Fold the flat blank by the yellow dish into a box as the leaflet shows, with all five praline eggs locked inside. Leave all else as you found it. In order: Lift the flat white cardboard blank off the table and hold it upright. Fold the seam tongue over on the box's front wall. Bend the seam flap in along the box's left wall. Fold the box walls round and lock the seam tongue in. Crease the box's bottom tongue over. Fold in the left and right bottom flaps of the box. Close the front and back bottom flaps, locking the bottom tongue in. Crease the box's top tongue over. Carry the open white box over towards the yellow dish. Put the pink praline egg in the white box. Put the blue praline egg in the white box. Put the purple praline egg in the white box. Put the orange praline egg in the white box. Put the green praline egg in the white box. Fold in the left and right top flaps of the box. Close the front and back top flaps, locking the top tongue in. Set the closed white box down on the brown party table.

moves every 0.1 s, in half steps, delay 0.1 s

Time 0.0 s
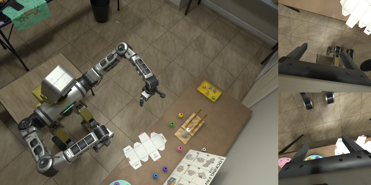C562 R479810323500600500566500576110e420766284 L543799395500600500435500424110e501750454

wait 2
L502500505
L506500513498496499500
L510500522497494498500
L513500530498492496500e491508525
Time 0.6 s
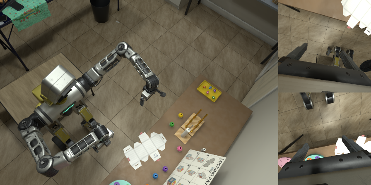C562 R479810323500600500566500576110e420766284 L543799396500600499435500424110e501750455

L513502537498492496500e487510527
L515506543495490497500e486516533
L516510548492490498500e487524539
L516514553492488498500e485528542
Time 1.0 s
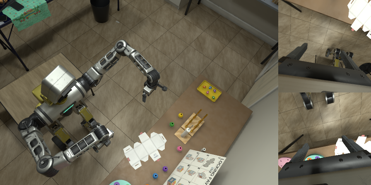C562 R479810323500600500566500576110e420766284 L547800405503600496441498419110e499753461

L514520552492488498500e486534540
L514528549492490498500e489542540
L512534544491492500500e490548538
L510542535490492501500e495556534
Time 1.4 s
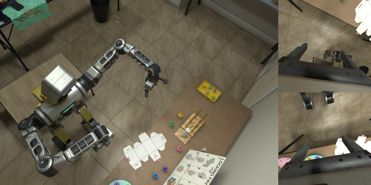C562 R479809323500600500566500576110e420766284 L550805416505599489448493415110e496761470

L508548523490494501500e499558527
L506552510490498501500e502562522
L504554498487502502500e506566515
L504556481487506502500e510568506
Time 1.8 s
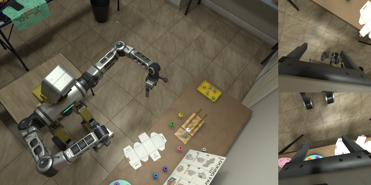C562 R479809323500600500566500576110e420766284 L551814420504598482450487414110e496774476

L502558464490508501500e519564495
L498558446493510501500
Re498500499 L496552431493514501500e532564472
L494546421494516499500e538556462
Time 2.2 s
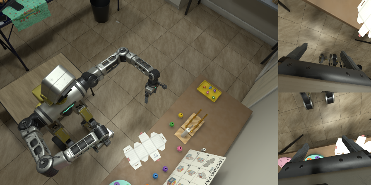C562 R479809323500600500566500576110e420766284 L551828411502596474445479419110e499788475

L493534411496518495500e536546456
L489526406498522492500e538534450
L486516403499524490500e539524444
L486506403500524488500e537512443
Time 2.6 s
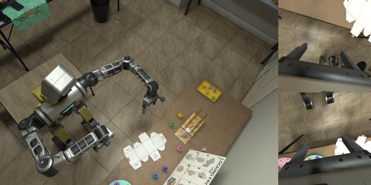C562 R479810323500600500566500576110e420766284 L550834394501596471434479428110e507798466

L484498406501522487500e534502444
L483490412502522485500e532500440
L484486419503522483500e528492442
L484484427504520481500e524486445
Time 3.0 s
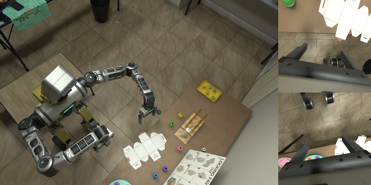C562 R479809323500600500566500576110e420766284 L546834372506596472420488442110e514800453

L486482435504518481500e519484454
L488482445503516483500e516478461
L489482455503514486500e513476466
L489484462503512486500e510480471
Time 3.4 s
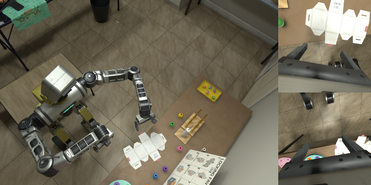C562 R479810323500600500566500576110e420766284 L543830358515595473412500452110e519796442

L492488470502510488500e507486476
L494490478502508492500e504490484
L496494486500504496500
L498498495501502498500
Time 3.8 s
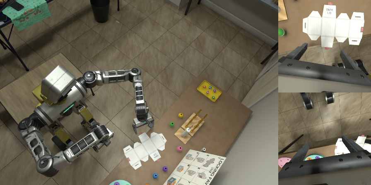C562 R479809323500600500566500576110e420766284 L541828353520594474409508458110e520793437

hold
hold
hold
R473514535520506518495 L527520476504500505500
R445526572540512534491 L557538452507500511492
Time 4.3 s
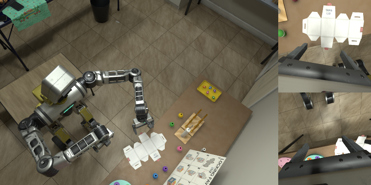C562 R479810323500600500566500576110e420766284 L541827352521594474409509459110e520792436

R436528585547514543500 L570550438508500514500
R435518583546514545495 L568548442509500512500
R436504576543514545500e507548492 L563546446508502509500
R440492569542514547496e502546492 L559546448507502508493
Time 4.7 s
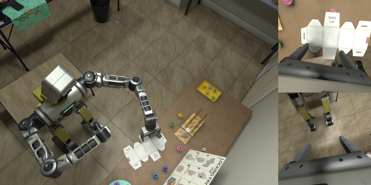C562 R467814340475591531573497568096e422776282 L554836341512597480409503460102e522795418

R443480564540514550500e503548495 L540548465505500507500
R448470560539512552495e502550497 L522552482
R451460555538510554500e501550498 L507540495
R454454550537510556496e498548496 L503524499
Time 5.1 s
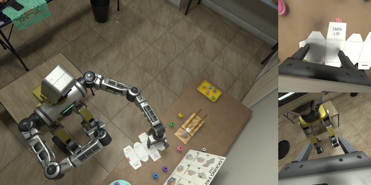C562 R455811354451564559579505561087e423786281 L562847333506599484408499460095e519797402

R461446540536508555500 L494510499503492499500
R473438528534504558495 L486508501505482503500
R481432517535502559500 L478508499505476503500
R488432509534500561496 L475508500507474504500e499496497
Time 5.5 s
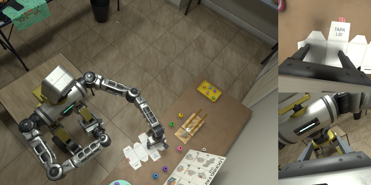C562 R446799363436522574577522560078e423796281 L562849333507599486411500455095e519798402

R495432502533498560500 L475508500506472506500
R504434493533496560495 L475508500506472506500
R513438482533492560500 L476508502506474506500
R522440473533490560496e492542507 L475508500506474506500
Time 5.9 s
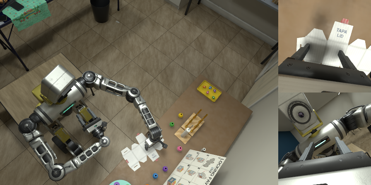C562 R445785363436474573563538568069e421806282 L557849333507599491421500438095e519798401

R528444467533488560500e490538506 L475508500506474506500
R533450461533486560495e487542506 L475506500506474506500
R543460453534482558500e488544509 L475506500505472507500
R551470446535480556496e487544511 L473506499505472507500
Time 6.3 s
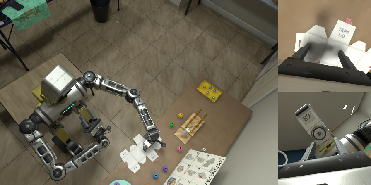C562 R451773357451433556538542583060e419815283 L552849333505600496434500425095e518798400

R558482443537478556500e486544513 L473506499505474507500
R560492440537476556495e483542513 L475506500503476506500
R563504437538476554500e480542514 L482506499502482504500
R564516435542476551496e479542513
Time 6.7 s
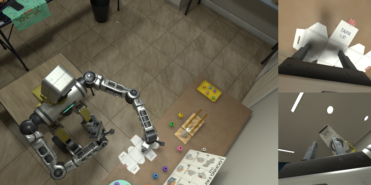C562 R462768344478407528508527596051e416824286 L547849333501600500449500414095e518798399

R566532436543474550500
R568544437544472548495
R567556439547472547500
R565566442550472546495e476538518
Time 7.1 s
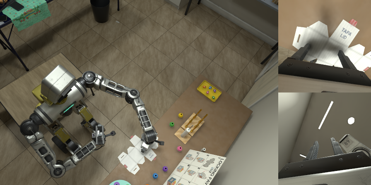C562 R476774331512401496484494599042e412833290 L546849333500600500453500412095e518799399

R562580448551472543500e476536518
R556594454553474540496e473538524
R549606461556474539500e471540527
R543614469556474539495e469538526
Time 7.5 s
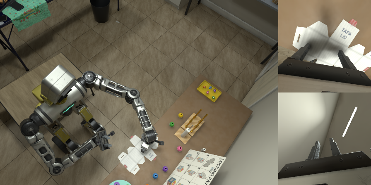C562 R489791319546417467474452584033e406842294 L546849333500600500453500412095e518799399

R538622478557476537500e469536526
R532626484558478535500e469532526
R521628496559482534500e469532531
R509630508560484532492e468530532
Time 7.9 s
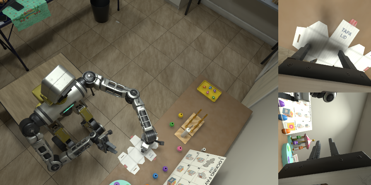C562 R497817314571452449479416550028e400849300 L546849333500600500453500412095e518799399

R503632515561486530500e468528532
R499628518558488528500e469524526
R497586514539492520500
R499534506
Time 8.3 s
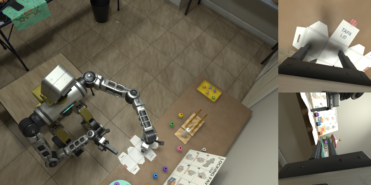C562 R498841316582488445494401512020e393855306 L546849333500600500453500412095e518799399

R500506500
hold
R500500500
hold
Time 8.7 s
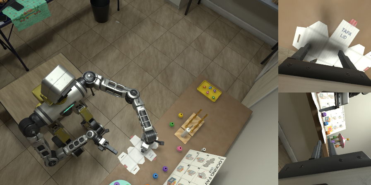C562 R498849318584500446500400500020e392856307 L546849333500600500453500412095e518799399

R503498499
R518500496502506501500
R538500494501514503500
R543500490499514502500
R536500486500508500500
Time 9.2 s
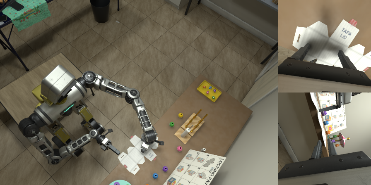C562 R503849317581500441500400500020e396856310 L546849333500600500453500412095e518799399

R528502484
R526500483
R516490488494500506500
R506478497486500513500
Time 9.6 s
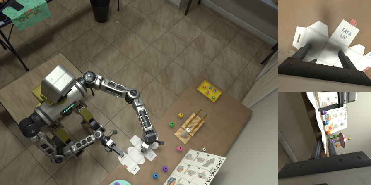C562 R509849313579500439501400500020e402855312 L546849333500600500453500412095e518799399

R502472501482500515500e512488486
R503472499482500515496
R509482496485500514500
R517492491488500514496
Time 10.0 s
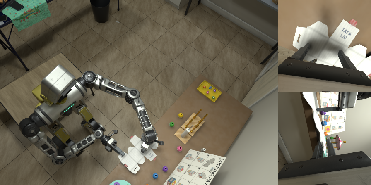C562 R510843313579502439512401513016e405852310 L546849333500600500453500412095e518798399

R521498487489500512500
R521500487488500509500
R516500493492500507500
hold
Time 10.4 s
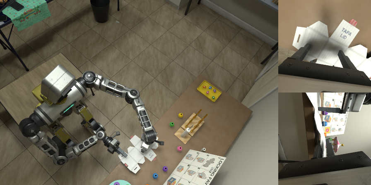C562 R514842310579503438520404521012e408850309 L546849333500600500453500412095e518798399

hold
R500500500500500500488
hold
hold
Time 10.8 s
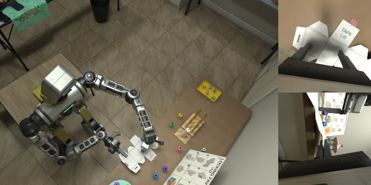C562 R514842310579503438520405522001e409850309 L546849333500600500453500412095e518799399

hold
hold
hold
R500458500 L499458502500502500500
R497414501498498499500e519480483 L500412504500504500495
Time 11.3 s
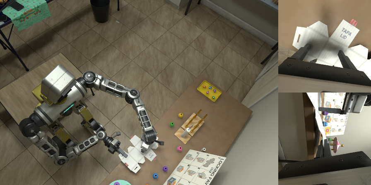C562 R514842310579503438521405522001e409850309 L546849333500600500453500412095e518799399

R487392506485494494500e512474467 L498382512500512500500
R474396513468488491500 L497386521500522500495
R463400520454482488500 L496390528500528500500
R457404526447480484500 L495390529500528500495e500442516
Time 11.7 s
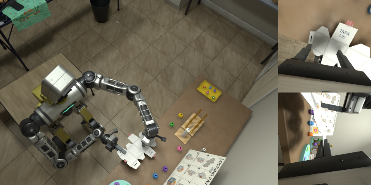C562 R510819313583490444514408537001e410845303 L546825336500600500443500418085e519789401

R456412533444476482500 L495390529500528500500e497426514
R459420536444474485500 L497390530500530500495e490416517
R460432537445472487500 L497390530502530501500e482416511
R461444536444472489500 L495392529502530501495e475416507
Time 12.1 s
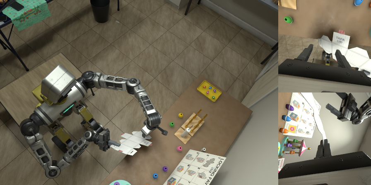C562 R501801320588463470495431572001e403839289 L545802343500600500426500432075e518774405

R463458532447470493500 L494392527500530500500e469418503
R465470529448468494500 L493390528500530500492e463420497
R467482525452466496500 L481394521500538500500e456422493
R467494518453466498500 L465406510500546500489e450422495
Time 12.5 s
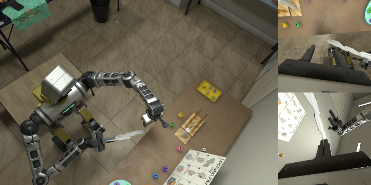C562 R494793326588453503476460588001e393827276 L544781348500600500415500448062e512757405

R465508513454466504500 L437446490500552500500e463446504
R465520505457466508500e440440468 L418488470500556500493e485476510
R468532496461468512500e452420468 L416524457500550500500e501498507
R468538487466470515500e461400471 L422536456500542500492e504504500
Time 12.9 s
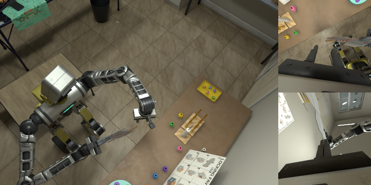C562 R486795329583465543452492587001e380816268 L529769346500600500401500488044e505745406

R461544483469470519500e466392479 L422544456500540500500e504508493
R454550476470468524500e467390488 L417546451500542500493e503508483
R443558470470468529500e470392497 L412550448500544500500e500508472
R432564466472468533500 L411552447499544502492e496510466
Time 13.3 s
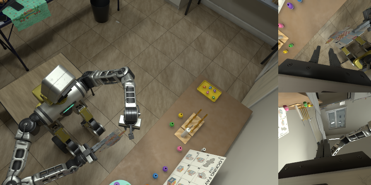C562 R479804325576486563436502577001e372794263 L514777337501600500401501515029e505746405

R444550473480476528500 L412550448499544502500e493512459
R473522487 L412550448500544500492e490512453
L412550448500544500500e486512448
L412550448499544502500e481514443
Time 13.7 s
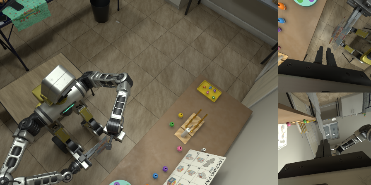C562 R468813319566509575425500566001e367779264 L493790324501600500413501550013e504748396

R501500503 L435536461499534502500
L470516483
L497504498500502500500
hold
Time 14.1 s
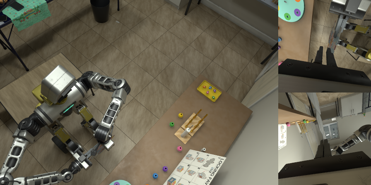C562 R468813319566509575425500566001e368779264 L481796318500600500425500566013e500751387

hold
L499502502
L490520510
L480538519
L480542519
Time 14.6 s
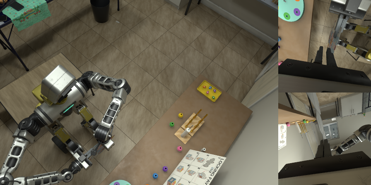C562 R468813319565509575425500566001e368779264 L481797319500600500424500565013e501751388

L486532513
L487518511
L486506513
L485500514
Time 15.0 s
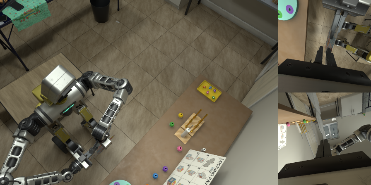C562 R468813319565509575425500566001e368779264 L477804322500600500424500565013e503753389

L485500514
L487500511e497492505
L490502506e498492503
L494506503
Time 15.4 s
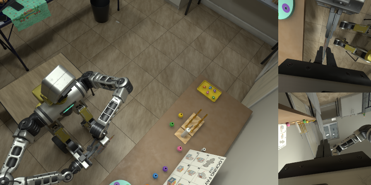C562 R468813319565509575425500566001e368779264 L474805325500600500424500565013e504752391

L499510502
L502512501
L500510500
L500506500
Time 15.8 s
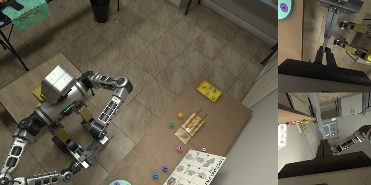C562 R468813319565509575425500566001e368779264 L474806325500600500424500565013e504752391

hold
hold
L500500500500500500495
hold
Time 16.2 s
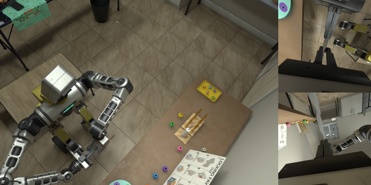C562 R468813319566509575425500566001e368779264 L474807326500600500424500565013e504753391

hold
hold
L501502498
L501506498
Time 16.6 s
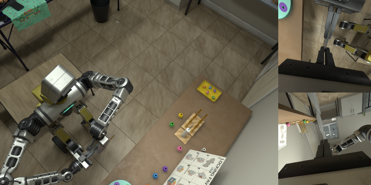C562 R468813319566509575425500566001e368779264 L474807326500600500424500565006e504753391

L500510500
L500512500
L500508500500500500528
hold
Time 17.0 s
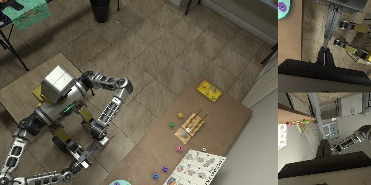C562 R468813319566509575425500566001e368779264 L474808325500600500424500565006e505753391

hold
hold
L499492502
L496478502
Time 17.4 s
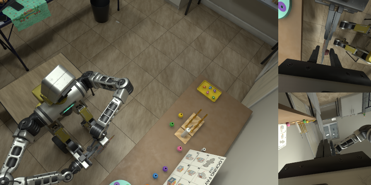C562 R468813319565509575425500566001e368779264 L474809325500600500424500565034e505754391

L496476502
hold
L500498500
hold
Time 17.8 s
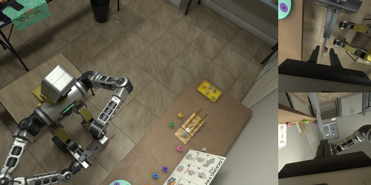C562 R468813319565508575425500566001e368779264 L473806326500600500424500565034e504752391

hold
L512492536494500506500
L523486573486500513500e544506601
L533494588476498523500e555528639
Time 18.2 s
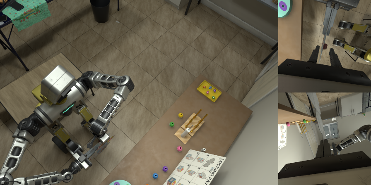C562 R468813319566508575425500566001e368779264 L475805331497600497424500565034e506753394

L535508584470498529500e553558654
L539518582468498532500e541580659
R501496498 L539518582465498533500e517588664
R500480500 L536524574461498536500e493594662
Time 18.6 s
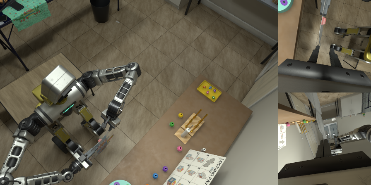C562 R468813320565509575424500565001e368779264 L482806346479595478424499565034e517763426

R500460500 L531534563459498539500
R500448500 L519552543459498539500
R499448502 L507566520458498538497
R500448500 L494576494459498536500
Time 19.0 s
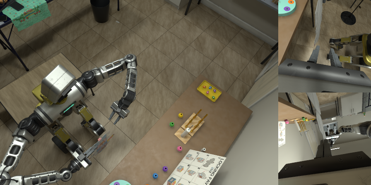C562 R468805320566509575425500566001e366776265 L488815360453572449424496565034e512783457

R500448500 L488580477461498536500
R499448502e485486506 L482584467463498532500
R499450502e490488506 L481582464467498530500
R500468500e494490503 L486566472474498522500
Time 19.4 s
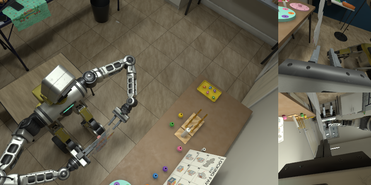C562 R468794320566509575425500566001e363771266 L484833355439540432424494565031e509793463

Re497496501 L490546481480498514500
L491536483484498512500
L491534483486500513500e498554487
L491534483486500513500e488574489
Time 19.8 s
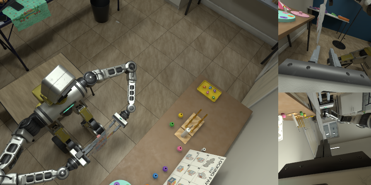C562 R468791320566509575425500566001e363770267 L482843350436522427424494565031e512801458

L489542482482500515500e479588488
L487550479480498519500e471596481
L488550481481498517500e466592479
L493532489489498512500
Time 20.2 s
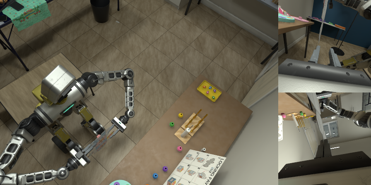C562 R468791320566509575425500566001e363770267 L480851347434507425425493565031e508819454

hold
L498500499500500500500
hold
hold
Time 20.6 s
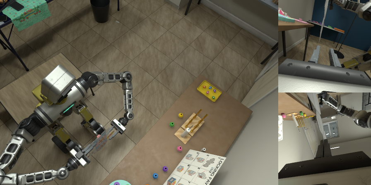C562 R468791320566508575425500566001e363770267 L479855345435500424424493565031e505826452

hold
L501502478
L502504455501502498500e497532464
L495502449e493538459
L486502455e490534465
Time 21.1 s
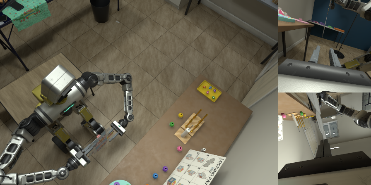C562 R468791320566509575425500566001e363770267 L479855341434500425425493566031e505829449

L479502460498500499500e489530471
L476502466500500500469e488528477
L484500479500500500500
hold
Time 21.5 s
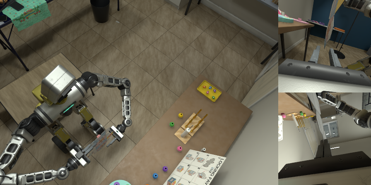C562 R468791320566509575425500566001e363770267 L475855332434500425425494566023e502836442

hold
L499500502502500504500
L494500506519500523500e493506508
L491498508540500543500e486510513
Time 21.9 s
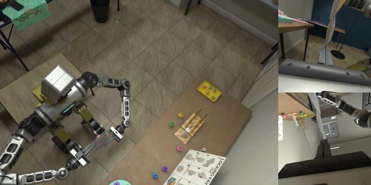C562 R468791320566509575425500566001e363770267 L474855331434500425425493566000e502837442

L490496510547500554500e483512513
L488492509548500557500e485510514
L488492509549500555500e488508514
L491490508549500555500e496498511
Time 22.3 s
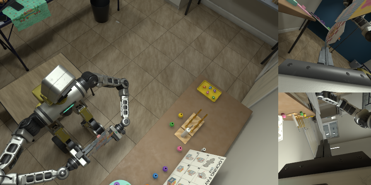C562 R468791320566509575425500566001e363770267 L472854333434500425436447556000e499839444

L492488507548500557500e500494509
L493486505548500557500e504492509
L495486504549500555500e502494508
L496484502549500555500e501496507
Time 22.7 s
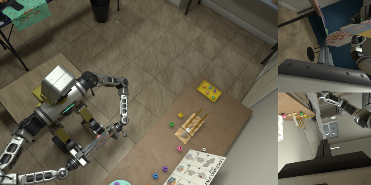C562 R468791320566509575425500566001e363770267 L470852335434500425466411530000e499838446

L499484502548500557500e504494505
L499484502548500557500e505494503
L501484498549500555500e506492501
L502484497549500555500e505492498
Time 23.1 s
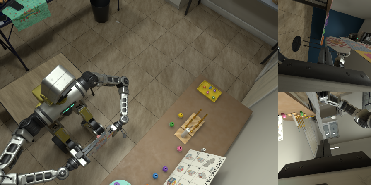C562 R468791320566509575425500566001e363770267 L470849335434500425501400499000e500837447

L505486496548500557500e508492498
L507486495548500557500e506494497
L508488493551500556500e506496497
L508490493547500552500e503502495
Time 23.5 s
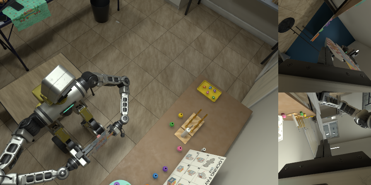C562 R468791320566509575425500566001e363770267 L471845334434500425544419461000e501835447

L505494496530500533500e499504497
L501500498507500508500
L495506504481500477500
L492512507459500454500
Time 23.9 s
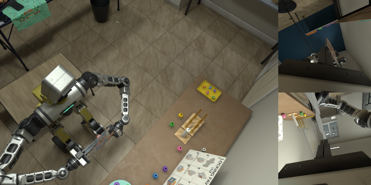C562 R468791320566509575425500566001e363770267 L472843333434500425561442446000e501836446

L492514507450500442500
L493516505449500439500
L494518506449500439500e477518503
L495518504448500441500e478518502
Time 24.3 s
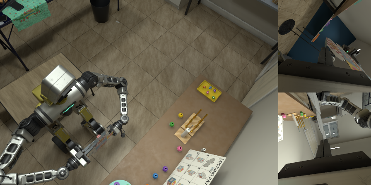C562 R468791320565509575425500566001e363770267 L470846335434500425532410472000e496841447

L499518502450500442500
L500516500454500444528
L503510499470500464500
hold
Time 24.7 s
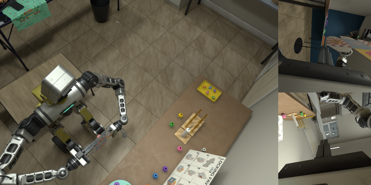C562 R468791320565509575425500566001e363770267 L470850335434500425490401508004e491845447

L500500500
L504498505499500497500
L526496531493500492500
L551490556483500481500
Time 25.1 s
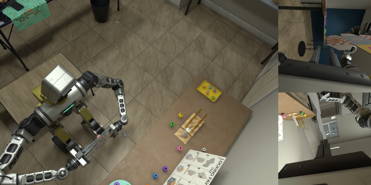C562 R468791320565509575425500566001e363770267 L470850335434500425484402513028e490846447

L554484556468500463500
L543476538454500447500
L530474524448502441500e495498509
L524474518448502438500e495502504
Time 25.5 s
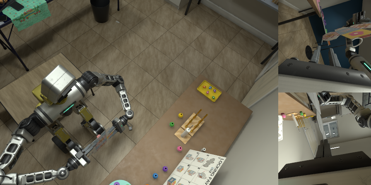C562 R468791320565508575425500566001e363770267 L481847346434501425461415534028e489843454

L517474510446500437500e492508498
L510474503445500439507
L506472497447500440500
L506474494452500443500
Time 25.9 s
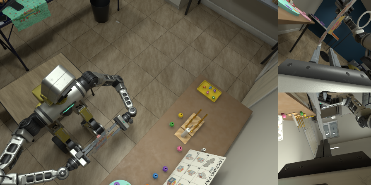C562 R468791320566508575425500566001e363770267 L485841348434500425431459560030e487845453

L502484497468500463500
hold
hold
hold
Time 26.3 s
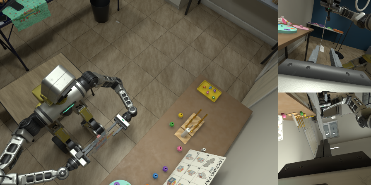C562 R468791320566508575425500566001e363770267 L485838347434500425425495566035e486847451

hold
L498500476501500498500
L492500454501502498500
L483500449
L475500456
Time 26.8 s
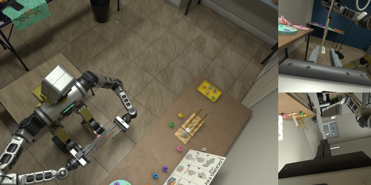C562 R468791320566509575425500566001e363770267 L484838343434501425425495566035e487848447

L468500459e502506476
L469500462e503506479
L481502477e501506487
Le498502496
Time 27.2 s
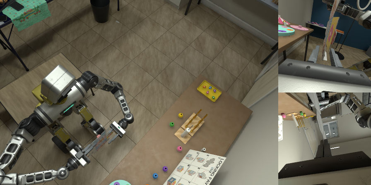C562 R468791320565509575425500566001e363770267 L478838334433501425426495567035e487850440

hold
L502500501500500500465
L500500500
hold
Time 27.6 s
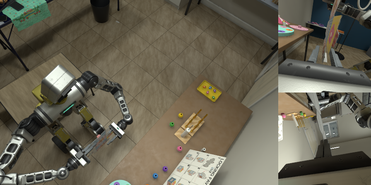C562 R468791320565509575425500566001e363770267 L477838333433501425425495566027e487850440

hold
hold
hold
R501500498496500495500 L494500506515500518500
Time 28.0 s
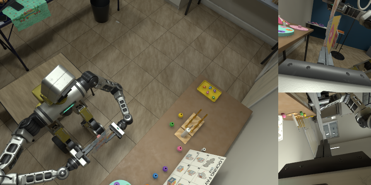C562 R468791320566509575425500566001e363770267 L477838333434501425425495566000e487850440

R504500498492500491500 L487498511532498537500
R505502496487500486500 L485496514541498546500
R505502496487500486500 L483494513545500551500
R506504494487500486500 L483492513546500553500
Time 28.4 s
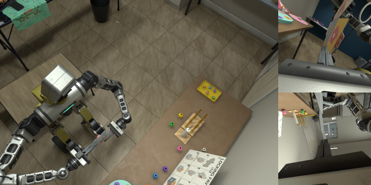C562 R469791319566509574425510565001e363771267 L475837335434501425431461560000e488849443

R505504496486500485500 L483488513546500553500
R505504496486500485500 L486486513547500552500e522474522
R505504496487500486500 L487484511547500552500e525472521
R505506496487500486500 L488484509546500553500e522472517
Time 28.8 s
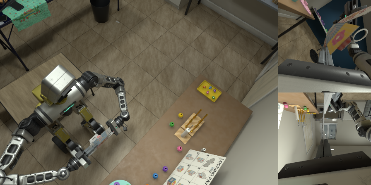C562 R470792318567509574427525564001e363772266 L471834338434501425454420539000e491844448

R504508498486500485500 L491482508546500553500
R504508498486500485500 L492480507546500553500
R502508497487500486500 L493480505546500553500
R503510495487500486500 L494478503546500553500
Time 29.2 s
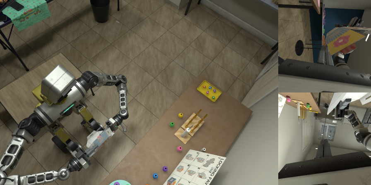C562 R471793318568509573430537561001e363775266 L469831339434501425486402512000e495839452

R504510498486500485500 L496478502546500553500
R504510498486500485500 L499478502546500553500
R501510498486500485500 L500480500547500552500
R501512498487500486500 L501480498547498552500e527464501
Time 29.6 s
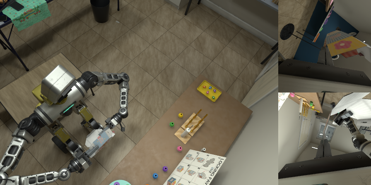C562 R471796317569508572436552556001e364777265 L468826340434500425529408474000e500833453

R501512498487500486500 L504480498546498553500
R501512498486500485500 L507480495546498553500
R501512498485500487500 L507482495547498552500
R501512498486500488500 L508484493547498552500
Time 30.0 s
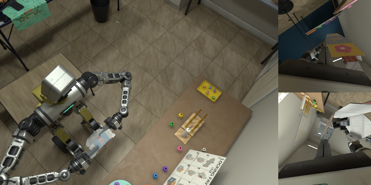C562 R471798317569507572442565549001e364780265 L469821339434500425560439448000e505827452

R500512500486502488500 L508486493544498548500e511486493
R500512500488502489500 L508488493538498542500
R500510500490502490500 L507492492535498536500
R500510500491502492500 L507494492531498531500e504498493
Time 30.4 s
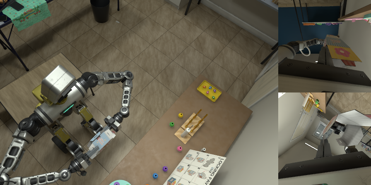C562 R471800316570507571449574544001e363783264 L471818338434500425574480436000e507824451

R501508503492500493500 L506496494525498525500e501500494
R501504503495500497500 L502498497516500516500
L501500498507500504500
hold
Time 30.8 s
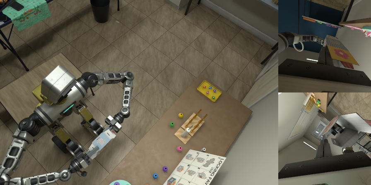C562 R471802317570507571452578540001e363784264 L472818337434500425575503434000e508823450

hold
hold
R502506501488502489500
R502510501479502477500
R499512502475500472500
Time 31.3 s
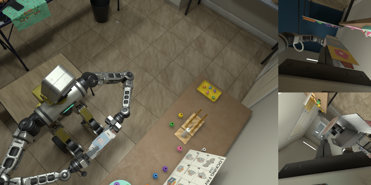C562 R471802317571507571454580538001e363785264 L472818337435500424576502435000e508823450

R499510502475500472500 L498500499
R499508502477502476500
R498506503481502480500
R500506504486500485500
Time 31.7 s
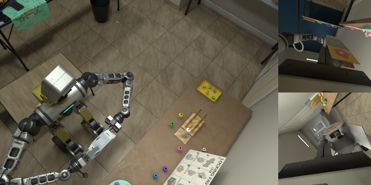C562 R471804317571505570470592525001e362790264 L472817337435500424576502435000e508823450

R501504503488500489500
R501504503488500489500
R498504503487502486500e502502501
R498504503487502486500
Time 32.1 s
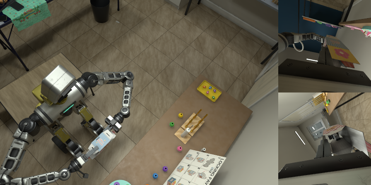C562 R471805317572504569482597514001e361792264 L472817337435500424576502435000e508823450

R498504503487500486500
R501506503486500485500
R502506501486500485500
R502504501490502490500
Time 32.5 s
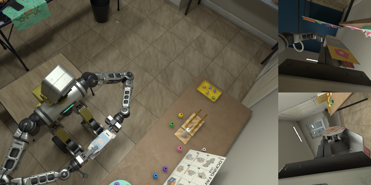C562 R470806318572502569493600504001e361793264 L472818337435500424576502435000e508823450

R502506501494502494500
hold
hold
hold
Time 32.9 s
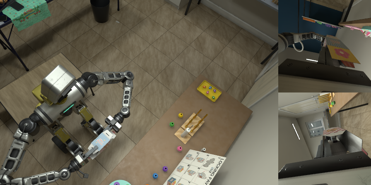C562 R470807318572502569499600499001e361794265 L472818337435501424576502435000e508823450

L497500501500502500520
hold
hold
hold
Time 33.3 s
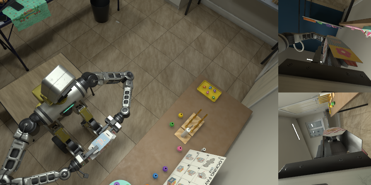C562 R470807318573502569499600499001e361794265 L472818337434500425575502434020e508823450

L516500516e491502516
R500500500501500498500 L542500547e475502543
R500500500 L558500565490500490511e465508554
L559498559471500470500e466514540
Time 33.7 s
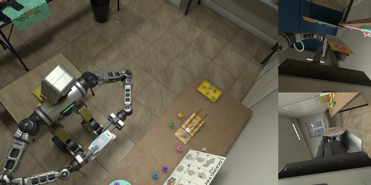C562 R470807318573502569499600499001e361795265 L476818341434501425575502434020e506823454

L551496543459500454522e476516523
L542496528454500447500
L532496516453500446512
R500500500502498501500 L526496508451500445500
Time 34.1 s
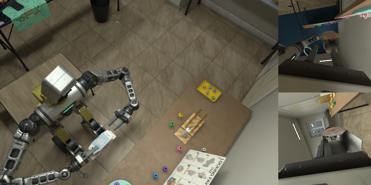C562 R470807318573501569499600499001e361795265 L487817351435500424570464439044e500826460

L520496502452502443513
R500500500500500500500 L514496496454500444500
L511496493453500446512
L510498490453500446500
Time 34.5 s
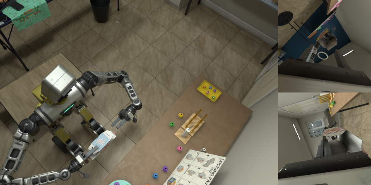C562 R470807318572501569499600499001e361795265 L492816351434500424541417464080e498832457

L509498489453500446512
L507496488454500444500e495522472
L505496491463500456500e498514478
L505498496482500478500
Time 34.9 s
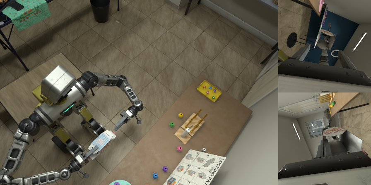C562 R470807318572501569499600499001e361795265 L494815349434500425504400496093e496838451

hold
hold
hold
hold
L479502477
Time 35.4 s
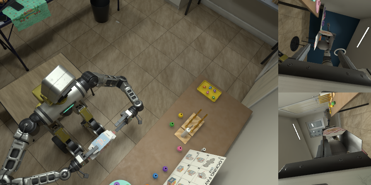C562 R470807318572501569499600499001e361795265 L494815349434500425499400501093e496839449

L460504452502502501500
L454502444
L456500448
L456500448
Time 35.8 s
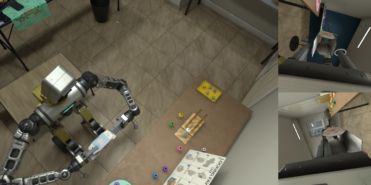C562 R470807318572501569499600499001e361795265 L487816341434501425499400500093e497841444

L459500451
L474498469
hold
L500500500
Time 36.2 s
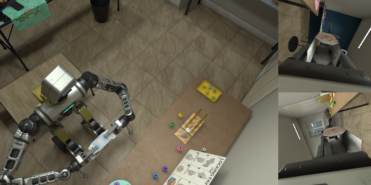C562 R470807318572501569499600499001e361795265 L479816331434501425499400500093e497844437

L502502501502498501474
hold
L500500500500500500500
hold
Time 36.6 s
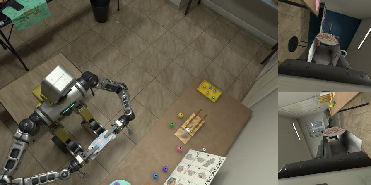C562 R470807318572501569499600499001e361795265 L479816331434501425500400499069e497844437

hold
hold
R500500500500500500515
hold
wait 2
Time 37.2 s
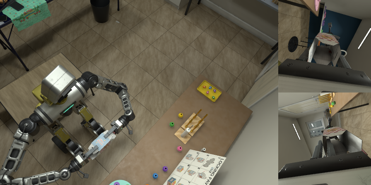C562 R470807318572501569499600499016e361795265 L479816331434501425499400499069e497844437

R482500483
R451500452
R436504438491498508507
R443514447472496525500
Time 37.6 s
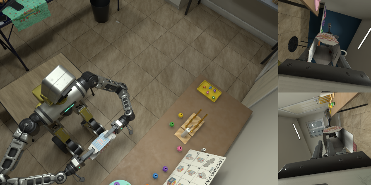C562 R466807313573501569499600499016e355794266 L479816331434501425499400499069e497844437

R459522463459494539500
R470526472455494543500
R480526482455494543500
R488526489454494545500
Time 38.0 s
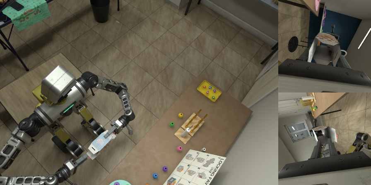C562 R455811304566535567476594474023e347786268 L479816331434501425499400499069e497844437

R495524493452494544507e552436493
R498522495452494544500e564424497
R499516497462496534500e553442500
R500508500481500517500
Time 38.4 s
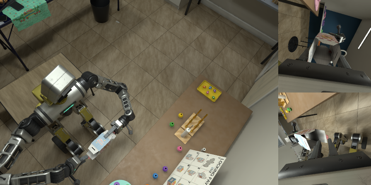C562 R454816302542577548449563442023e357773267 L479816331434501425499400499069e497844437

R500502500
hold
hold
hold
R508518514498498503500
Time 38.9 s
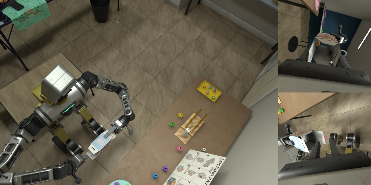C562 R454817302539581544446559439030e361770267 L479816331434501425499400499069e497844437

R516534525494498506500
R517534523
R511522513497500501470
R504512505500500500500
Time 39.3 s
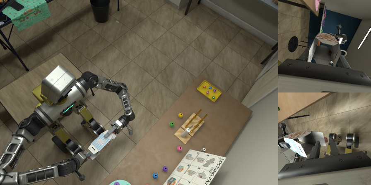C562 R456822306536583542446556437030e366769267 L479816331434501425499400499069e497844437

hold
R502500501
R502500501500500500518
hold
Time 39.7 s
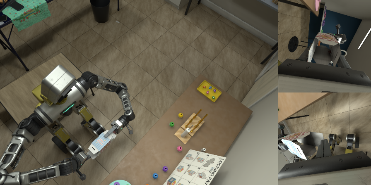C562 R457824306536583542445555437000e367769267 L479816332434501425499400499069e497843437

hold
hold
hold
hold
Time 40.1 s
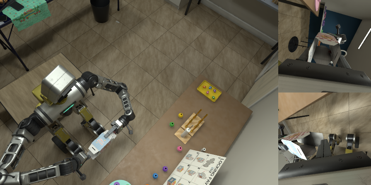C562 R457824306536583542445555437011e368769267 L479816332434501425499400499069e497843437

hold
hold
R498498499501500498500
R493490492506500494500
R489484487513500489500
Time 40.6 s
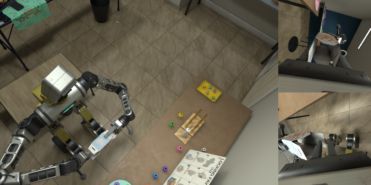C562 R457824306536583542446556437018e367769267 L479816331434501425499400499069e497844437

R489490487526500478500
R490500490539500467500
R490506490547500462500
R492506491545500461500
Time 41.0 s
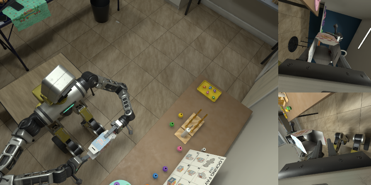C562 R455822304548567556456574449018e357778266 L479816331434501425499400499069e497844437

R498508496545500461500
R500512500545500461495
R502514501546500459500
R503512499542500462500e513544498
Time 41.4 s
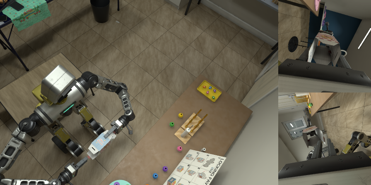C562 R454824303562529573480596478013e349791267 L479816331434501425499400499069e497844437

R503506499527500476500
hold
R499498502501500498500
hold
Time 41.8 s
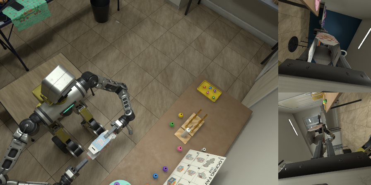C562 R454825303565502576498600499013e351798267 L479816331434501425499400499069e497844437

hold
R504504505501502498500
R508506509502502497500
R507504511
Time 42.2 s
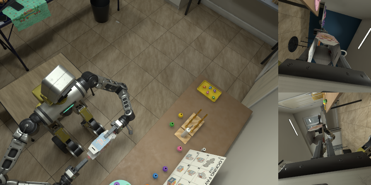C562 R454826303566502575499600499013e351798267 L479816331434501425499400499069e497844437

R507502508
R505498507
R505496507
R505494507
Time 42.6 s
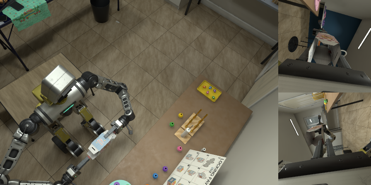C562 R456826305566501575500600499013e353799267 L479816331434501425499400499069e497844437

R506494506
R508496507
R507498508
R507500508
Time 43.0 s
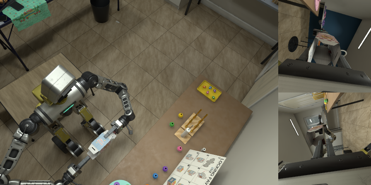C562 R457825306566501575500600499013e353799267 L479816331434501425499400499069e497844437

R505500507500500500494
R504500505
hold
hold
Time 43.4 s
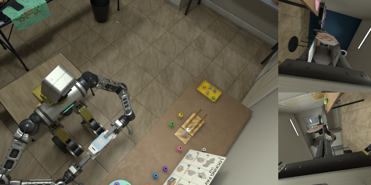C562 R458825308566501575500600499004e354799266 L479816331434501425499400499069e497844437

hold
R502500504
R507500508
R508500509
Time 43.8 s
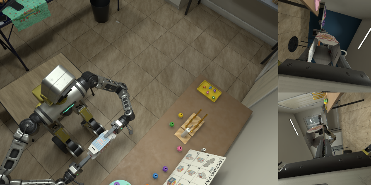C562 R459825308566501575500600499004e355799266 L479816331434501425499400499069e497844437

R505500507500500500530
R502500504
R502500501
hold
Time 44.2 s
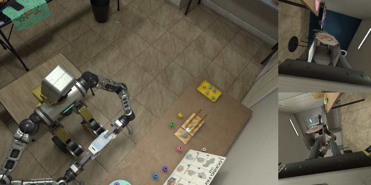C562 R460825310566501575500600499034e356799266 L479816331434501425499400499069e497844437

R499500497
R491498488
R482494478498500496500
R477492476484500479503
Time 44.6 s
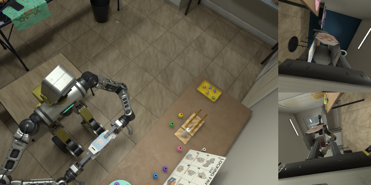C562 R460825309566501575500600499034e355799266 L479816331434501425499400499069e497844437

R479492477468500463505
R487490486459500451500
R496488495453500446505e492498502
R498488499450500442500
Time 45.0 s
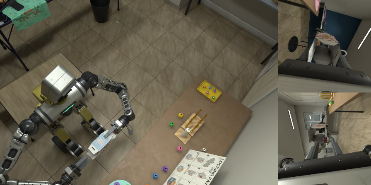C562 R455823304567501575518597483039e351799268 L479816331434501425499400499069e497844437

R500486500450500442511
R501488503450500442500
R504486505451500440518
R506486506451500440500
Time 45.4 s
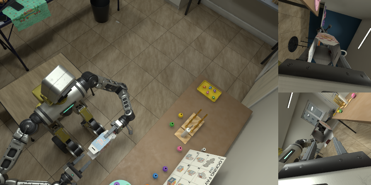C562 R455820304567500575554569452055e349800268 L479816331434501425499400499069e497844437

R510486510452500443516
R516488521456500448500e514504496
R526492531463500456500
R536494541478500474500
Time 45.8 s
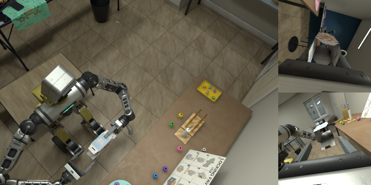C562 R457817307566499575574514435089e351802268 L479816331434501425499400499069e497844437

R541498546492500491460
R526498531498500499460
R509500512502500501460
hold
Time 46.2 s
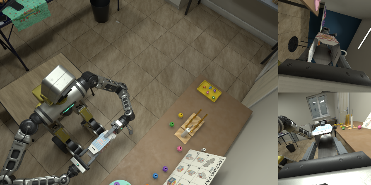C562 R465816315566499575575499434049e358804266 L479816331434501425499400499069e497844437

hold
hold
R502500501
R507500508
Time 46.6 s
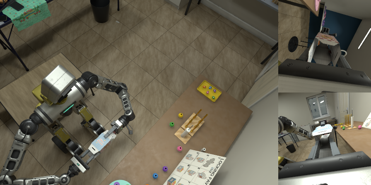C562 R465817315566498575575499434032e358804266 L479816331434501425499400499069e497844437

R513500517
R518498522
R518498522
R513500514
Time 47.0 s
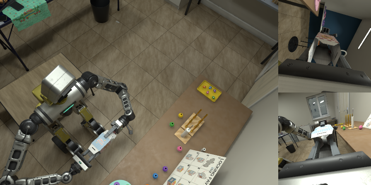C562 R467816318566498575575499434032e360805266 L479816332434501425499400499069e497844437

R501500503
R478500474500500500497
R456500448501500503506
R449502439510502515500
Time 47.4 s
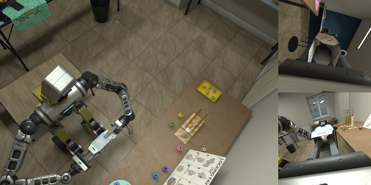C562 R465816316566498575575499434030e360805266 L479816331434501425500400499069e497844437

R454502447522504531512
R465500460533504547500
R477500471540504555511
R484500479544504560500e485476503
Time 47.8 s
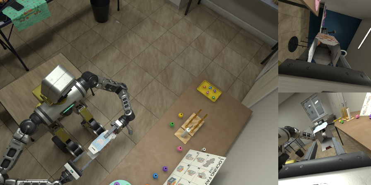C562 R456817305568502573569531435061e349800268 L479816331434501425499400499069e497844437

R487502483545506562512e487474502
R491500488543506561500
R494502494543506561512
R498500499545506562500
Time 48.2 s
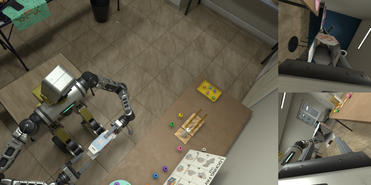C562 R454817302569508572543576451085e346796269 L479816331434501425499400499069e497844437

R499500502545506562513
R501500503545506562500
R499500502541504558500
R500500500526502535500
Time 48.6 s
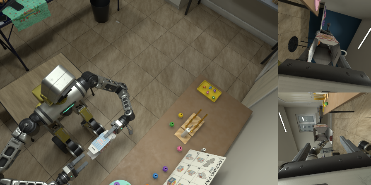C562 R454817302566515573500598480098e347794269 L479816331434501425499400499069e497844437

R500500500511502513500
hold
hold
hold
R515500518
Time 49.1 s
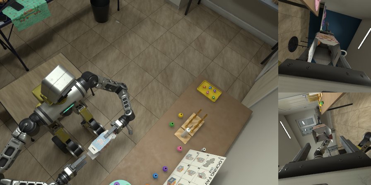C562 R454817302566516574490599488098e347793268 L479816331434501425499400499069e497844437

R531500534499500502495
R538500542e540492486
R536500539499500502500e541494489
R529502530498500503500
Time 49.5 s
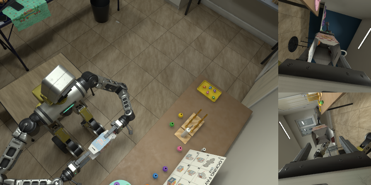C562 R458817307565517574489599488093e352793266 L479816331434501425499400499069e497844437

R519506520498500503494
R510506510496500502500
R507506508496500502495
R506506506496500502500
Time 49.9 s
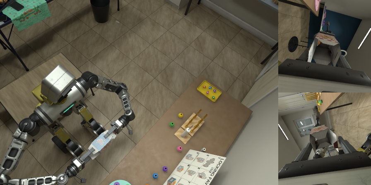C562 R463818313565519574487598486087e358792265 L479816331434501425499400499069e497844437

R503506506496500502496
R504504505
R505500507499500502495
R506492506
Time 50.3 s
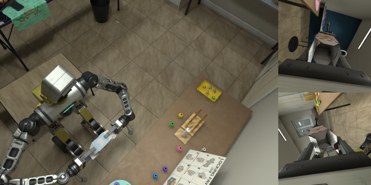C562 R464819314565522573486598484078e359792265 L479816332434501425499400499069e497843437

R504486505500500500485
R502484504
R502486504500500500487
R502486504
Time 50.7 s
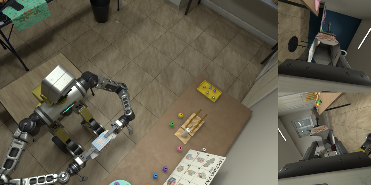C562 R465816315565522573485598484058e360791265 L479816332434501425500400500069e497844437

R502488504500500500491
R502488504
R502492501
hold
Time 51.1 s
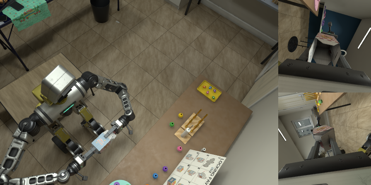C562 R466814316565522573485598484036e360789265 L479816332434500425500400500069e497844437

hold
R502498501500500500494
hold
R500500500
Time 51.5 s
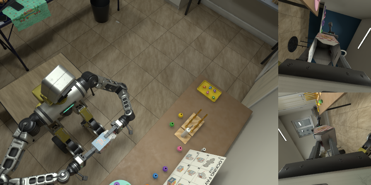C562 R466813316565522573485598484030e360789265 L479816331434500425500400500069e497844437

hold
R500500500500500500489
hold
hold
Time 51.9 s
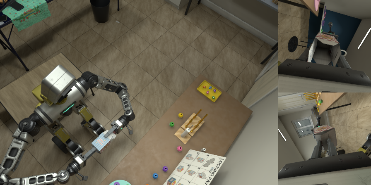C562 R466813316564522573485597484021e360789265 L479816331434500425500400500070e497844437

hold
R501500503504500498500
R501500503509500492500
R502500501514500487500
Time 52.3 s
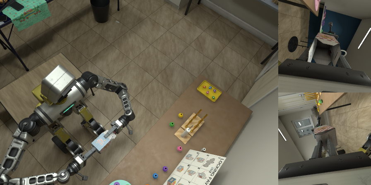C562 R466813316564522573485598484019e360790265 L479816331434501425500400500069e497844437

R503500502518500485500
R506498506518500485500
R505498507517500487500
R504500505509500492500
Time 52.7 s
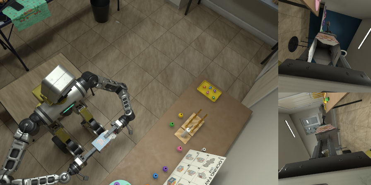C562 R466813316566508575494600494019e360797265 L479816331434501425499400499069e497843437

R504500505505500496500
R503500506
hold
R499500502
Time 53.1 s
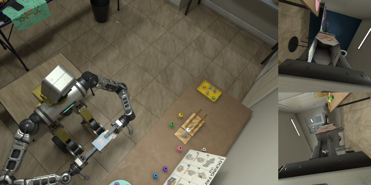C562 R467813317566499575500600501019e360800265 L479816332434501425499400499069e497843437

R493500496
R488500489
R487502483
R488504484499500502519
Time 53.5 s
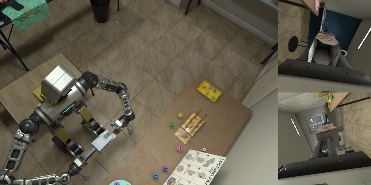C562 R466813316566499575500600501019e359799265 L479816331434501425499400499069e497844437

R490506490
R493506492500500500526
R495508493
R495506493500500500518
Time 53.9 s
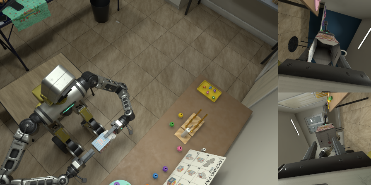C562 R463814313566500575500600501056e357799266 L479816331434501425499400499069e497844437

R494506494
R494508494500500500519
R494508494
R496504495
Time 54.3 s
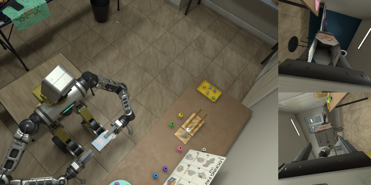C562 R462816312566500575500600501093e356799266 L479816331434501425499400499069e497844437

hold
hold
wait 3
R515502518
R530502536500502500500
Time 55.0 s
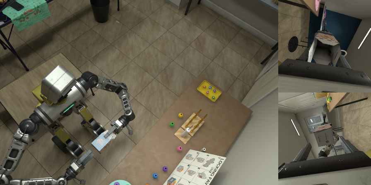C562 R462816311566500575500600501093e355799266 L479816331434501425499400499069e497844437

R539500545e543506492
R538498542
R538500542
R535500540
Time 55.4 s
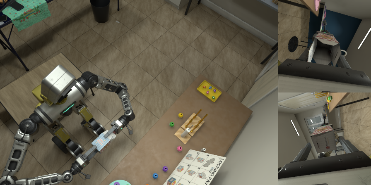C562 R468816318567500575500600501093e363801265 L479816331434501425499400499069e497844437

R522500526
hold
R500500500
R500500500500500500473
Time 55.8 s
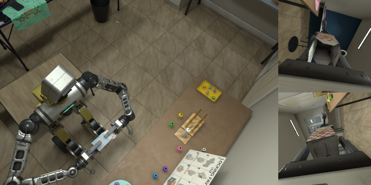C562 R474816325567500575500600501093e369803264 L479816331434501425499400499069e497844437

R500500500
hold
hold
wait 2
L500500500499500502522
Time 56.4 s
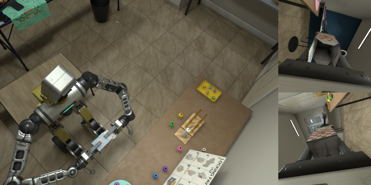C562 R474816325567500575500600501070e369803264 L479816331434501425499400499069e497844437

hold
hold
hold
L515500518
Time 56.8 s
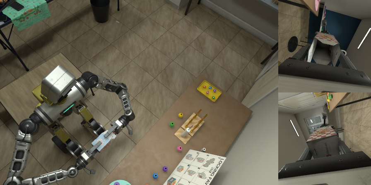C562 R474816325567500574500600501070e369803264 L479816331434500425500400500091e497844437

L543500550
L562500572502500497497
L566500579506500494500
L554500563517502487484
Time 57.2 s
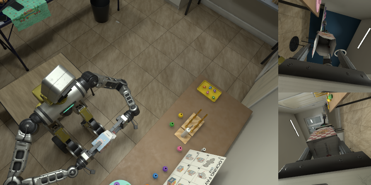C562 R474816325567500575500600501070e369803264 L487816340434501425499400499090e497841444

L534504538531502474500
L516504516541500464485
L508504507548500460500
L503504502548500460485
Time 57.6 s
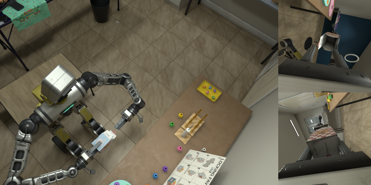C562 R474816325567500574500600501070e369803264 L495816350438533429478406475059e504830450

L499504497548500460500
L497504494546502459486
L494500490546502459500
L493498492536500470500
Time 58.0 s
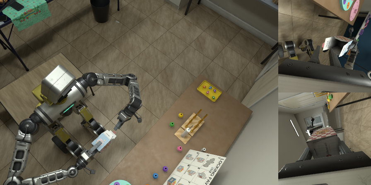C562 R474816325567500574500600501070e369803264 L495817349451567445456426449030e514817441

L498498496518498485500
L500500500505500496500
hold
hold
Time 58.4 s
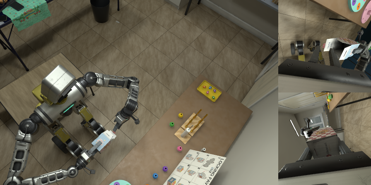C562 R474816325567500575500600501070e369803264 L494817348462582458446443438030e518812432

hold
L488516489500500496500
L479532481502500492500
L480532482
L489522487501500498470
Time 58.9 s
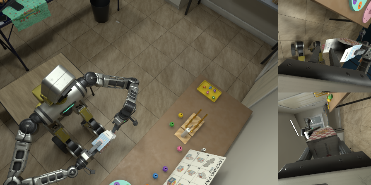C562 R474816325567500575500600501070e369803264 L492820346464583458444445438030e518813430

L495512493
L498504499
hold
L500500500500500500518
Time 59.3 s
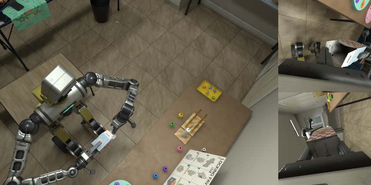C562 R474816325567500575500600501070e369803264 L491823344465584459444446438000e518814428

L500500500
hold
hold
L502498501
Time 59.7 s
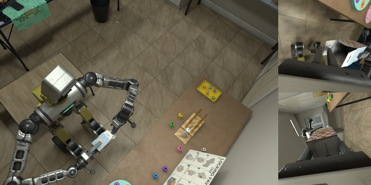C562 R474816325567500574500600501070e369803264 L491823344465584459444446438018e518814429

L506490506495500504500
L511482513487500511500
L513488514473502524500
L509500512460502535500
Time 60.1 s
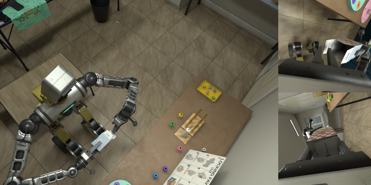C562 R474816325567500575500600501070e369803264 L492821346460579453447438442018e517815432

L508506509455500539500
L508506509455500539500
L504510505455500539500
L500514500455500539495
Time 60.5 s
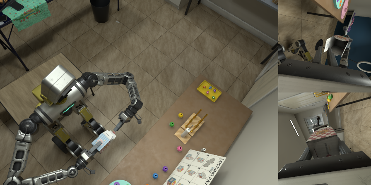C562 R474816325567500575500600501070e369803264 L494822348443550435466414463018e509823448

L498514496455502539500
L499512497459502536500
L500508500473500524500
hold
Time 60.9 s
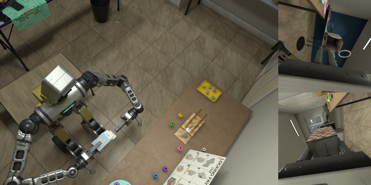C562 R474816325567500574500600501070e369803264 L494825348434506425495400497013e498837451

hold
hold
hold
L496508495502500501500
L492512493502500504500
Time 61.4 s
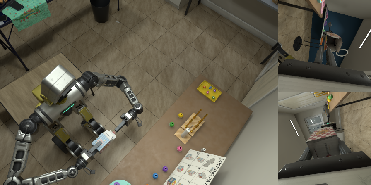C562 R474816325567500574500600501070e369803264 L494825348434503425497400498013e496839450

L491510492
L492502493
L495494493
L495488493
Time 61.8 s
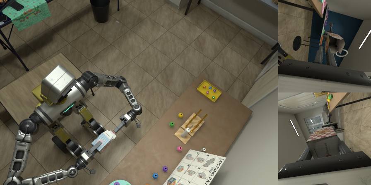C562 R474816325567500575500600501070e369803264 L492827346434503425498400497013e495840450

L494488494
L494492494
L493496492
L492498491
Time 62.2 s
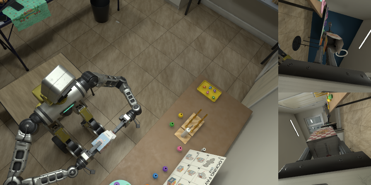C562 R474816325567500574500600501070e369803264 L491824345434503425498400497013e496840449

L493500492
L495500493
L496500495
hold
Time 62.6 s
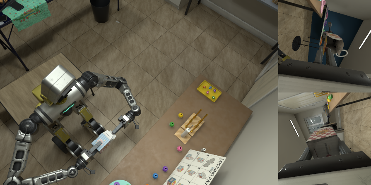C562 R474816325567500574500600501070e369803264 L490824343434503425498400497013e496841447

hold
L500502500500500500494
hold
L500500500
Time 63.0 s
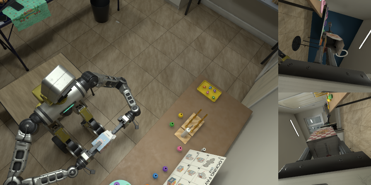C562 R474816325567500575500600501070e369803264 L489824343434503425498400497013e496841447

hold
hold
L498500496
L495500493
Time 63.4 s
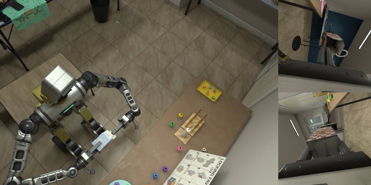C562 R474816325567500575500600501070e369803264 L489824343434503425498400497004e496841447

L493500492
L492500493500500500530
hold
hold
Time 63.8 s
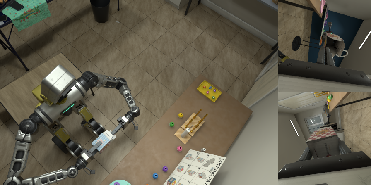C562 R474816325567500575500600501070e369803264 L488824342434503425498400497004e496841446

hold
L502500501
L510498510
L520496521
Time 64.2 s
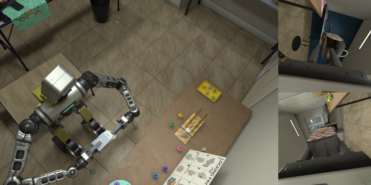C562 R474816325567500575500600501070e369803264 L488824342434503425498400497034e496841446

L530496533
L532496537
L522498526
hold
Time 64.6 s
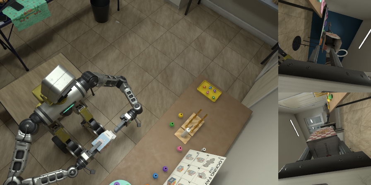C562 R474816325567500575500600501070e369803264 L494823348434503425498400497034e496839450

hold
hold
L509488517504502484500
L517474535511504469500
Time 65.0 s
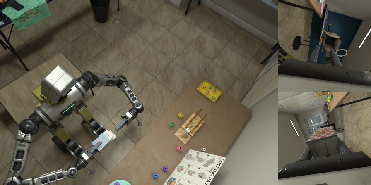C562 R474816325567500575500600501070e369803264 L494823349434503425498400497034e496839451

L514454536516506452500
R502498501503500499500 L508438527519508442500
R507482508511496493500 L514424524522508437500
R514466520521494484500 L525418528522506437500
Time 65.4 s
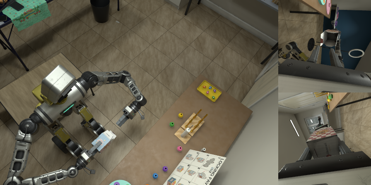C562 R474816325567499575500600501070e369803264 L497814355436532430466407488034e504826454

R519456523523494481500 L538416531519506437500
R518456522524494482500 L547416534519508437500
R518456522525494480500 L558424535521508438500
R518456522525494480500 L564438537520508436497e526414471
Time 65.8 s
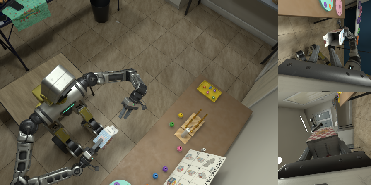C562 R478808329562479576512598517070e375811266 L505797362457568440427435478034e515808447

R518456522524494482500 L573460537520508436497e511416501
R515456522524494482500e542534519 L573476537520506440500e499428518
R516458521525494480500 L546490524513504461500e497460514
R515462518524494482500 L516496509
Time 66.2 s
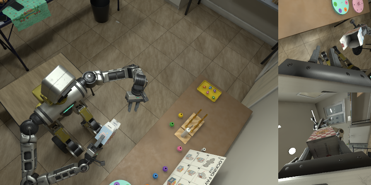C562 R481798334553457573524590535070e384820270 L520787370491588454405478476031e518791444

R510476510515496490500
hold
hold
hold
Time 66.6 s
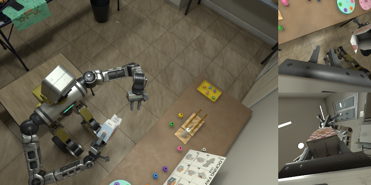C562 R483793336547445569531583546070e390825274 L522787371497589455404485477031e518790445

hold
B501500503
B502500509
B503500515
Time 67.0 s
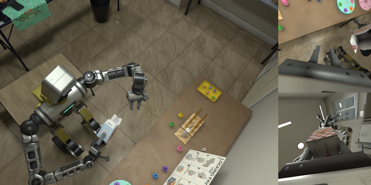C562 R484793337547445569530583546070e390825273 L522787371497589455404485476031e518790445

B504500521
L502500501 B505500528
B506500534
B507500539
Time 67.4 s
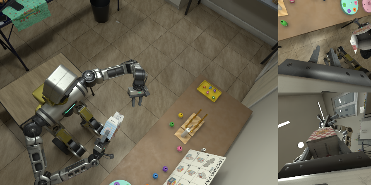C562 R489793341542445572527583548070e398825272 L525787379500589455406484469031e516790451

L499500502 B509501545
B510501550
R501500503 B511501555
B511500560
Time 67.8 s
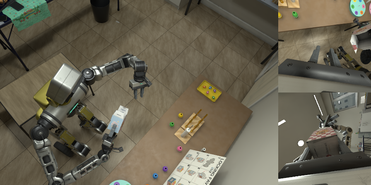C562 R496793350533445577521583551070e417825270 L527787392505589455410484459031e509790464

L500500500500498500500 B512500565
B513501569
B514501572
B515501575
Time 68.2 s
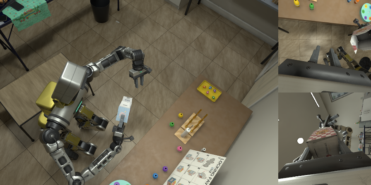C562 R507793368515445582510583554070e443825272 L528787415515589458422484439031e497790480

R500500500 B515501578
L499500502 B515501581
B516501583
B516501585
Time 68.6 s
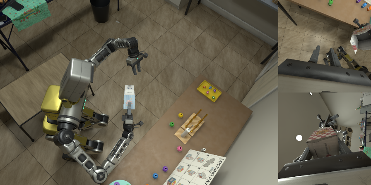C562 R514793390496445583497583555070e474825281 L524787441525589462438484423031e478790496

B516502586
B516502586
B517501586
B517501586
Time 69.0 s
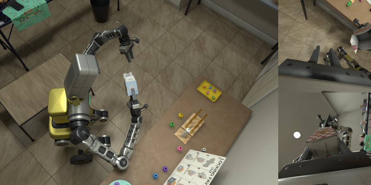C562 R515793415474445579483583552070e504825300 L512787467533589470460484410031e454790508

B516501585
B516501584
B516501582
B515501580
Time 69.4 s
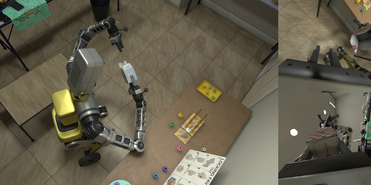C562 R511793439455445570470583546070e529825325 L494787488540589479484484402031e428790513

B514502578
B514501575
B514501571
B513501567
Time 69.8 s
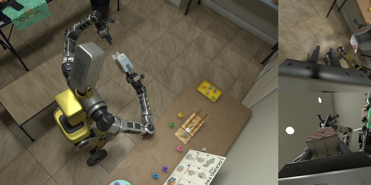C562 R501793459440445558460583538070e546825352 L474787503544589489507484401031e403790512

L502500501 B512501562
B511500558
B510500553
B509500549
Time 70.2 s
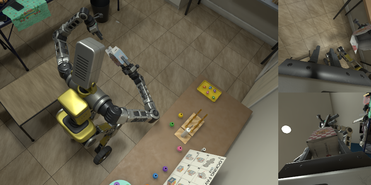C562 R491793473431445547454583530070e554825377 L456787511545589497525484404031e384790508

B508501543
B507500537
B506500531
R503500499 L501500498 B505500525
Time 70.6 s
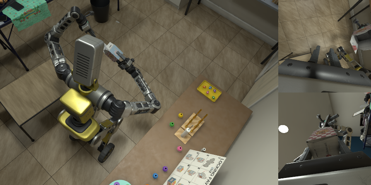C562 R482793481425445538451583524070e557825395 L443787515545589503536484408031e371790502

B504500519
B503500513
L503500499500502500500 B501500507
B503500502
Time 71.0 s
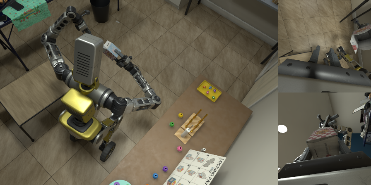C562 R479793485424445534449583522070e558825404 L438787516545589505541484410031e366790499

R501500498 B511500500
B522500499
B533500499
B542500499
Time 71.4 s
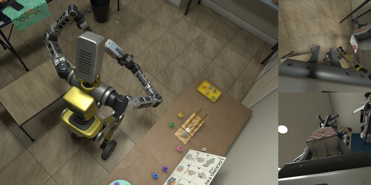C562 R481793488424445534450584522070e560825408 L440787520545589505540484410031e368790503

B551500500
B558500500
B563500499
B566500499
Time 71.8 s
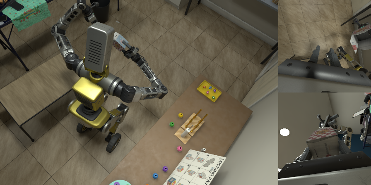C562 R494793509424445534450584522070e571825426 L453787541545589505540484410031e378790521

B567500499
B567500499
B565500499
B561500499
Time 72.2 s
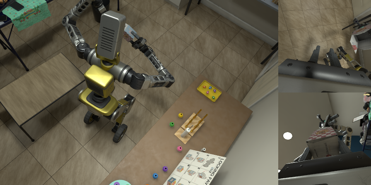C562 R509793534424445534450584522070e585825450 L468787566545589504540484410031e393790546

B556500499
B549500499
B540500500
B530500500
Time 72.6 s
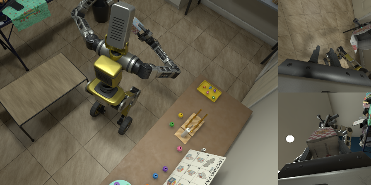C562 R521793554424445534450584522070e598825471 L480787586545589504540484410031e406790567

B520500500
B509500500
B502500498
B500500493
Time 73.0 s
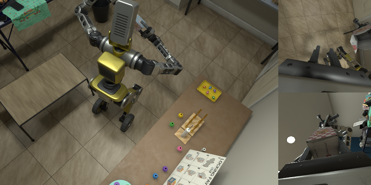C562 R525793560424445534450584522070e603825479 L484787592545589504540484410031e411790575

B501500486
B503500480
L502500501 B504500474
B505500469
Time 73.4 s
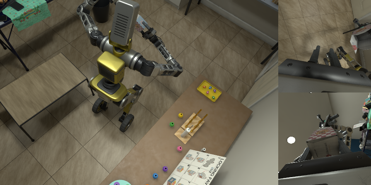C562 R529793559426445538451583525070e603825475 L490787592545589502536484408031e415790578

B506500463
B507500457
B507500452
R503500499 B508499447
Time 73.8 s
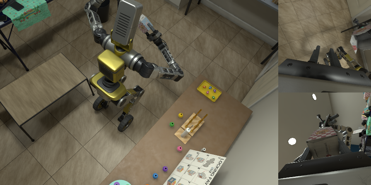C562 R540793555430445546454584530070e604825464 L505787594545589497525484404031e429790588

L501500498 B508499442
L503500499 B509499438
B509500434
B510500430
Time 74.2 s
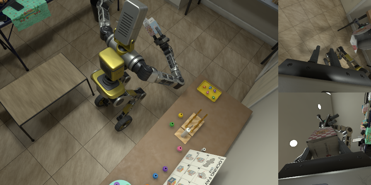C562 R557793548440445558460584538070e604825447 L529787591544589489507484402031e452790599

B510499426
B511499423
B511499420
B512499418
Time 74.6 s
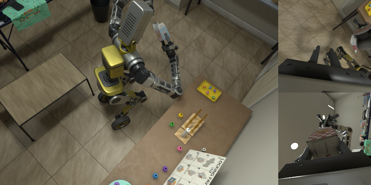C562 R573793536452445568468584545070e599825426 L554787584541589481488484402031e483790607

B512499417
L501500498 B512499415
B512499414
B512499413
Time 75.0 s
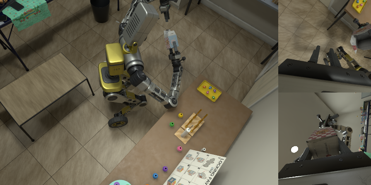C562 R591793514473445579482584552070e587825404 L587787566534589470461484409031e521790608

B512499414
B512499414
B513499414
B512499415
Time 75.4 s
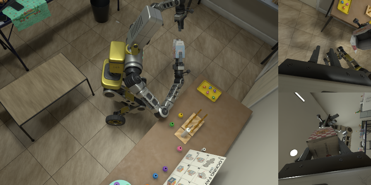C562 R601793493491445583494584555070e570825385 L609787544526589463442484420031e558790599

B512499417
B511500420
B511500422
B511499425
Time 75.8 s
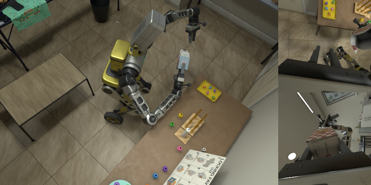C562 R607793466515445582509584554070e550825371 L628787513515589458422484439031e591790582

B510499428
B510499432
B509500435
B509500440
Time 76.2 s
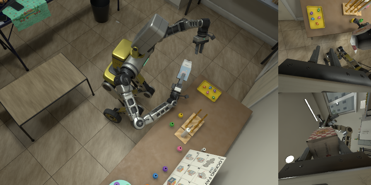C562 R606793444532445577520584551070e530825364 L637787485506589455411484457031e615790560

B508500444
B507499449
L501500503 B506499454
B506500460
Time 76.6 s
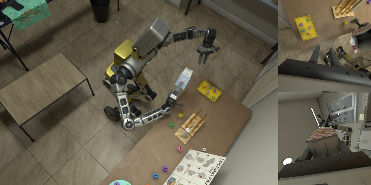C562 R603793429543445572528584548070e513825361 L639787466499589455406484471031e631790540

R501500503 B505500466
B504500472
B503500477
B502500483
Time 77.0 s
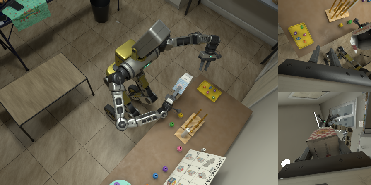C562 R599793420550445567533583544070e503825361 L639787452494589455403484481031e638790527

L501500503 B502500489
hold
hold
hold
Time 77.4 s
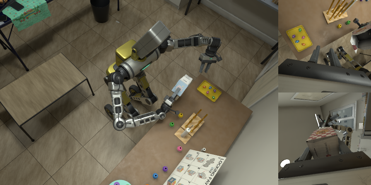C562 R598793416552445565534584543070e499825361 L639787448493589456402484484031e641790522

hold
hold
Re500500500 L528530495509510496500e500494500
Re500500500 L554560489521522491500e500488496
L567576487524526490500e502494488
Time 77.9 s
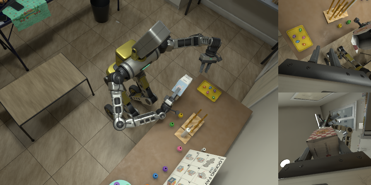C562 R597793416552445565534583543070e499825361 L641789447493590458402486486031e641790522

L564578488522524490500e504498481
L560584491522522490500e505508480
L556588490522522490500e507516476
L553594491519520490500e505520475
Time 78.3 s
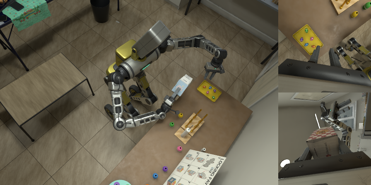C562 R598793416552445565534583543070e499825361 L653804445493596473400493501031e642789519

L552596490518520492500
L552598490518520492500
L549592491517518491500
L530558496510510494500
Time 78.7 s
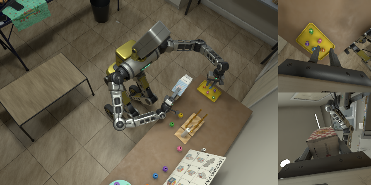C562 R598793416552445565534583543070e499825361 L665824443496599489401498516031e643794512

L510520499
hold
hold
L500500500
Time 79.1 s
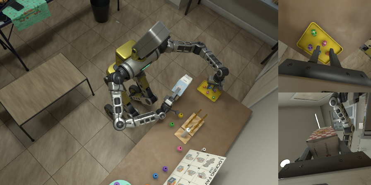C562 R597793416552445565534583543070e499825361 L670834442499600495402500522031e643796509

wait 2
L499524497504502498500
L500548496508504498500
L501552494507504499500
L502540497503502499500
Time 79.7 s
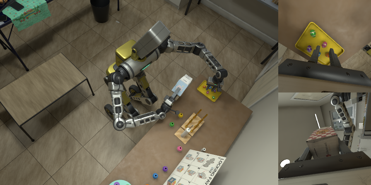C562 R598793416552445565534584543070e499825361 L670839442500600498403500523031e643798508

L500534500
L500530500
L500520500
hold
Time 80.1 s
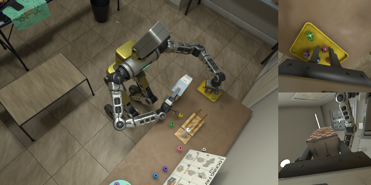C562 R598793416552445565534584543070e499825361 L670847441500600499403500524031e642801508

hold
L500500500500500500497
L500500500500500500496
hold
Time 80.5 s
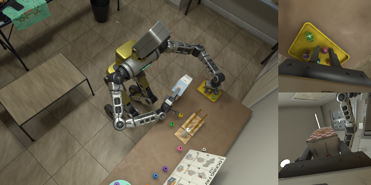C562 R598793416552445565534583543070e499825361 L670848441500600499403500524030e642801508

L500500500500500500497
hold
L500500500500500500497
hold
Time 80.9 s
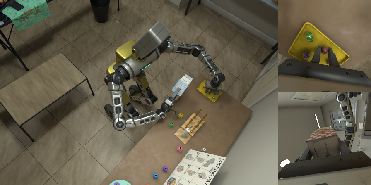C562 R598793416552445565534583543070e499825361 L670848441500600499403500524024e642801508

L500500500500500500497
hold
L500500500500500500497
hold
hold
L500500500500500500496
L500500500500500500508
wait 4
L499464502
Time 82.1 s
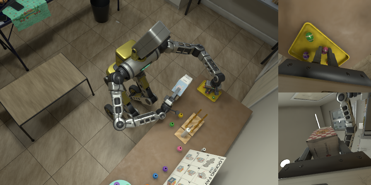C562 R598793416552445565534583543070e499825361 L670848441500600499403500524019e642801508

L495428502500502500500
L478408499497504501500e502466504
L455408498494506503500e502466508
L436404498490510506500e501464519
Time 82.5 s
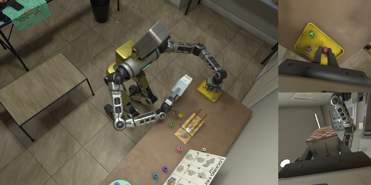C562 R598793416552445565534583543070e499825361 L668836441500600498403500526019e643797508

Re498502499 L421404497487512506500e500458521
L414404497487514506500e497452521
L414402497486514508500e497452514
L414402497488514509500e495450509
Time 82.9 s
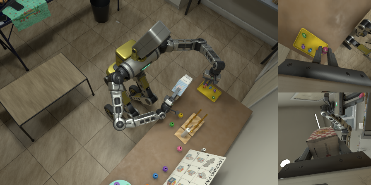C562 R598793416552445565534583543070e499825361 L652815441496599490406500534019e643788512

L414400497488514509500e494448503
L412400496486514508500e491444504
L412402496486514508500e490446497
L410406493486514508500e492454486
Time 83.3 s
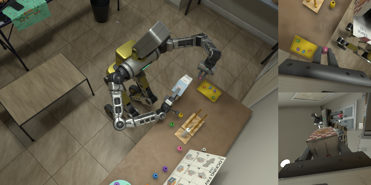C562 R598793416552445565534583543070e499825361 L634794440489598481410498543019e641777513

L409418483483516509500e494468478
L412462461478522510500e499490474
L420508443477524512500e505512475
L439540445482518511500e508524482
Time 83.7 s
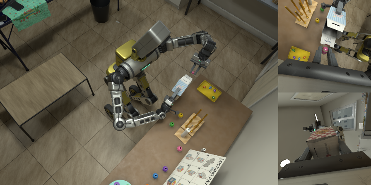C562 R597793416552445565534583543070e499825361 L617778438482594472415499552019e640769509

L459552458489510507500
L473558471494504503500
L481552480
L490532490
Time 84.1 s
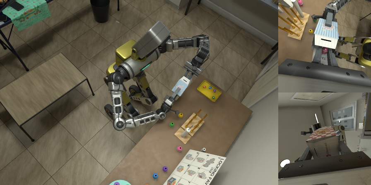C562 R598793416552445565534584543070e499825361 L604788427472589465421500562019e641775506

hold
hold
hold
L500500500500500500510
L500500500500500500505
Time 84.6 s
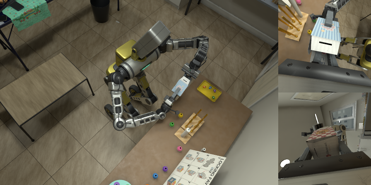C562 R598793416552445565534584543070e499825361 L603792426472589464421500562019e642776506

hold
hold
L506484506
L519454515
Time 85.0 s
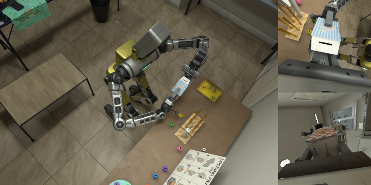C562 R598793416552445565534584543070e499825361 L603792426472589464421500562024e642776506

L532432532504502498507
L544430548509502492500
L560454557516502488500
L579494559521502484500e495488525
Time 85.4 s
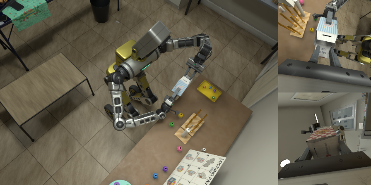C562 R598793416552445565534583543070e499825361 L609780432474591467422501563031e641772507

L591534550520502486500e497502537
L590562535514502487500e501518535
L586580523513502489500e504532530
L584586518512500491500
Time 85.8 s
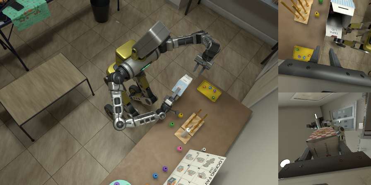C562 R597793416552445565534584543070e499825361 L627785442483596479423500564031e640772514

L585584516510500490500
L584584518510502490500
L584584518509502492500
L585584516509500492500
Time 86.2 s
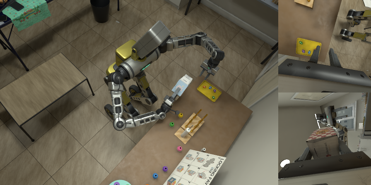C562 R598793416552445565534584543070e499825361 L646803446490599488424500565031e641780517

L584584518510500490500
L582582517510502490500
L585582516510502490500e502518492
L585584516509500492500e503514486
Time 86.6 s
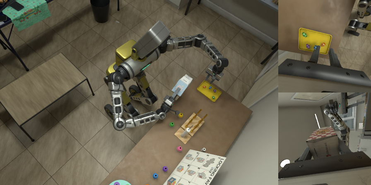C562 R598793416552445565534584543070e499825361 L664821450496600495424500565031e642786518

L565564511508500493500
L531532506
hold
hold
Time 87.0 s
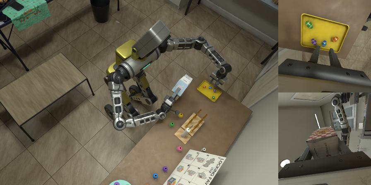C562 R598793416552445565534584543070e499824361 L677834453500600501425499566031e642788515

hold
hold
hold
L499524497498522499500
L498546496497540501500
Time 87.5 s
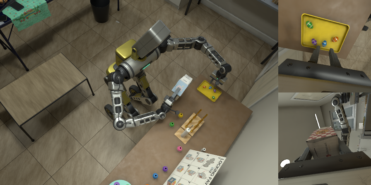C562 R598793416552445565534584543070e499825361 L677834452500600501425500566031e642788515

L498552499499534502500
L498542499500518500500
L500536500
L500530500500502500497
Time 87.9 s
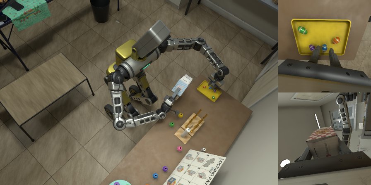C562 R598793416552445565534584543070e499824361 L677844452500600500441500581031e642792515

L500518500498500499496
L500506500500500500497
L500500500
L500500500500500500497
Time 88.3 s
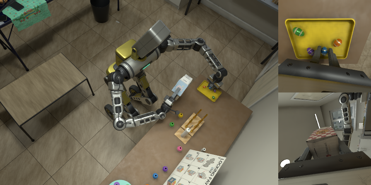C562 R598793416552445565534584543070e499824361 L677848452500600500442500581025e642793516

hold
L500500500500500500497
hold
L500500500500500500497
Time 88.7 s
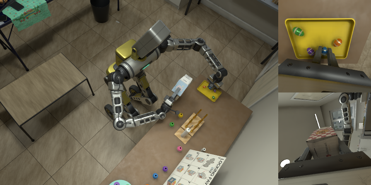C562 R598793416552445565534584543070e499824361 L677848452500600500442500581019e642793516

hold
hold
L500500500500500500496
L500500500500500500508
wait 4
L500466500
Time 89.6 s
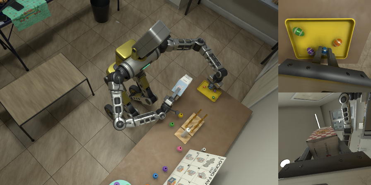C562 R598793416552445565534583543070e499824361 L677848452500600500442500581019e642793516

L496434500
L480416495496498502500
L461416492495496504500
L438412488493494508500e497468510
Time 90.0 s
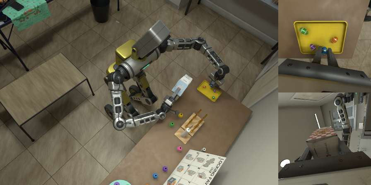C562 R597793416552445565534583543070e499824361 L675837452500600499441501581019e642790516

L421412485492492509500
L415412484491492511500
L413412483491494511500
L413414483491494511500
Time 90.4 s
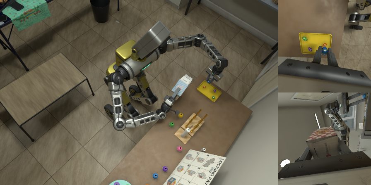C562 R598793416552445565534583543070e499825361 L662820449495600494438502578019e641784519

L412414480491492511500
L412414480491492511500
L414412481491492511500e497464485
L416412482490492510500e495460484
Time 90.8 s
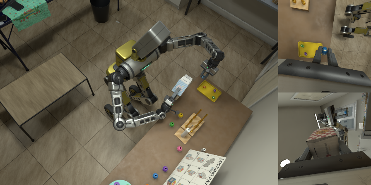C562 R598793416552445565534583543070e499825361 L641799445488598486433502574019e641779517

L414414481490492510500e494460478
L409424474488492514500e494464474
L407438461487490515500
L418480446484488516500
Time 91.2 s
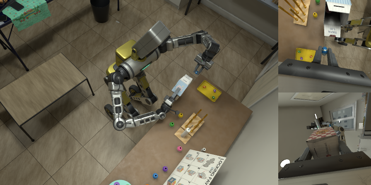C562 R598793416552445565534583543070e499825361 L622781441481596477428502569019e640770512

L434524437483486518500
L457550446487490515500
L475554458493494508500
L484554468496498502500
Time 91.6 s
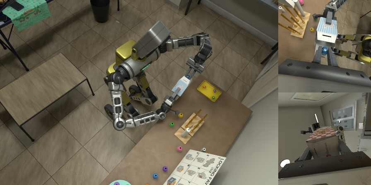C562 R598793416552445565534584543070e499825361 L607783430473590466422501563019e640771507

L489548475e503512495
L494530487
hold
hold
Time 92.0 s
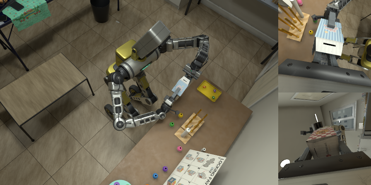C562 R598793416552445565534584543070e499825361 L605792425472589464422501562019e641774506

hold
L500500500500500500510
L500500500500500500505
hold
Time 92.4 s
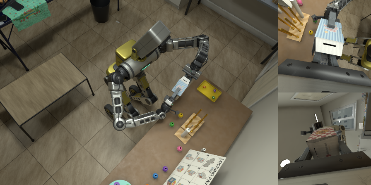C562 R598793416552445565534584543070e499825361 L604792424472589464422501562029e641774506

hold
L505484507
L515454522
L536434525505494498507
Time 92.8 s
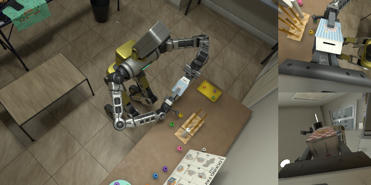C562 R598793416552445565534583543070e499825361 L605790426472589464422501562024e641774506

L565436516512488495500
L590464507518482492500
L607498506519480490500
L610534509519480490500
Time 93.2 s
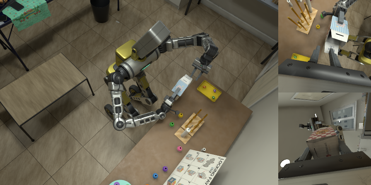C562 R597793416552445565534583543070e499825361 L620779429479593470416499554031e640769505

L601562516518482492500e504516514
L594578521516484493500
L589582525513486494500
L586584526513488494500
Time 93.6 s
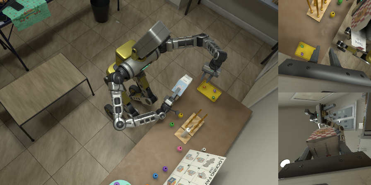C562 R597793416552445565534584543070e499825361 L642792432487597480410497543031e640771506

L586584526511488493500
L585582525511488493500
L585582525513486494500
L585582525513486494500e503516495
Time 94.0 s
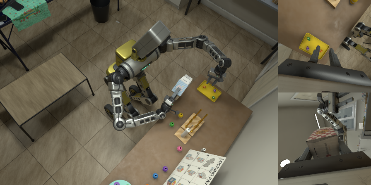C562 R598793416552445565534584543070e499825361 L660810438493599488406498535031e642778509

L585582525511488493500
L585582525511488493500
L585582525513488494500
L564564520510490494500
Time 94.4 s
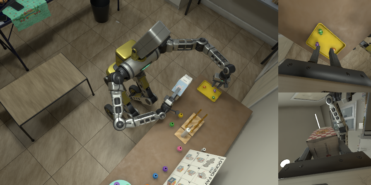C562 R598793416552445565534584543070e499825361 L676826442498600495404499526031e643783507

L532530509505494496500
hold
hold
L498500499
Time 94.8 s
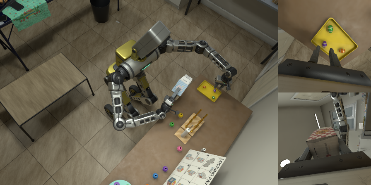C562 R597793416552445565534583543070e499825361 L685834445500600500402500522031e643786503

hold
hold
hold
L500524500
L499548502
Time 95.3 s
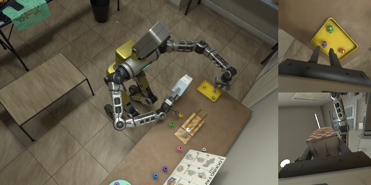C562 R598793416552445565534584543070e499825361 L685834445501600500402501522031e643786504

L501552503
L501540503
L500534500
L500532500
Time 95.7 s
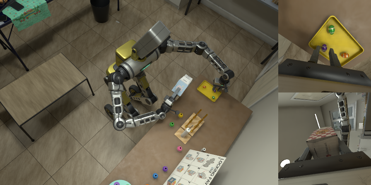C562 R598793416552445565534584543070e499825361 L685844445501600500402501522031e643790504

L500520500
L500506500
hold
L500500500501500503497
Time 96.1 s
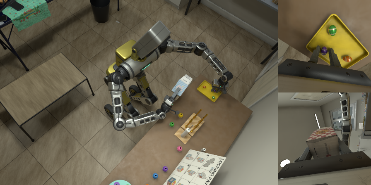C562 R597793416552445565534583543070e499825361 L685848445501600500402501522031e643792504

L500500500501500503496
L500500500500500500497
hold
L500500500500500500497
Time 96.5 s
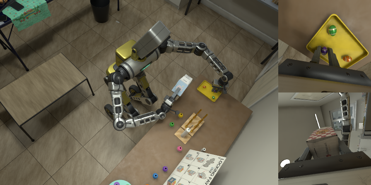C562 R598793416552445565534583543070e499825361 L685848445500600500402500522025e643792504

hold
L500500500500500500497
hold
L500500500500500500497
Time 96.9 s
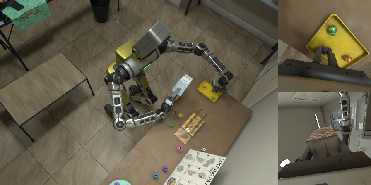C562 R598793416552445565534584543070e499825361 L685848445500600500402500521019e643792504

hold
hold
L500500500500500500496
L500500500500500500508
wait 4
L498466499
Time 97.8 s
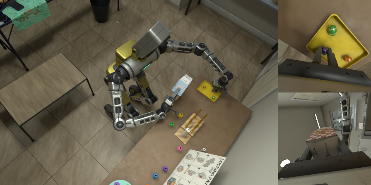C562 R598793416552445565534584543070e499825361 L685848445500600500402500521019e643792504

L494432499e500466500
L479414493497504501500
L460416489494506503500
L437414481491510504500
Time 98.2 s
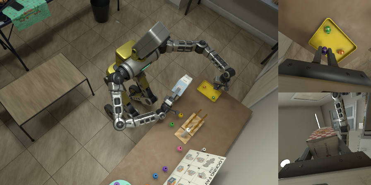C562 R598793416552445565534583543070e499826361 L682834444499600499403500523019e643787505

L422414476488512505500
L415414472487512506500
L414414474488512509500
L414414474489514507500e495470504
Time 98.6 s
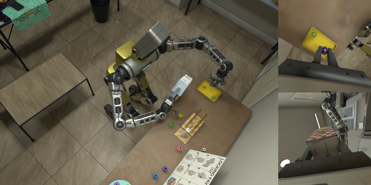C562 R598793416552445565534583543070e499826361 L665816439496599490405499531019e642782509

L414414474487514506500e496464495
L415414472487514506500
L415414472487512506500
L412414473487512506500
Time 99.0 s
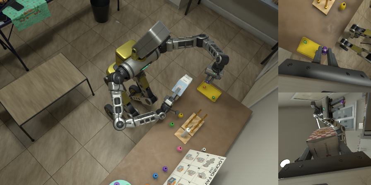C562 R598793416552445565534584543070e499825361 L647797434490598482409498541019e641775509

L411416475486514508500
L404428478485516510500
L394446484483520509500e494480494
L391480493481522510500
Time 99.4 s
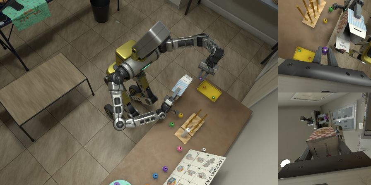C562 R598793416552445565534583543070e499825361 L630782429483595474413498549019e640769504

L397512499478520510500
L423538498483514509500
L448548491493508505500
L467552486498504503500
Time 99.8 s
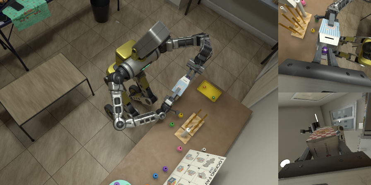C562 R598793416552445565534584543070e499825361 L607784428473589465421500561019e640771507

L478548485
L489530491
hold
L500502500
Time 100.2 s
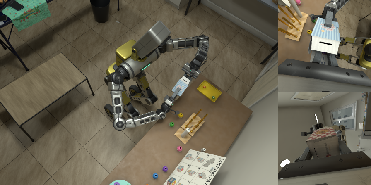C562 R598793416552445565534584543070e499825361 L603792426471589465422500562019e641775506

hold
L501500498500500500510
L501500498500500500505
L503494502
L514468512e497486510
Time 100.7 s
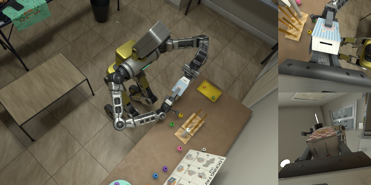C562 R597793416552445565534583543070e499825361 L603792426472589465422500562029e641775506

L528438527501504498500e493472512
L541428546505516491510
L553438560510528483508
L571484561512536479500
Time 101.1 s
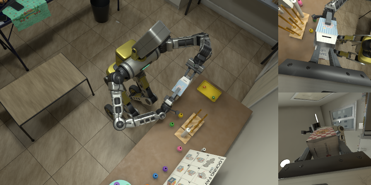C562 R598793416552445565534584543070e499825361 L607783430472590466423500564029e640771508

L586532556513538477500e499510530
L590572544514532480500e501520539
L583588531510526483500e503530536
L578598524508524486500e504538530
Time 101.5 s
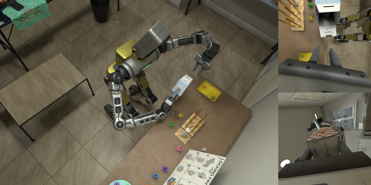C562 R598793416552445565534584543070e499825361 L625785443480596481444504583031e640772514

L578600521508524486500
L578598521508522486500
L579596522508522486500
L579596522508522486500
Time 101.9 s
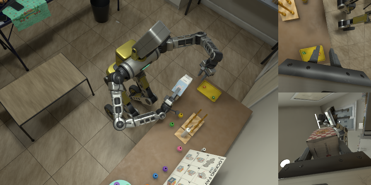C562 R598793416552445565534584543070e499825361 L642806448487599490460504592031e641780519

L579596519508522486500
L579596519508524486500
L574590519508522486500e500520504
L546556512505514491500
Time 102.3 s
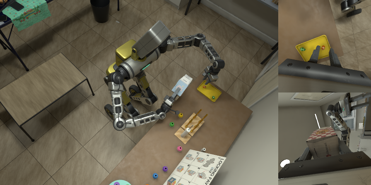C562 R598793416552445565534584543070e499825361 L659827452495600498476501597031e641787521

L516518504
L501500498
hold
hold
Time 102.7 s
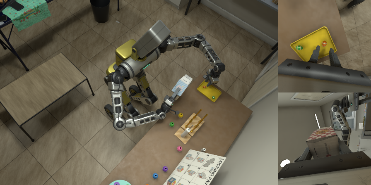C562 R598793416552445565534584543070e499825361 L665834454499600500482500598031e641788521

hold
hold
hold
L498498499
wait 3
L500526500499500497500
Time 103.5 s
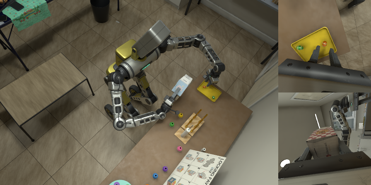C562 R598793416552445565534584543070e499825361 L665834453499600500482500598031e641788521

L500548500499502497500
L501552503501502498500
L502542501
L500536500
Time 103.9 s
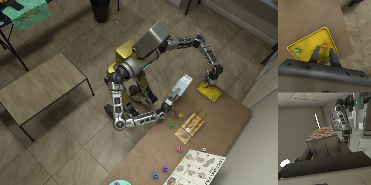C562 R598793416552445565534584543070e499825361 L665842453500600500483500599031e641791521

L500532500
L500520500
hold
hold
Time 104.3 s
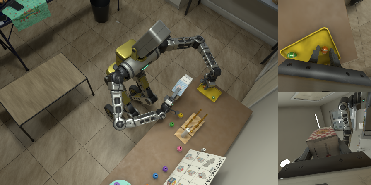C562 R598793416552445565534584543070e499825361 L665848453501600500483500599031e641793522

L500498500500500500497
L500498500500500500496
L500500500500500500497
hold
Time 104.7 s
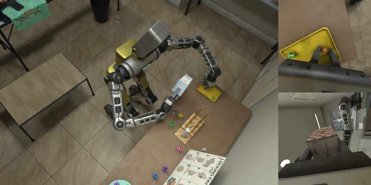C562 R598793416552445565534584543070e499825361 L665848453501600500483500599027e641793522

L500500500500500500497
hold
L500500500500500500497
hold
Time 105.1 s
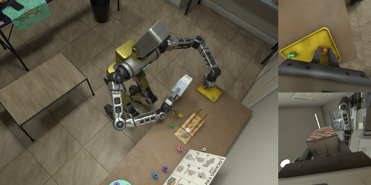C562 R598793416552445565534584543070e499825361 L665848453501600500483500599023e641793522

L500500500500500500497
hold
hold
hold
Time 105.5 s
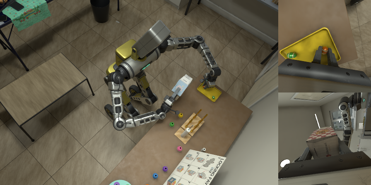C562 R598793416552445565534584543070e499825361 L665848453501600500483500599019e641793522

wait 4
L500466500
L496432500
L480412495498494503500
L460408489496488507500e499470497
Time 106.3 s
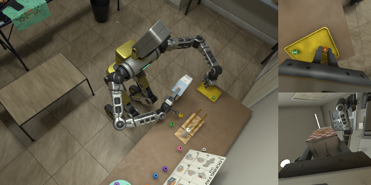C562 R598793416552445565534583543070e499825361 L665841453501600500483500599019e641791522

L441404483494484510500e499466497
L426402481493480512500
L420400480492476514500
L421400478492476514500
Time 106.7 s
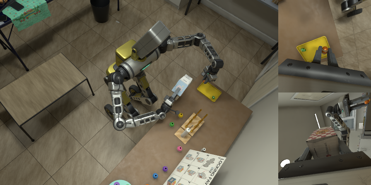C562 R598793416552445565534583543070e499825361 L653821450495600495472503596019e641785521

L421400478491476516500
L421402478491476516500e498462478
L421402478492478514500e497456477
L420402475492476514500e495454472
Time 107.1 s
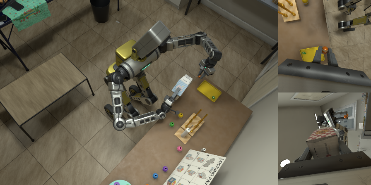C562 R598793416552445565534583543070e499825361 L638802447487598488457505590019e641778517

L417406471490472517500e494456467
L415420463489470519500e492462473
L420464446487464523500
L430512433486460524500
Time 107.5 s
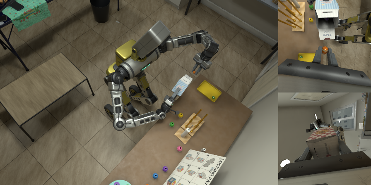C562 R598793416552445565534583543070e499825361 L618779440478595477438505578019e639768511

L451542440489470519500
L468554454494482510500
L482556467497492505500
L490552473
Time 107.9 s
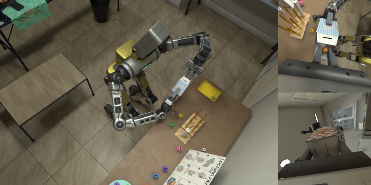C562 R598793416552445565534583543070e499825361 L607785428473590465422501562019e640770508

L494532485
hold
hold
hold
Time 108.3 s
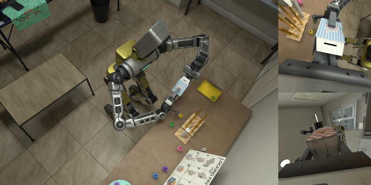C562 R598793416552445565534584543070e499825361 L605792425472589464421500562019e641773507

L500500500500500500504
hold
hold
hold
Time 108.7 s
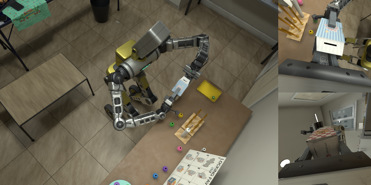C562 R598793416552445565534584543070e499825361 L605792425472589464421500562023e641773507

L507482508e496488507
L517450523501498498500e492474514
L541432525505490498507
L575438513514476496500
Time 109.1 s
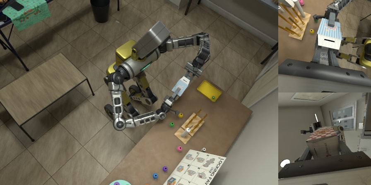C562 R598793416552445565534583543070e499825361 L608785428473590464420500561023e640771508

L602470503521466496500
L613514500524460495500
L613552500522462494500
L605580502519468495500e506520501
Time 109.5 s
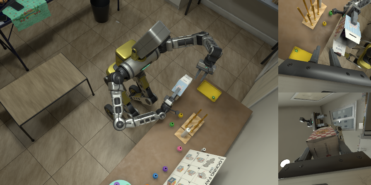C562 R597793416552445565534584543070e499825361 L629782428484595472408496539030e639767506

L596594506516472495500e508526507
L592598508515474494500
L590596507515474494500
L590596507516474495500
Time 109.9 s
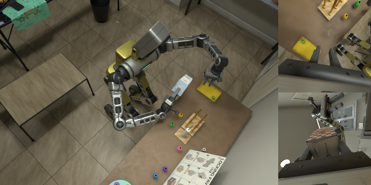C562 R598793416552445565534584543070e499825361 L649802429492598482402495518030e641772506

L588596506516474495500
L587596508515474494500
L587594508515474494500e502526469
L587594508515474494500e501524454
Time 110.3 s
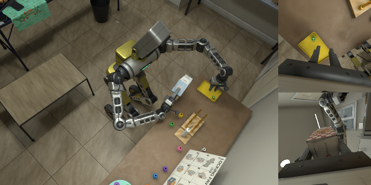C562 R598793416552445565534584543070e499825361 L669822431497600492400497498030e642779502

L569574504512480495500
L533536503
L507506499
hold
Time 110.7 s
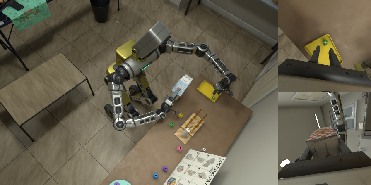C562 R598793416552445565534584543070e499825361 L680834432500600499401499487030e642783494

hold
hold
L499524497502496501500
L499546497503494499500
L499550497503496499500
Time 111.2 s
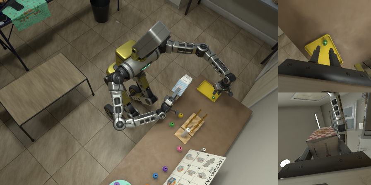C562 R597793416552445565534584543070e499825361 L680836432500600499401500486030e642784493

L498540499
L498534499500498500500
L500530500
L500518500
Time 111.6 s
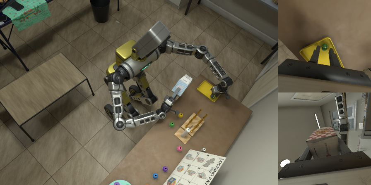C562 R598793416552445565534584543070e499825361 L680845431500600500401500484030e642788493

hold
L500500500
L502498501500500500497
L500500500500500500496
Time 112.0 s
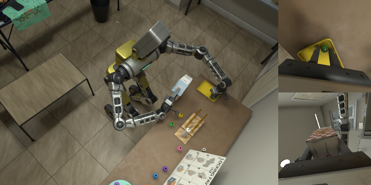C562 R598793416552445565534584543070e499825361 L680848431500600500401500484030e642789493

L500500500500500500497
L500500500
L500500500500500500497
hold
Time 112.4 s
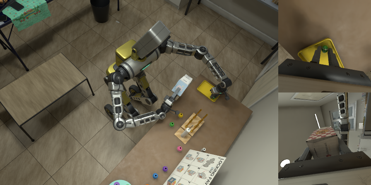C562 R598793416552445565534584543070e499825361 L680848431500600500401500484024e642789493

L500500500500500500497
hold
hold
hold
L498464499
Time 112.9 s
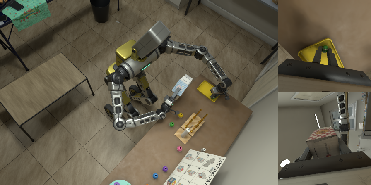C562 R598793416552445565534584543070e499825361 L680848431500600500401500484019e642789493

L494428499500502500500e499464502
L476408498495508502500e500454516
L455408498492514502500
L434404495489520503500
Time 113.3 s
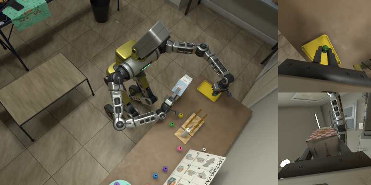C562 R598793416552445565534583543070e499825361 L676833431499600498401499487019e642783494

L417402492486524504500
L411404491484526505500
L410404493484528505500
L410402493485528506500e493468521
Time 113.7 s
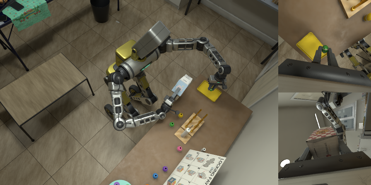C562 R598793416552445565534583543070e499825361 L659812430496599488400497506019e642777503

L410402493485528506500e491464511
L411402491484528505500
L410406493484528505500
L402412495483530506500
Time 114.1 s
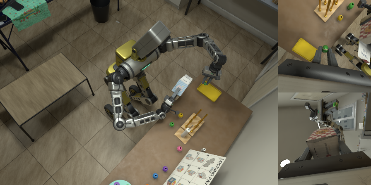C562 R598793416552445565534584543070e499825361 L640791428490597478404496526019e640770506

L394426497480534507500
L387462500477540508500
L388500503475542507500e503512523
L410532500481532505500
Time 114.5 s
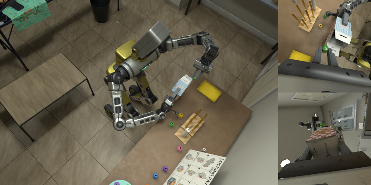C562 R597793416552445565534583543070e499825361 L616779428478592467414498552019e639767506

L438548492489518503500
L462556485496508502500
L475552483
L488532489
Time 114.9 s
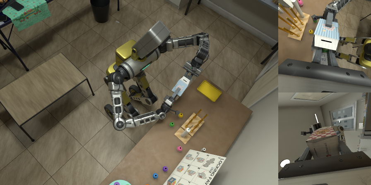C562 R598793416552445565534584543070e499825361 L604789427473589464421501562019e640771508

L496512495
L500502500499500502500
hold
hold
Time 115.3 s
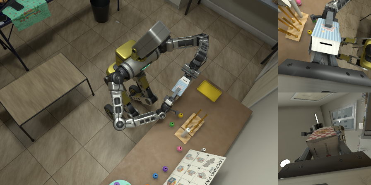C562 R598793416552445565534584543070e499825361 L603792426472589464421500562019e641773507

hold
L500500500500500500507
hold
hold
hold
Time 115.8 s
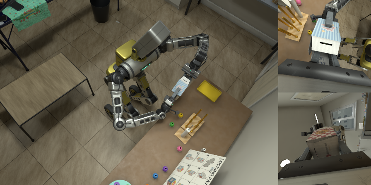C562 R598793416552445565534584543070e499825361 L603792426472589464422500562026e641773508

hold
hold
L510478510492500507500
L519458520483500513507
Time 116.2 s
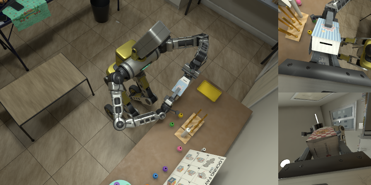C562 R597793416552445565534584543070e499825361 L603792426471589463422500562026e641773508

L523450524476500518500
L521454523475500520523
L519466520475500520500
L515480513475500520521
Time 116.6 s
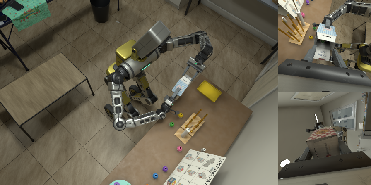C562 R598793416552445565534584543070e499825361 L607783430461578451421500562054e640777518

L511490509476500518500e489526551
L506496506478500518514e489522544
L498504496479502516500e491522532
L489514482484502512500
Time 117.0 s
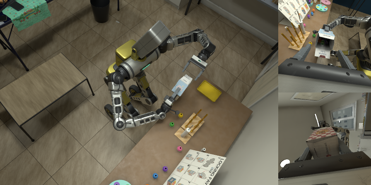C562 R597793416552445565534584543070e499825361 L610780433450560437422500562089e638782528

L478526469492500507500
L472530464496500502460
L480520475499500502460
L493508492500500500460
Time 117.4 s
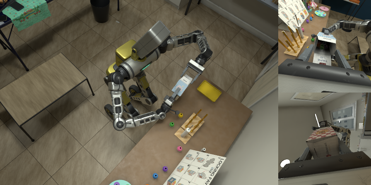C562 R598793416552445565534584543070e499825361 L605785426447554434422500563056e639785528

hold
hold
L500500500500500500497
hold
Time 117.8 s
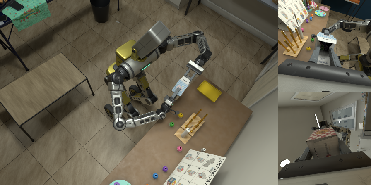C562 R597793416552445565534584543070e499825361 L605785426448554434422500562029e639786528

hold
L498500499
L493506492
L488512484
L485516482502500501503
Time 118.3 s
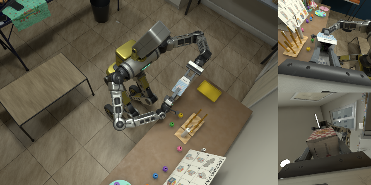C562 R597793416552445565534584543070e499825361 L604786425448554434422500562028e639786527

L485516482
L490510490500500500500
L498502499
L519482523
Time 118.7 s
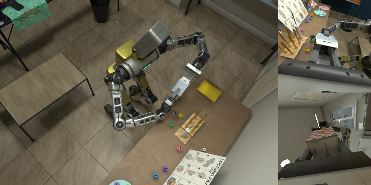C562 R597793416552445565534584543070e499825361 L602788422447554434422500562032e640786524

L537462544502498501507
L541456553510488510500
L536462546520478521511
L527472534531466531500e489482524
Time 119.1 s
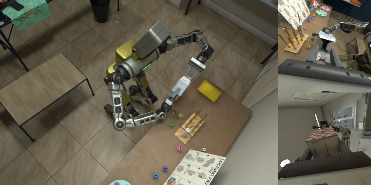C562 R598793416552445565534584543070e499825361 L608782430448555434420496559038e638785530

L521480523537458540512
L515484518543454543500
L513490514544454544512
L507492508543454543500
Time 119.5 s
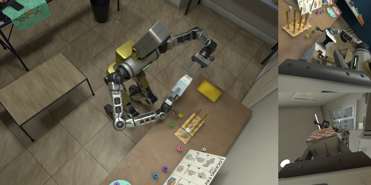C562 R598793416552445565534584543070e499825361 L613777436452559435413461529061e637782533

L504496505542454544512
L501500503542454544500
L499500502543454543512
L498500499543452543500e499480493
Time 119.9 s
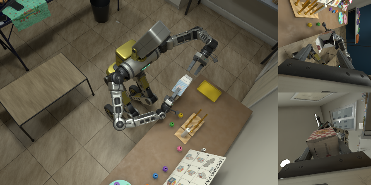C562 R598793416552445565534584543070e499825361 L614776437454565439431431478097e637780532

L498500499539456541500
L498500499525472525500
hold
hold
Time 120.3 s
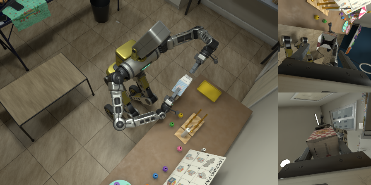C562 R598793416552445565534583543070e499825361 L614776437454568443458427447097e637777530

hold
hold
L487512486500500500500
L476526470500500500496
L471532463502498501500
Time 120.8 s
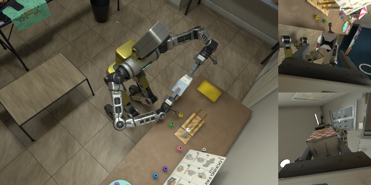C562 R598793416552445565534584543070e499825361 L612778435454568443458427447097e637777530

L473530466
L480524475501500498500
L487520483502500497494
L493514492504500498500
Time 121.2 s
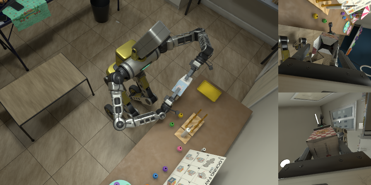C562 R598793416552445565534584543070e499825361 L607784429455569443458428446087e639777525

L498512496504500498495
L499510497504500498500
L497508498504500498496
L496506495
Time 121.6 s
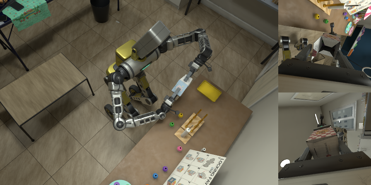C562 R597793416552445565534583543070e499825361 L606786428456571445457430444082e639776524

L494504494501500498495
L492500491
L490494490500500500485
L491490488
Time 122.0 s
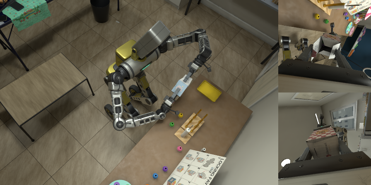C562 R597793416552445565534583544070e499825361 L605786426457572445456430443060e639776522

L493488489500500500488
L493488492
L495490493500500500491
L495492493
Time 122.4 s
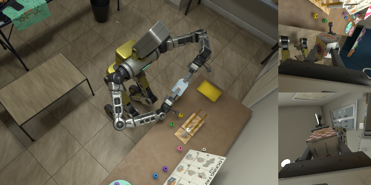C562 R597793416552444565534583544070e499825361 L604784425457572446456431443045e640774520

L496494495
hold
L498500499
L499500497500500500493
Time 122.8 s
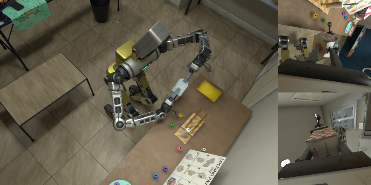C562 R597793416552445565534583543070e499825361 L603783424457572446456431443037e640774518

hold
hold
hold
L497502498497500501489
hold
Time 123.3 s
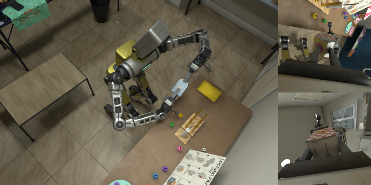C562 R597793416552444565535583544070e499825361 L604783424457573446456431442030e640773518

hold
hold
L500500500498500503500
L500500500492500507500
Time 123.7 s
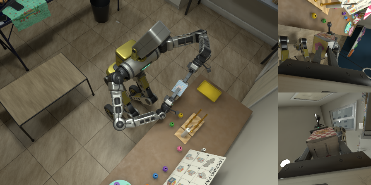C562 R597793416552445565534583543070e499825361 L603783424457572445456430443019e640774518

L499500497484500512500
L498502496480500514500e497522530
L497504494480500514500
L494504494484500512500
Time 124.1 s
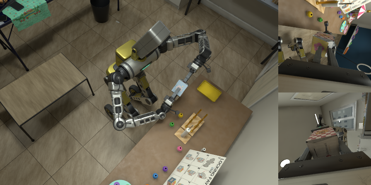C562 R597793416552445565534584543070e499825361 L603783423453565440461424449019e639777523

L496502495491500508500
L498502496
hold
hold
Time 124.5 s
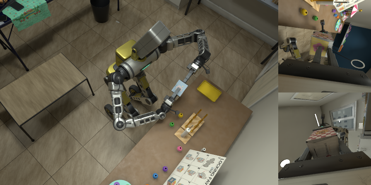C562 R597793416552445565534584543070e499825361 L602784423448555434467416457019e639780525

L502500501
L505494507
L509490512
L512488516
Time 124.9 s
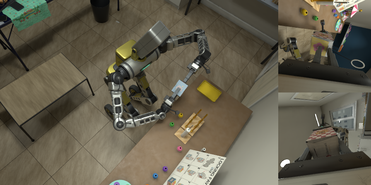C562 R598793416552445565534584543070e499825361 L603783423448555434467416456019e639780526

L512492516500500500519
L509496512
L507500508500500500520
L507502508
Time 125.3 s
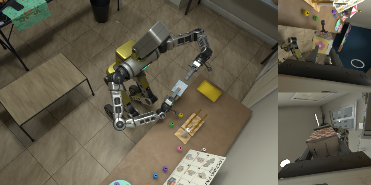C562 R598793416552445565534584543070e499825361 L605782426448555434467416456052e638781528

L507502508500500500518
L507502508
L507502508500500500518
L506500510
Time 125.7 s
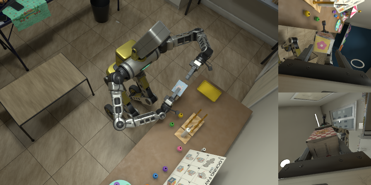C562 R598793416552445565534584543070e499825361 L607782428448555434467416457089e638781530

L505500507
hold
hold
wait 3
L489512487
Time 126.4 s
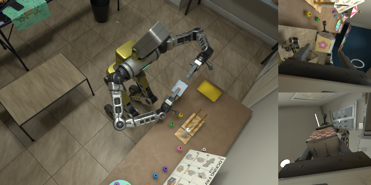C562 R598793416552445565534584543070e499825361 L607782429448555434467416456093e637782531

L478522474
L473528466500502500500
L473528466
L475528467e508496474
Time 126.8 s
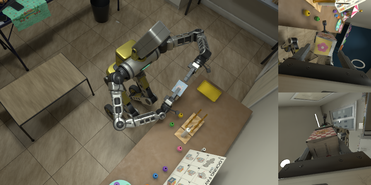C562 R598793416552445565534584543070e499825361 L604786425448555434466416457093e639782528

L477524468e507492476
L486514480
L494506494
hold
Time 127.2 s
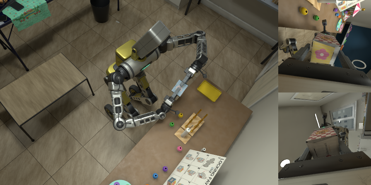C562 R598793416552445565534583543070e499825361 L599791419448555435466416457093e640781523

L500500500500500500475
hold
hold
hold
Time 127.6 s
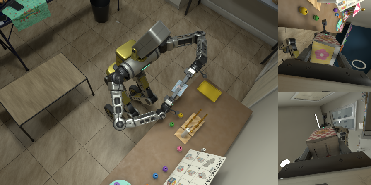C562 R597793416552445565534583543070e499825361 L599791419448555435466416457069e640781523

hold
hold
R500500500500500500526
hold
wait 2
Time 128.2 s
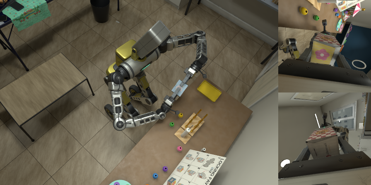C562 R597793416552445565534583543096e499825361 L599791419448555435466416457070e640781523

hold
hold
L516484521
L531468538
L537460549
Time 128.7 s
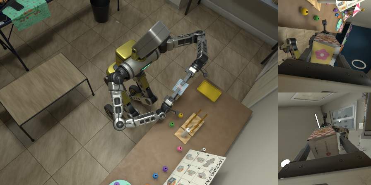C562 R597793416552445565534583543096e499825361 L600790420448555435466416457070e640781524

L536462546
L536462546
L538468542501502498500
L551496524509506489500
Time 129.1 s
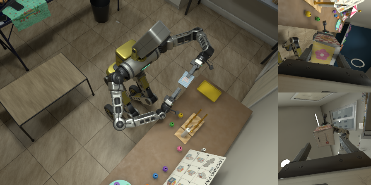C562 R597793416552445565534583543096e499825361 L609781431448555435466416457070e637782532

L564530500517514478500
L570558478525520468500
L569572463527522465500e520480420
L569576459528522463500e515476417
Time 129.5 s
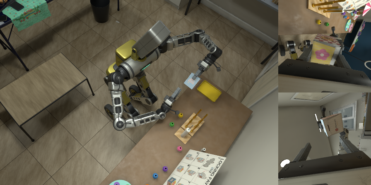C562 R598793416552445565534583543096e499825361 L623788430453571449447430451070e639780525

L572578458527520460500
L574578459527520460500
L574576459528522463500
L574574459528522463500
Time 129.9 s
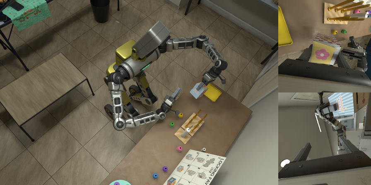C562 R598793416552445565534583543096e499825361 L638804422469591471424458450070e642777507

L574576459529522461500
L573576461526522462500
L566574464524520465500
L546576476517512475500e488514447
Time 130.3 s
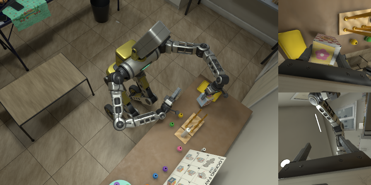C562 R598793416552445565534583543096e499825361 L653820413491599494409489459070e640776487

L524576486508506486500e496520475
L510558494
L502534497
L499516497
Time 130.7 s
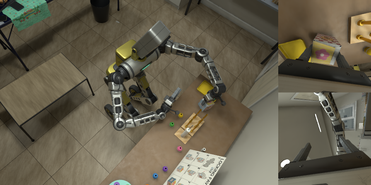C562 R598793416552445565534583543096e499825361 L658833411499600500407500463070e638780480

L500510500
L500506500
hold
hold
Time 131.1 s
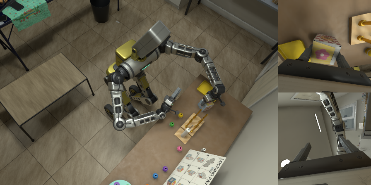C562 R597793416552445565534583543096e499825361 L658835410500600500407500463070e638781480

L500504500500500500525
L500498500
L500472500
L499442502
L496428502
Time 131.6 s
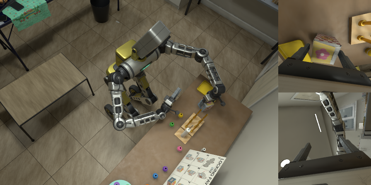C562 R598793416552445565534583543096e499825361 L658833410500600500407500463095e638781480

L494426506
L490418510e493458505
L485418514e492456509
L489448512
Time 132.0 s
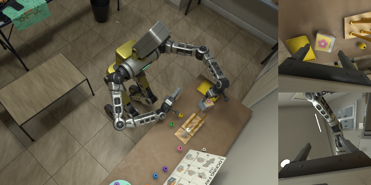C562 R598793416552445565534583543096e499825361 L657819411500600499407500463095e637773480

hold
hold
hold
hold
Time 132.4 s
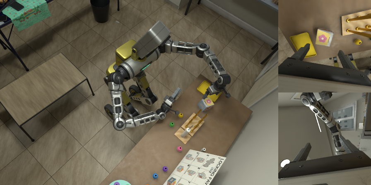C562 R598793416552445565534583543096e499825361 L655810413500600500407500463095e637770482

hold
hold
hold
hold
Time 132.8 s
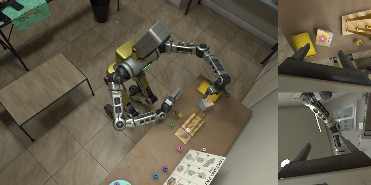C562 R597793416552445565534583543096e499825361 L655810413500600500407500463095e637770481

hold
hold
hold
hold
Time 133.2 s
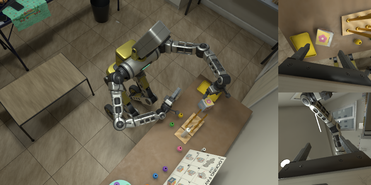C562 R597793416552445565534583543096e499825361 L655810413500600500407500463095e637770481

done
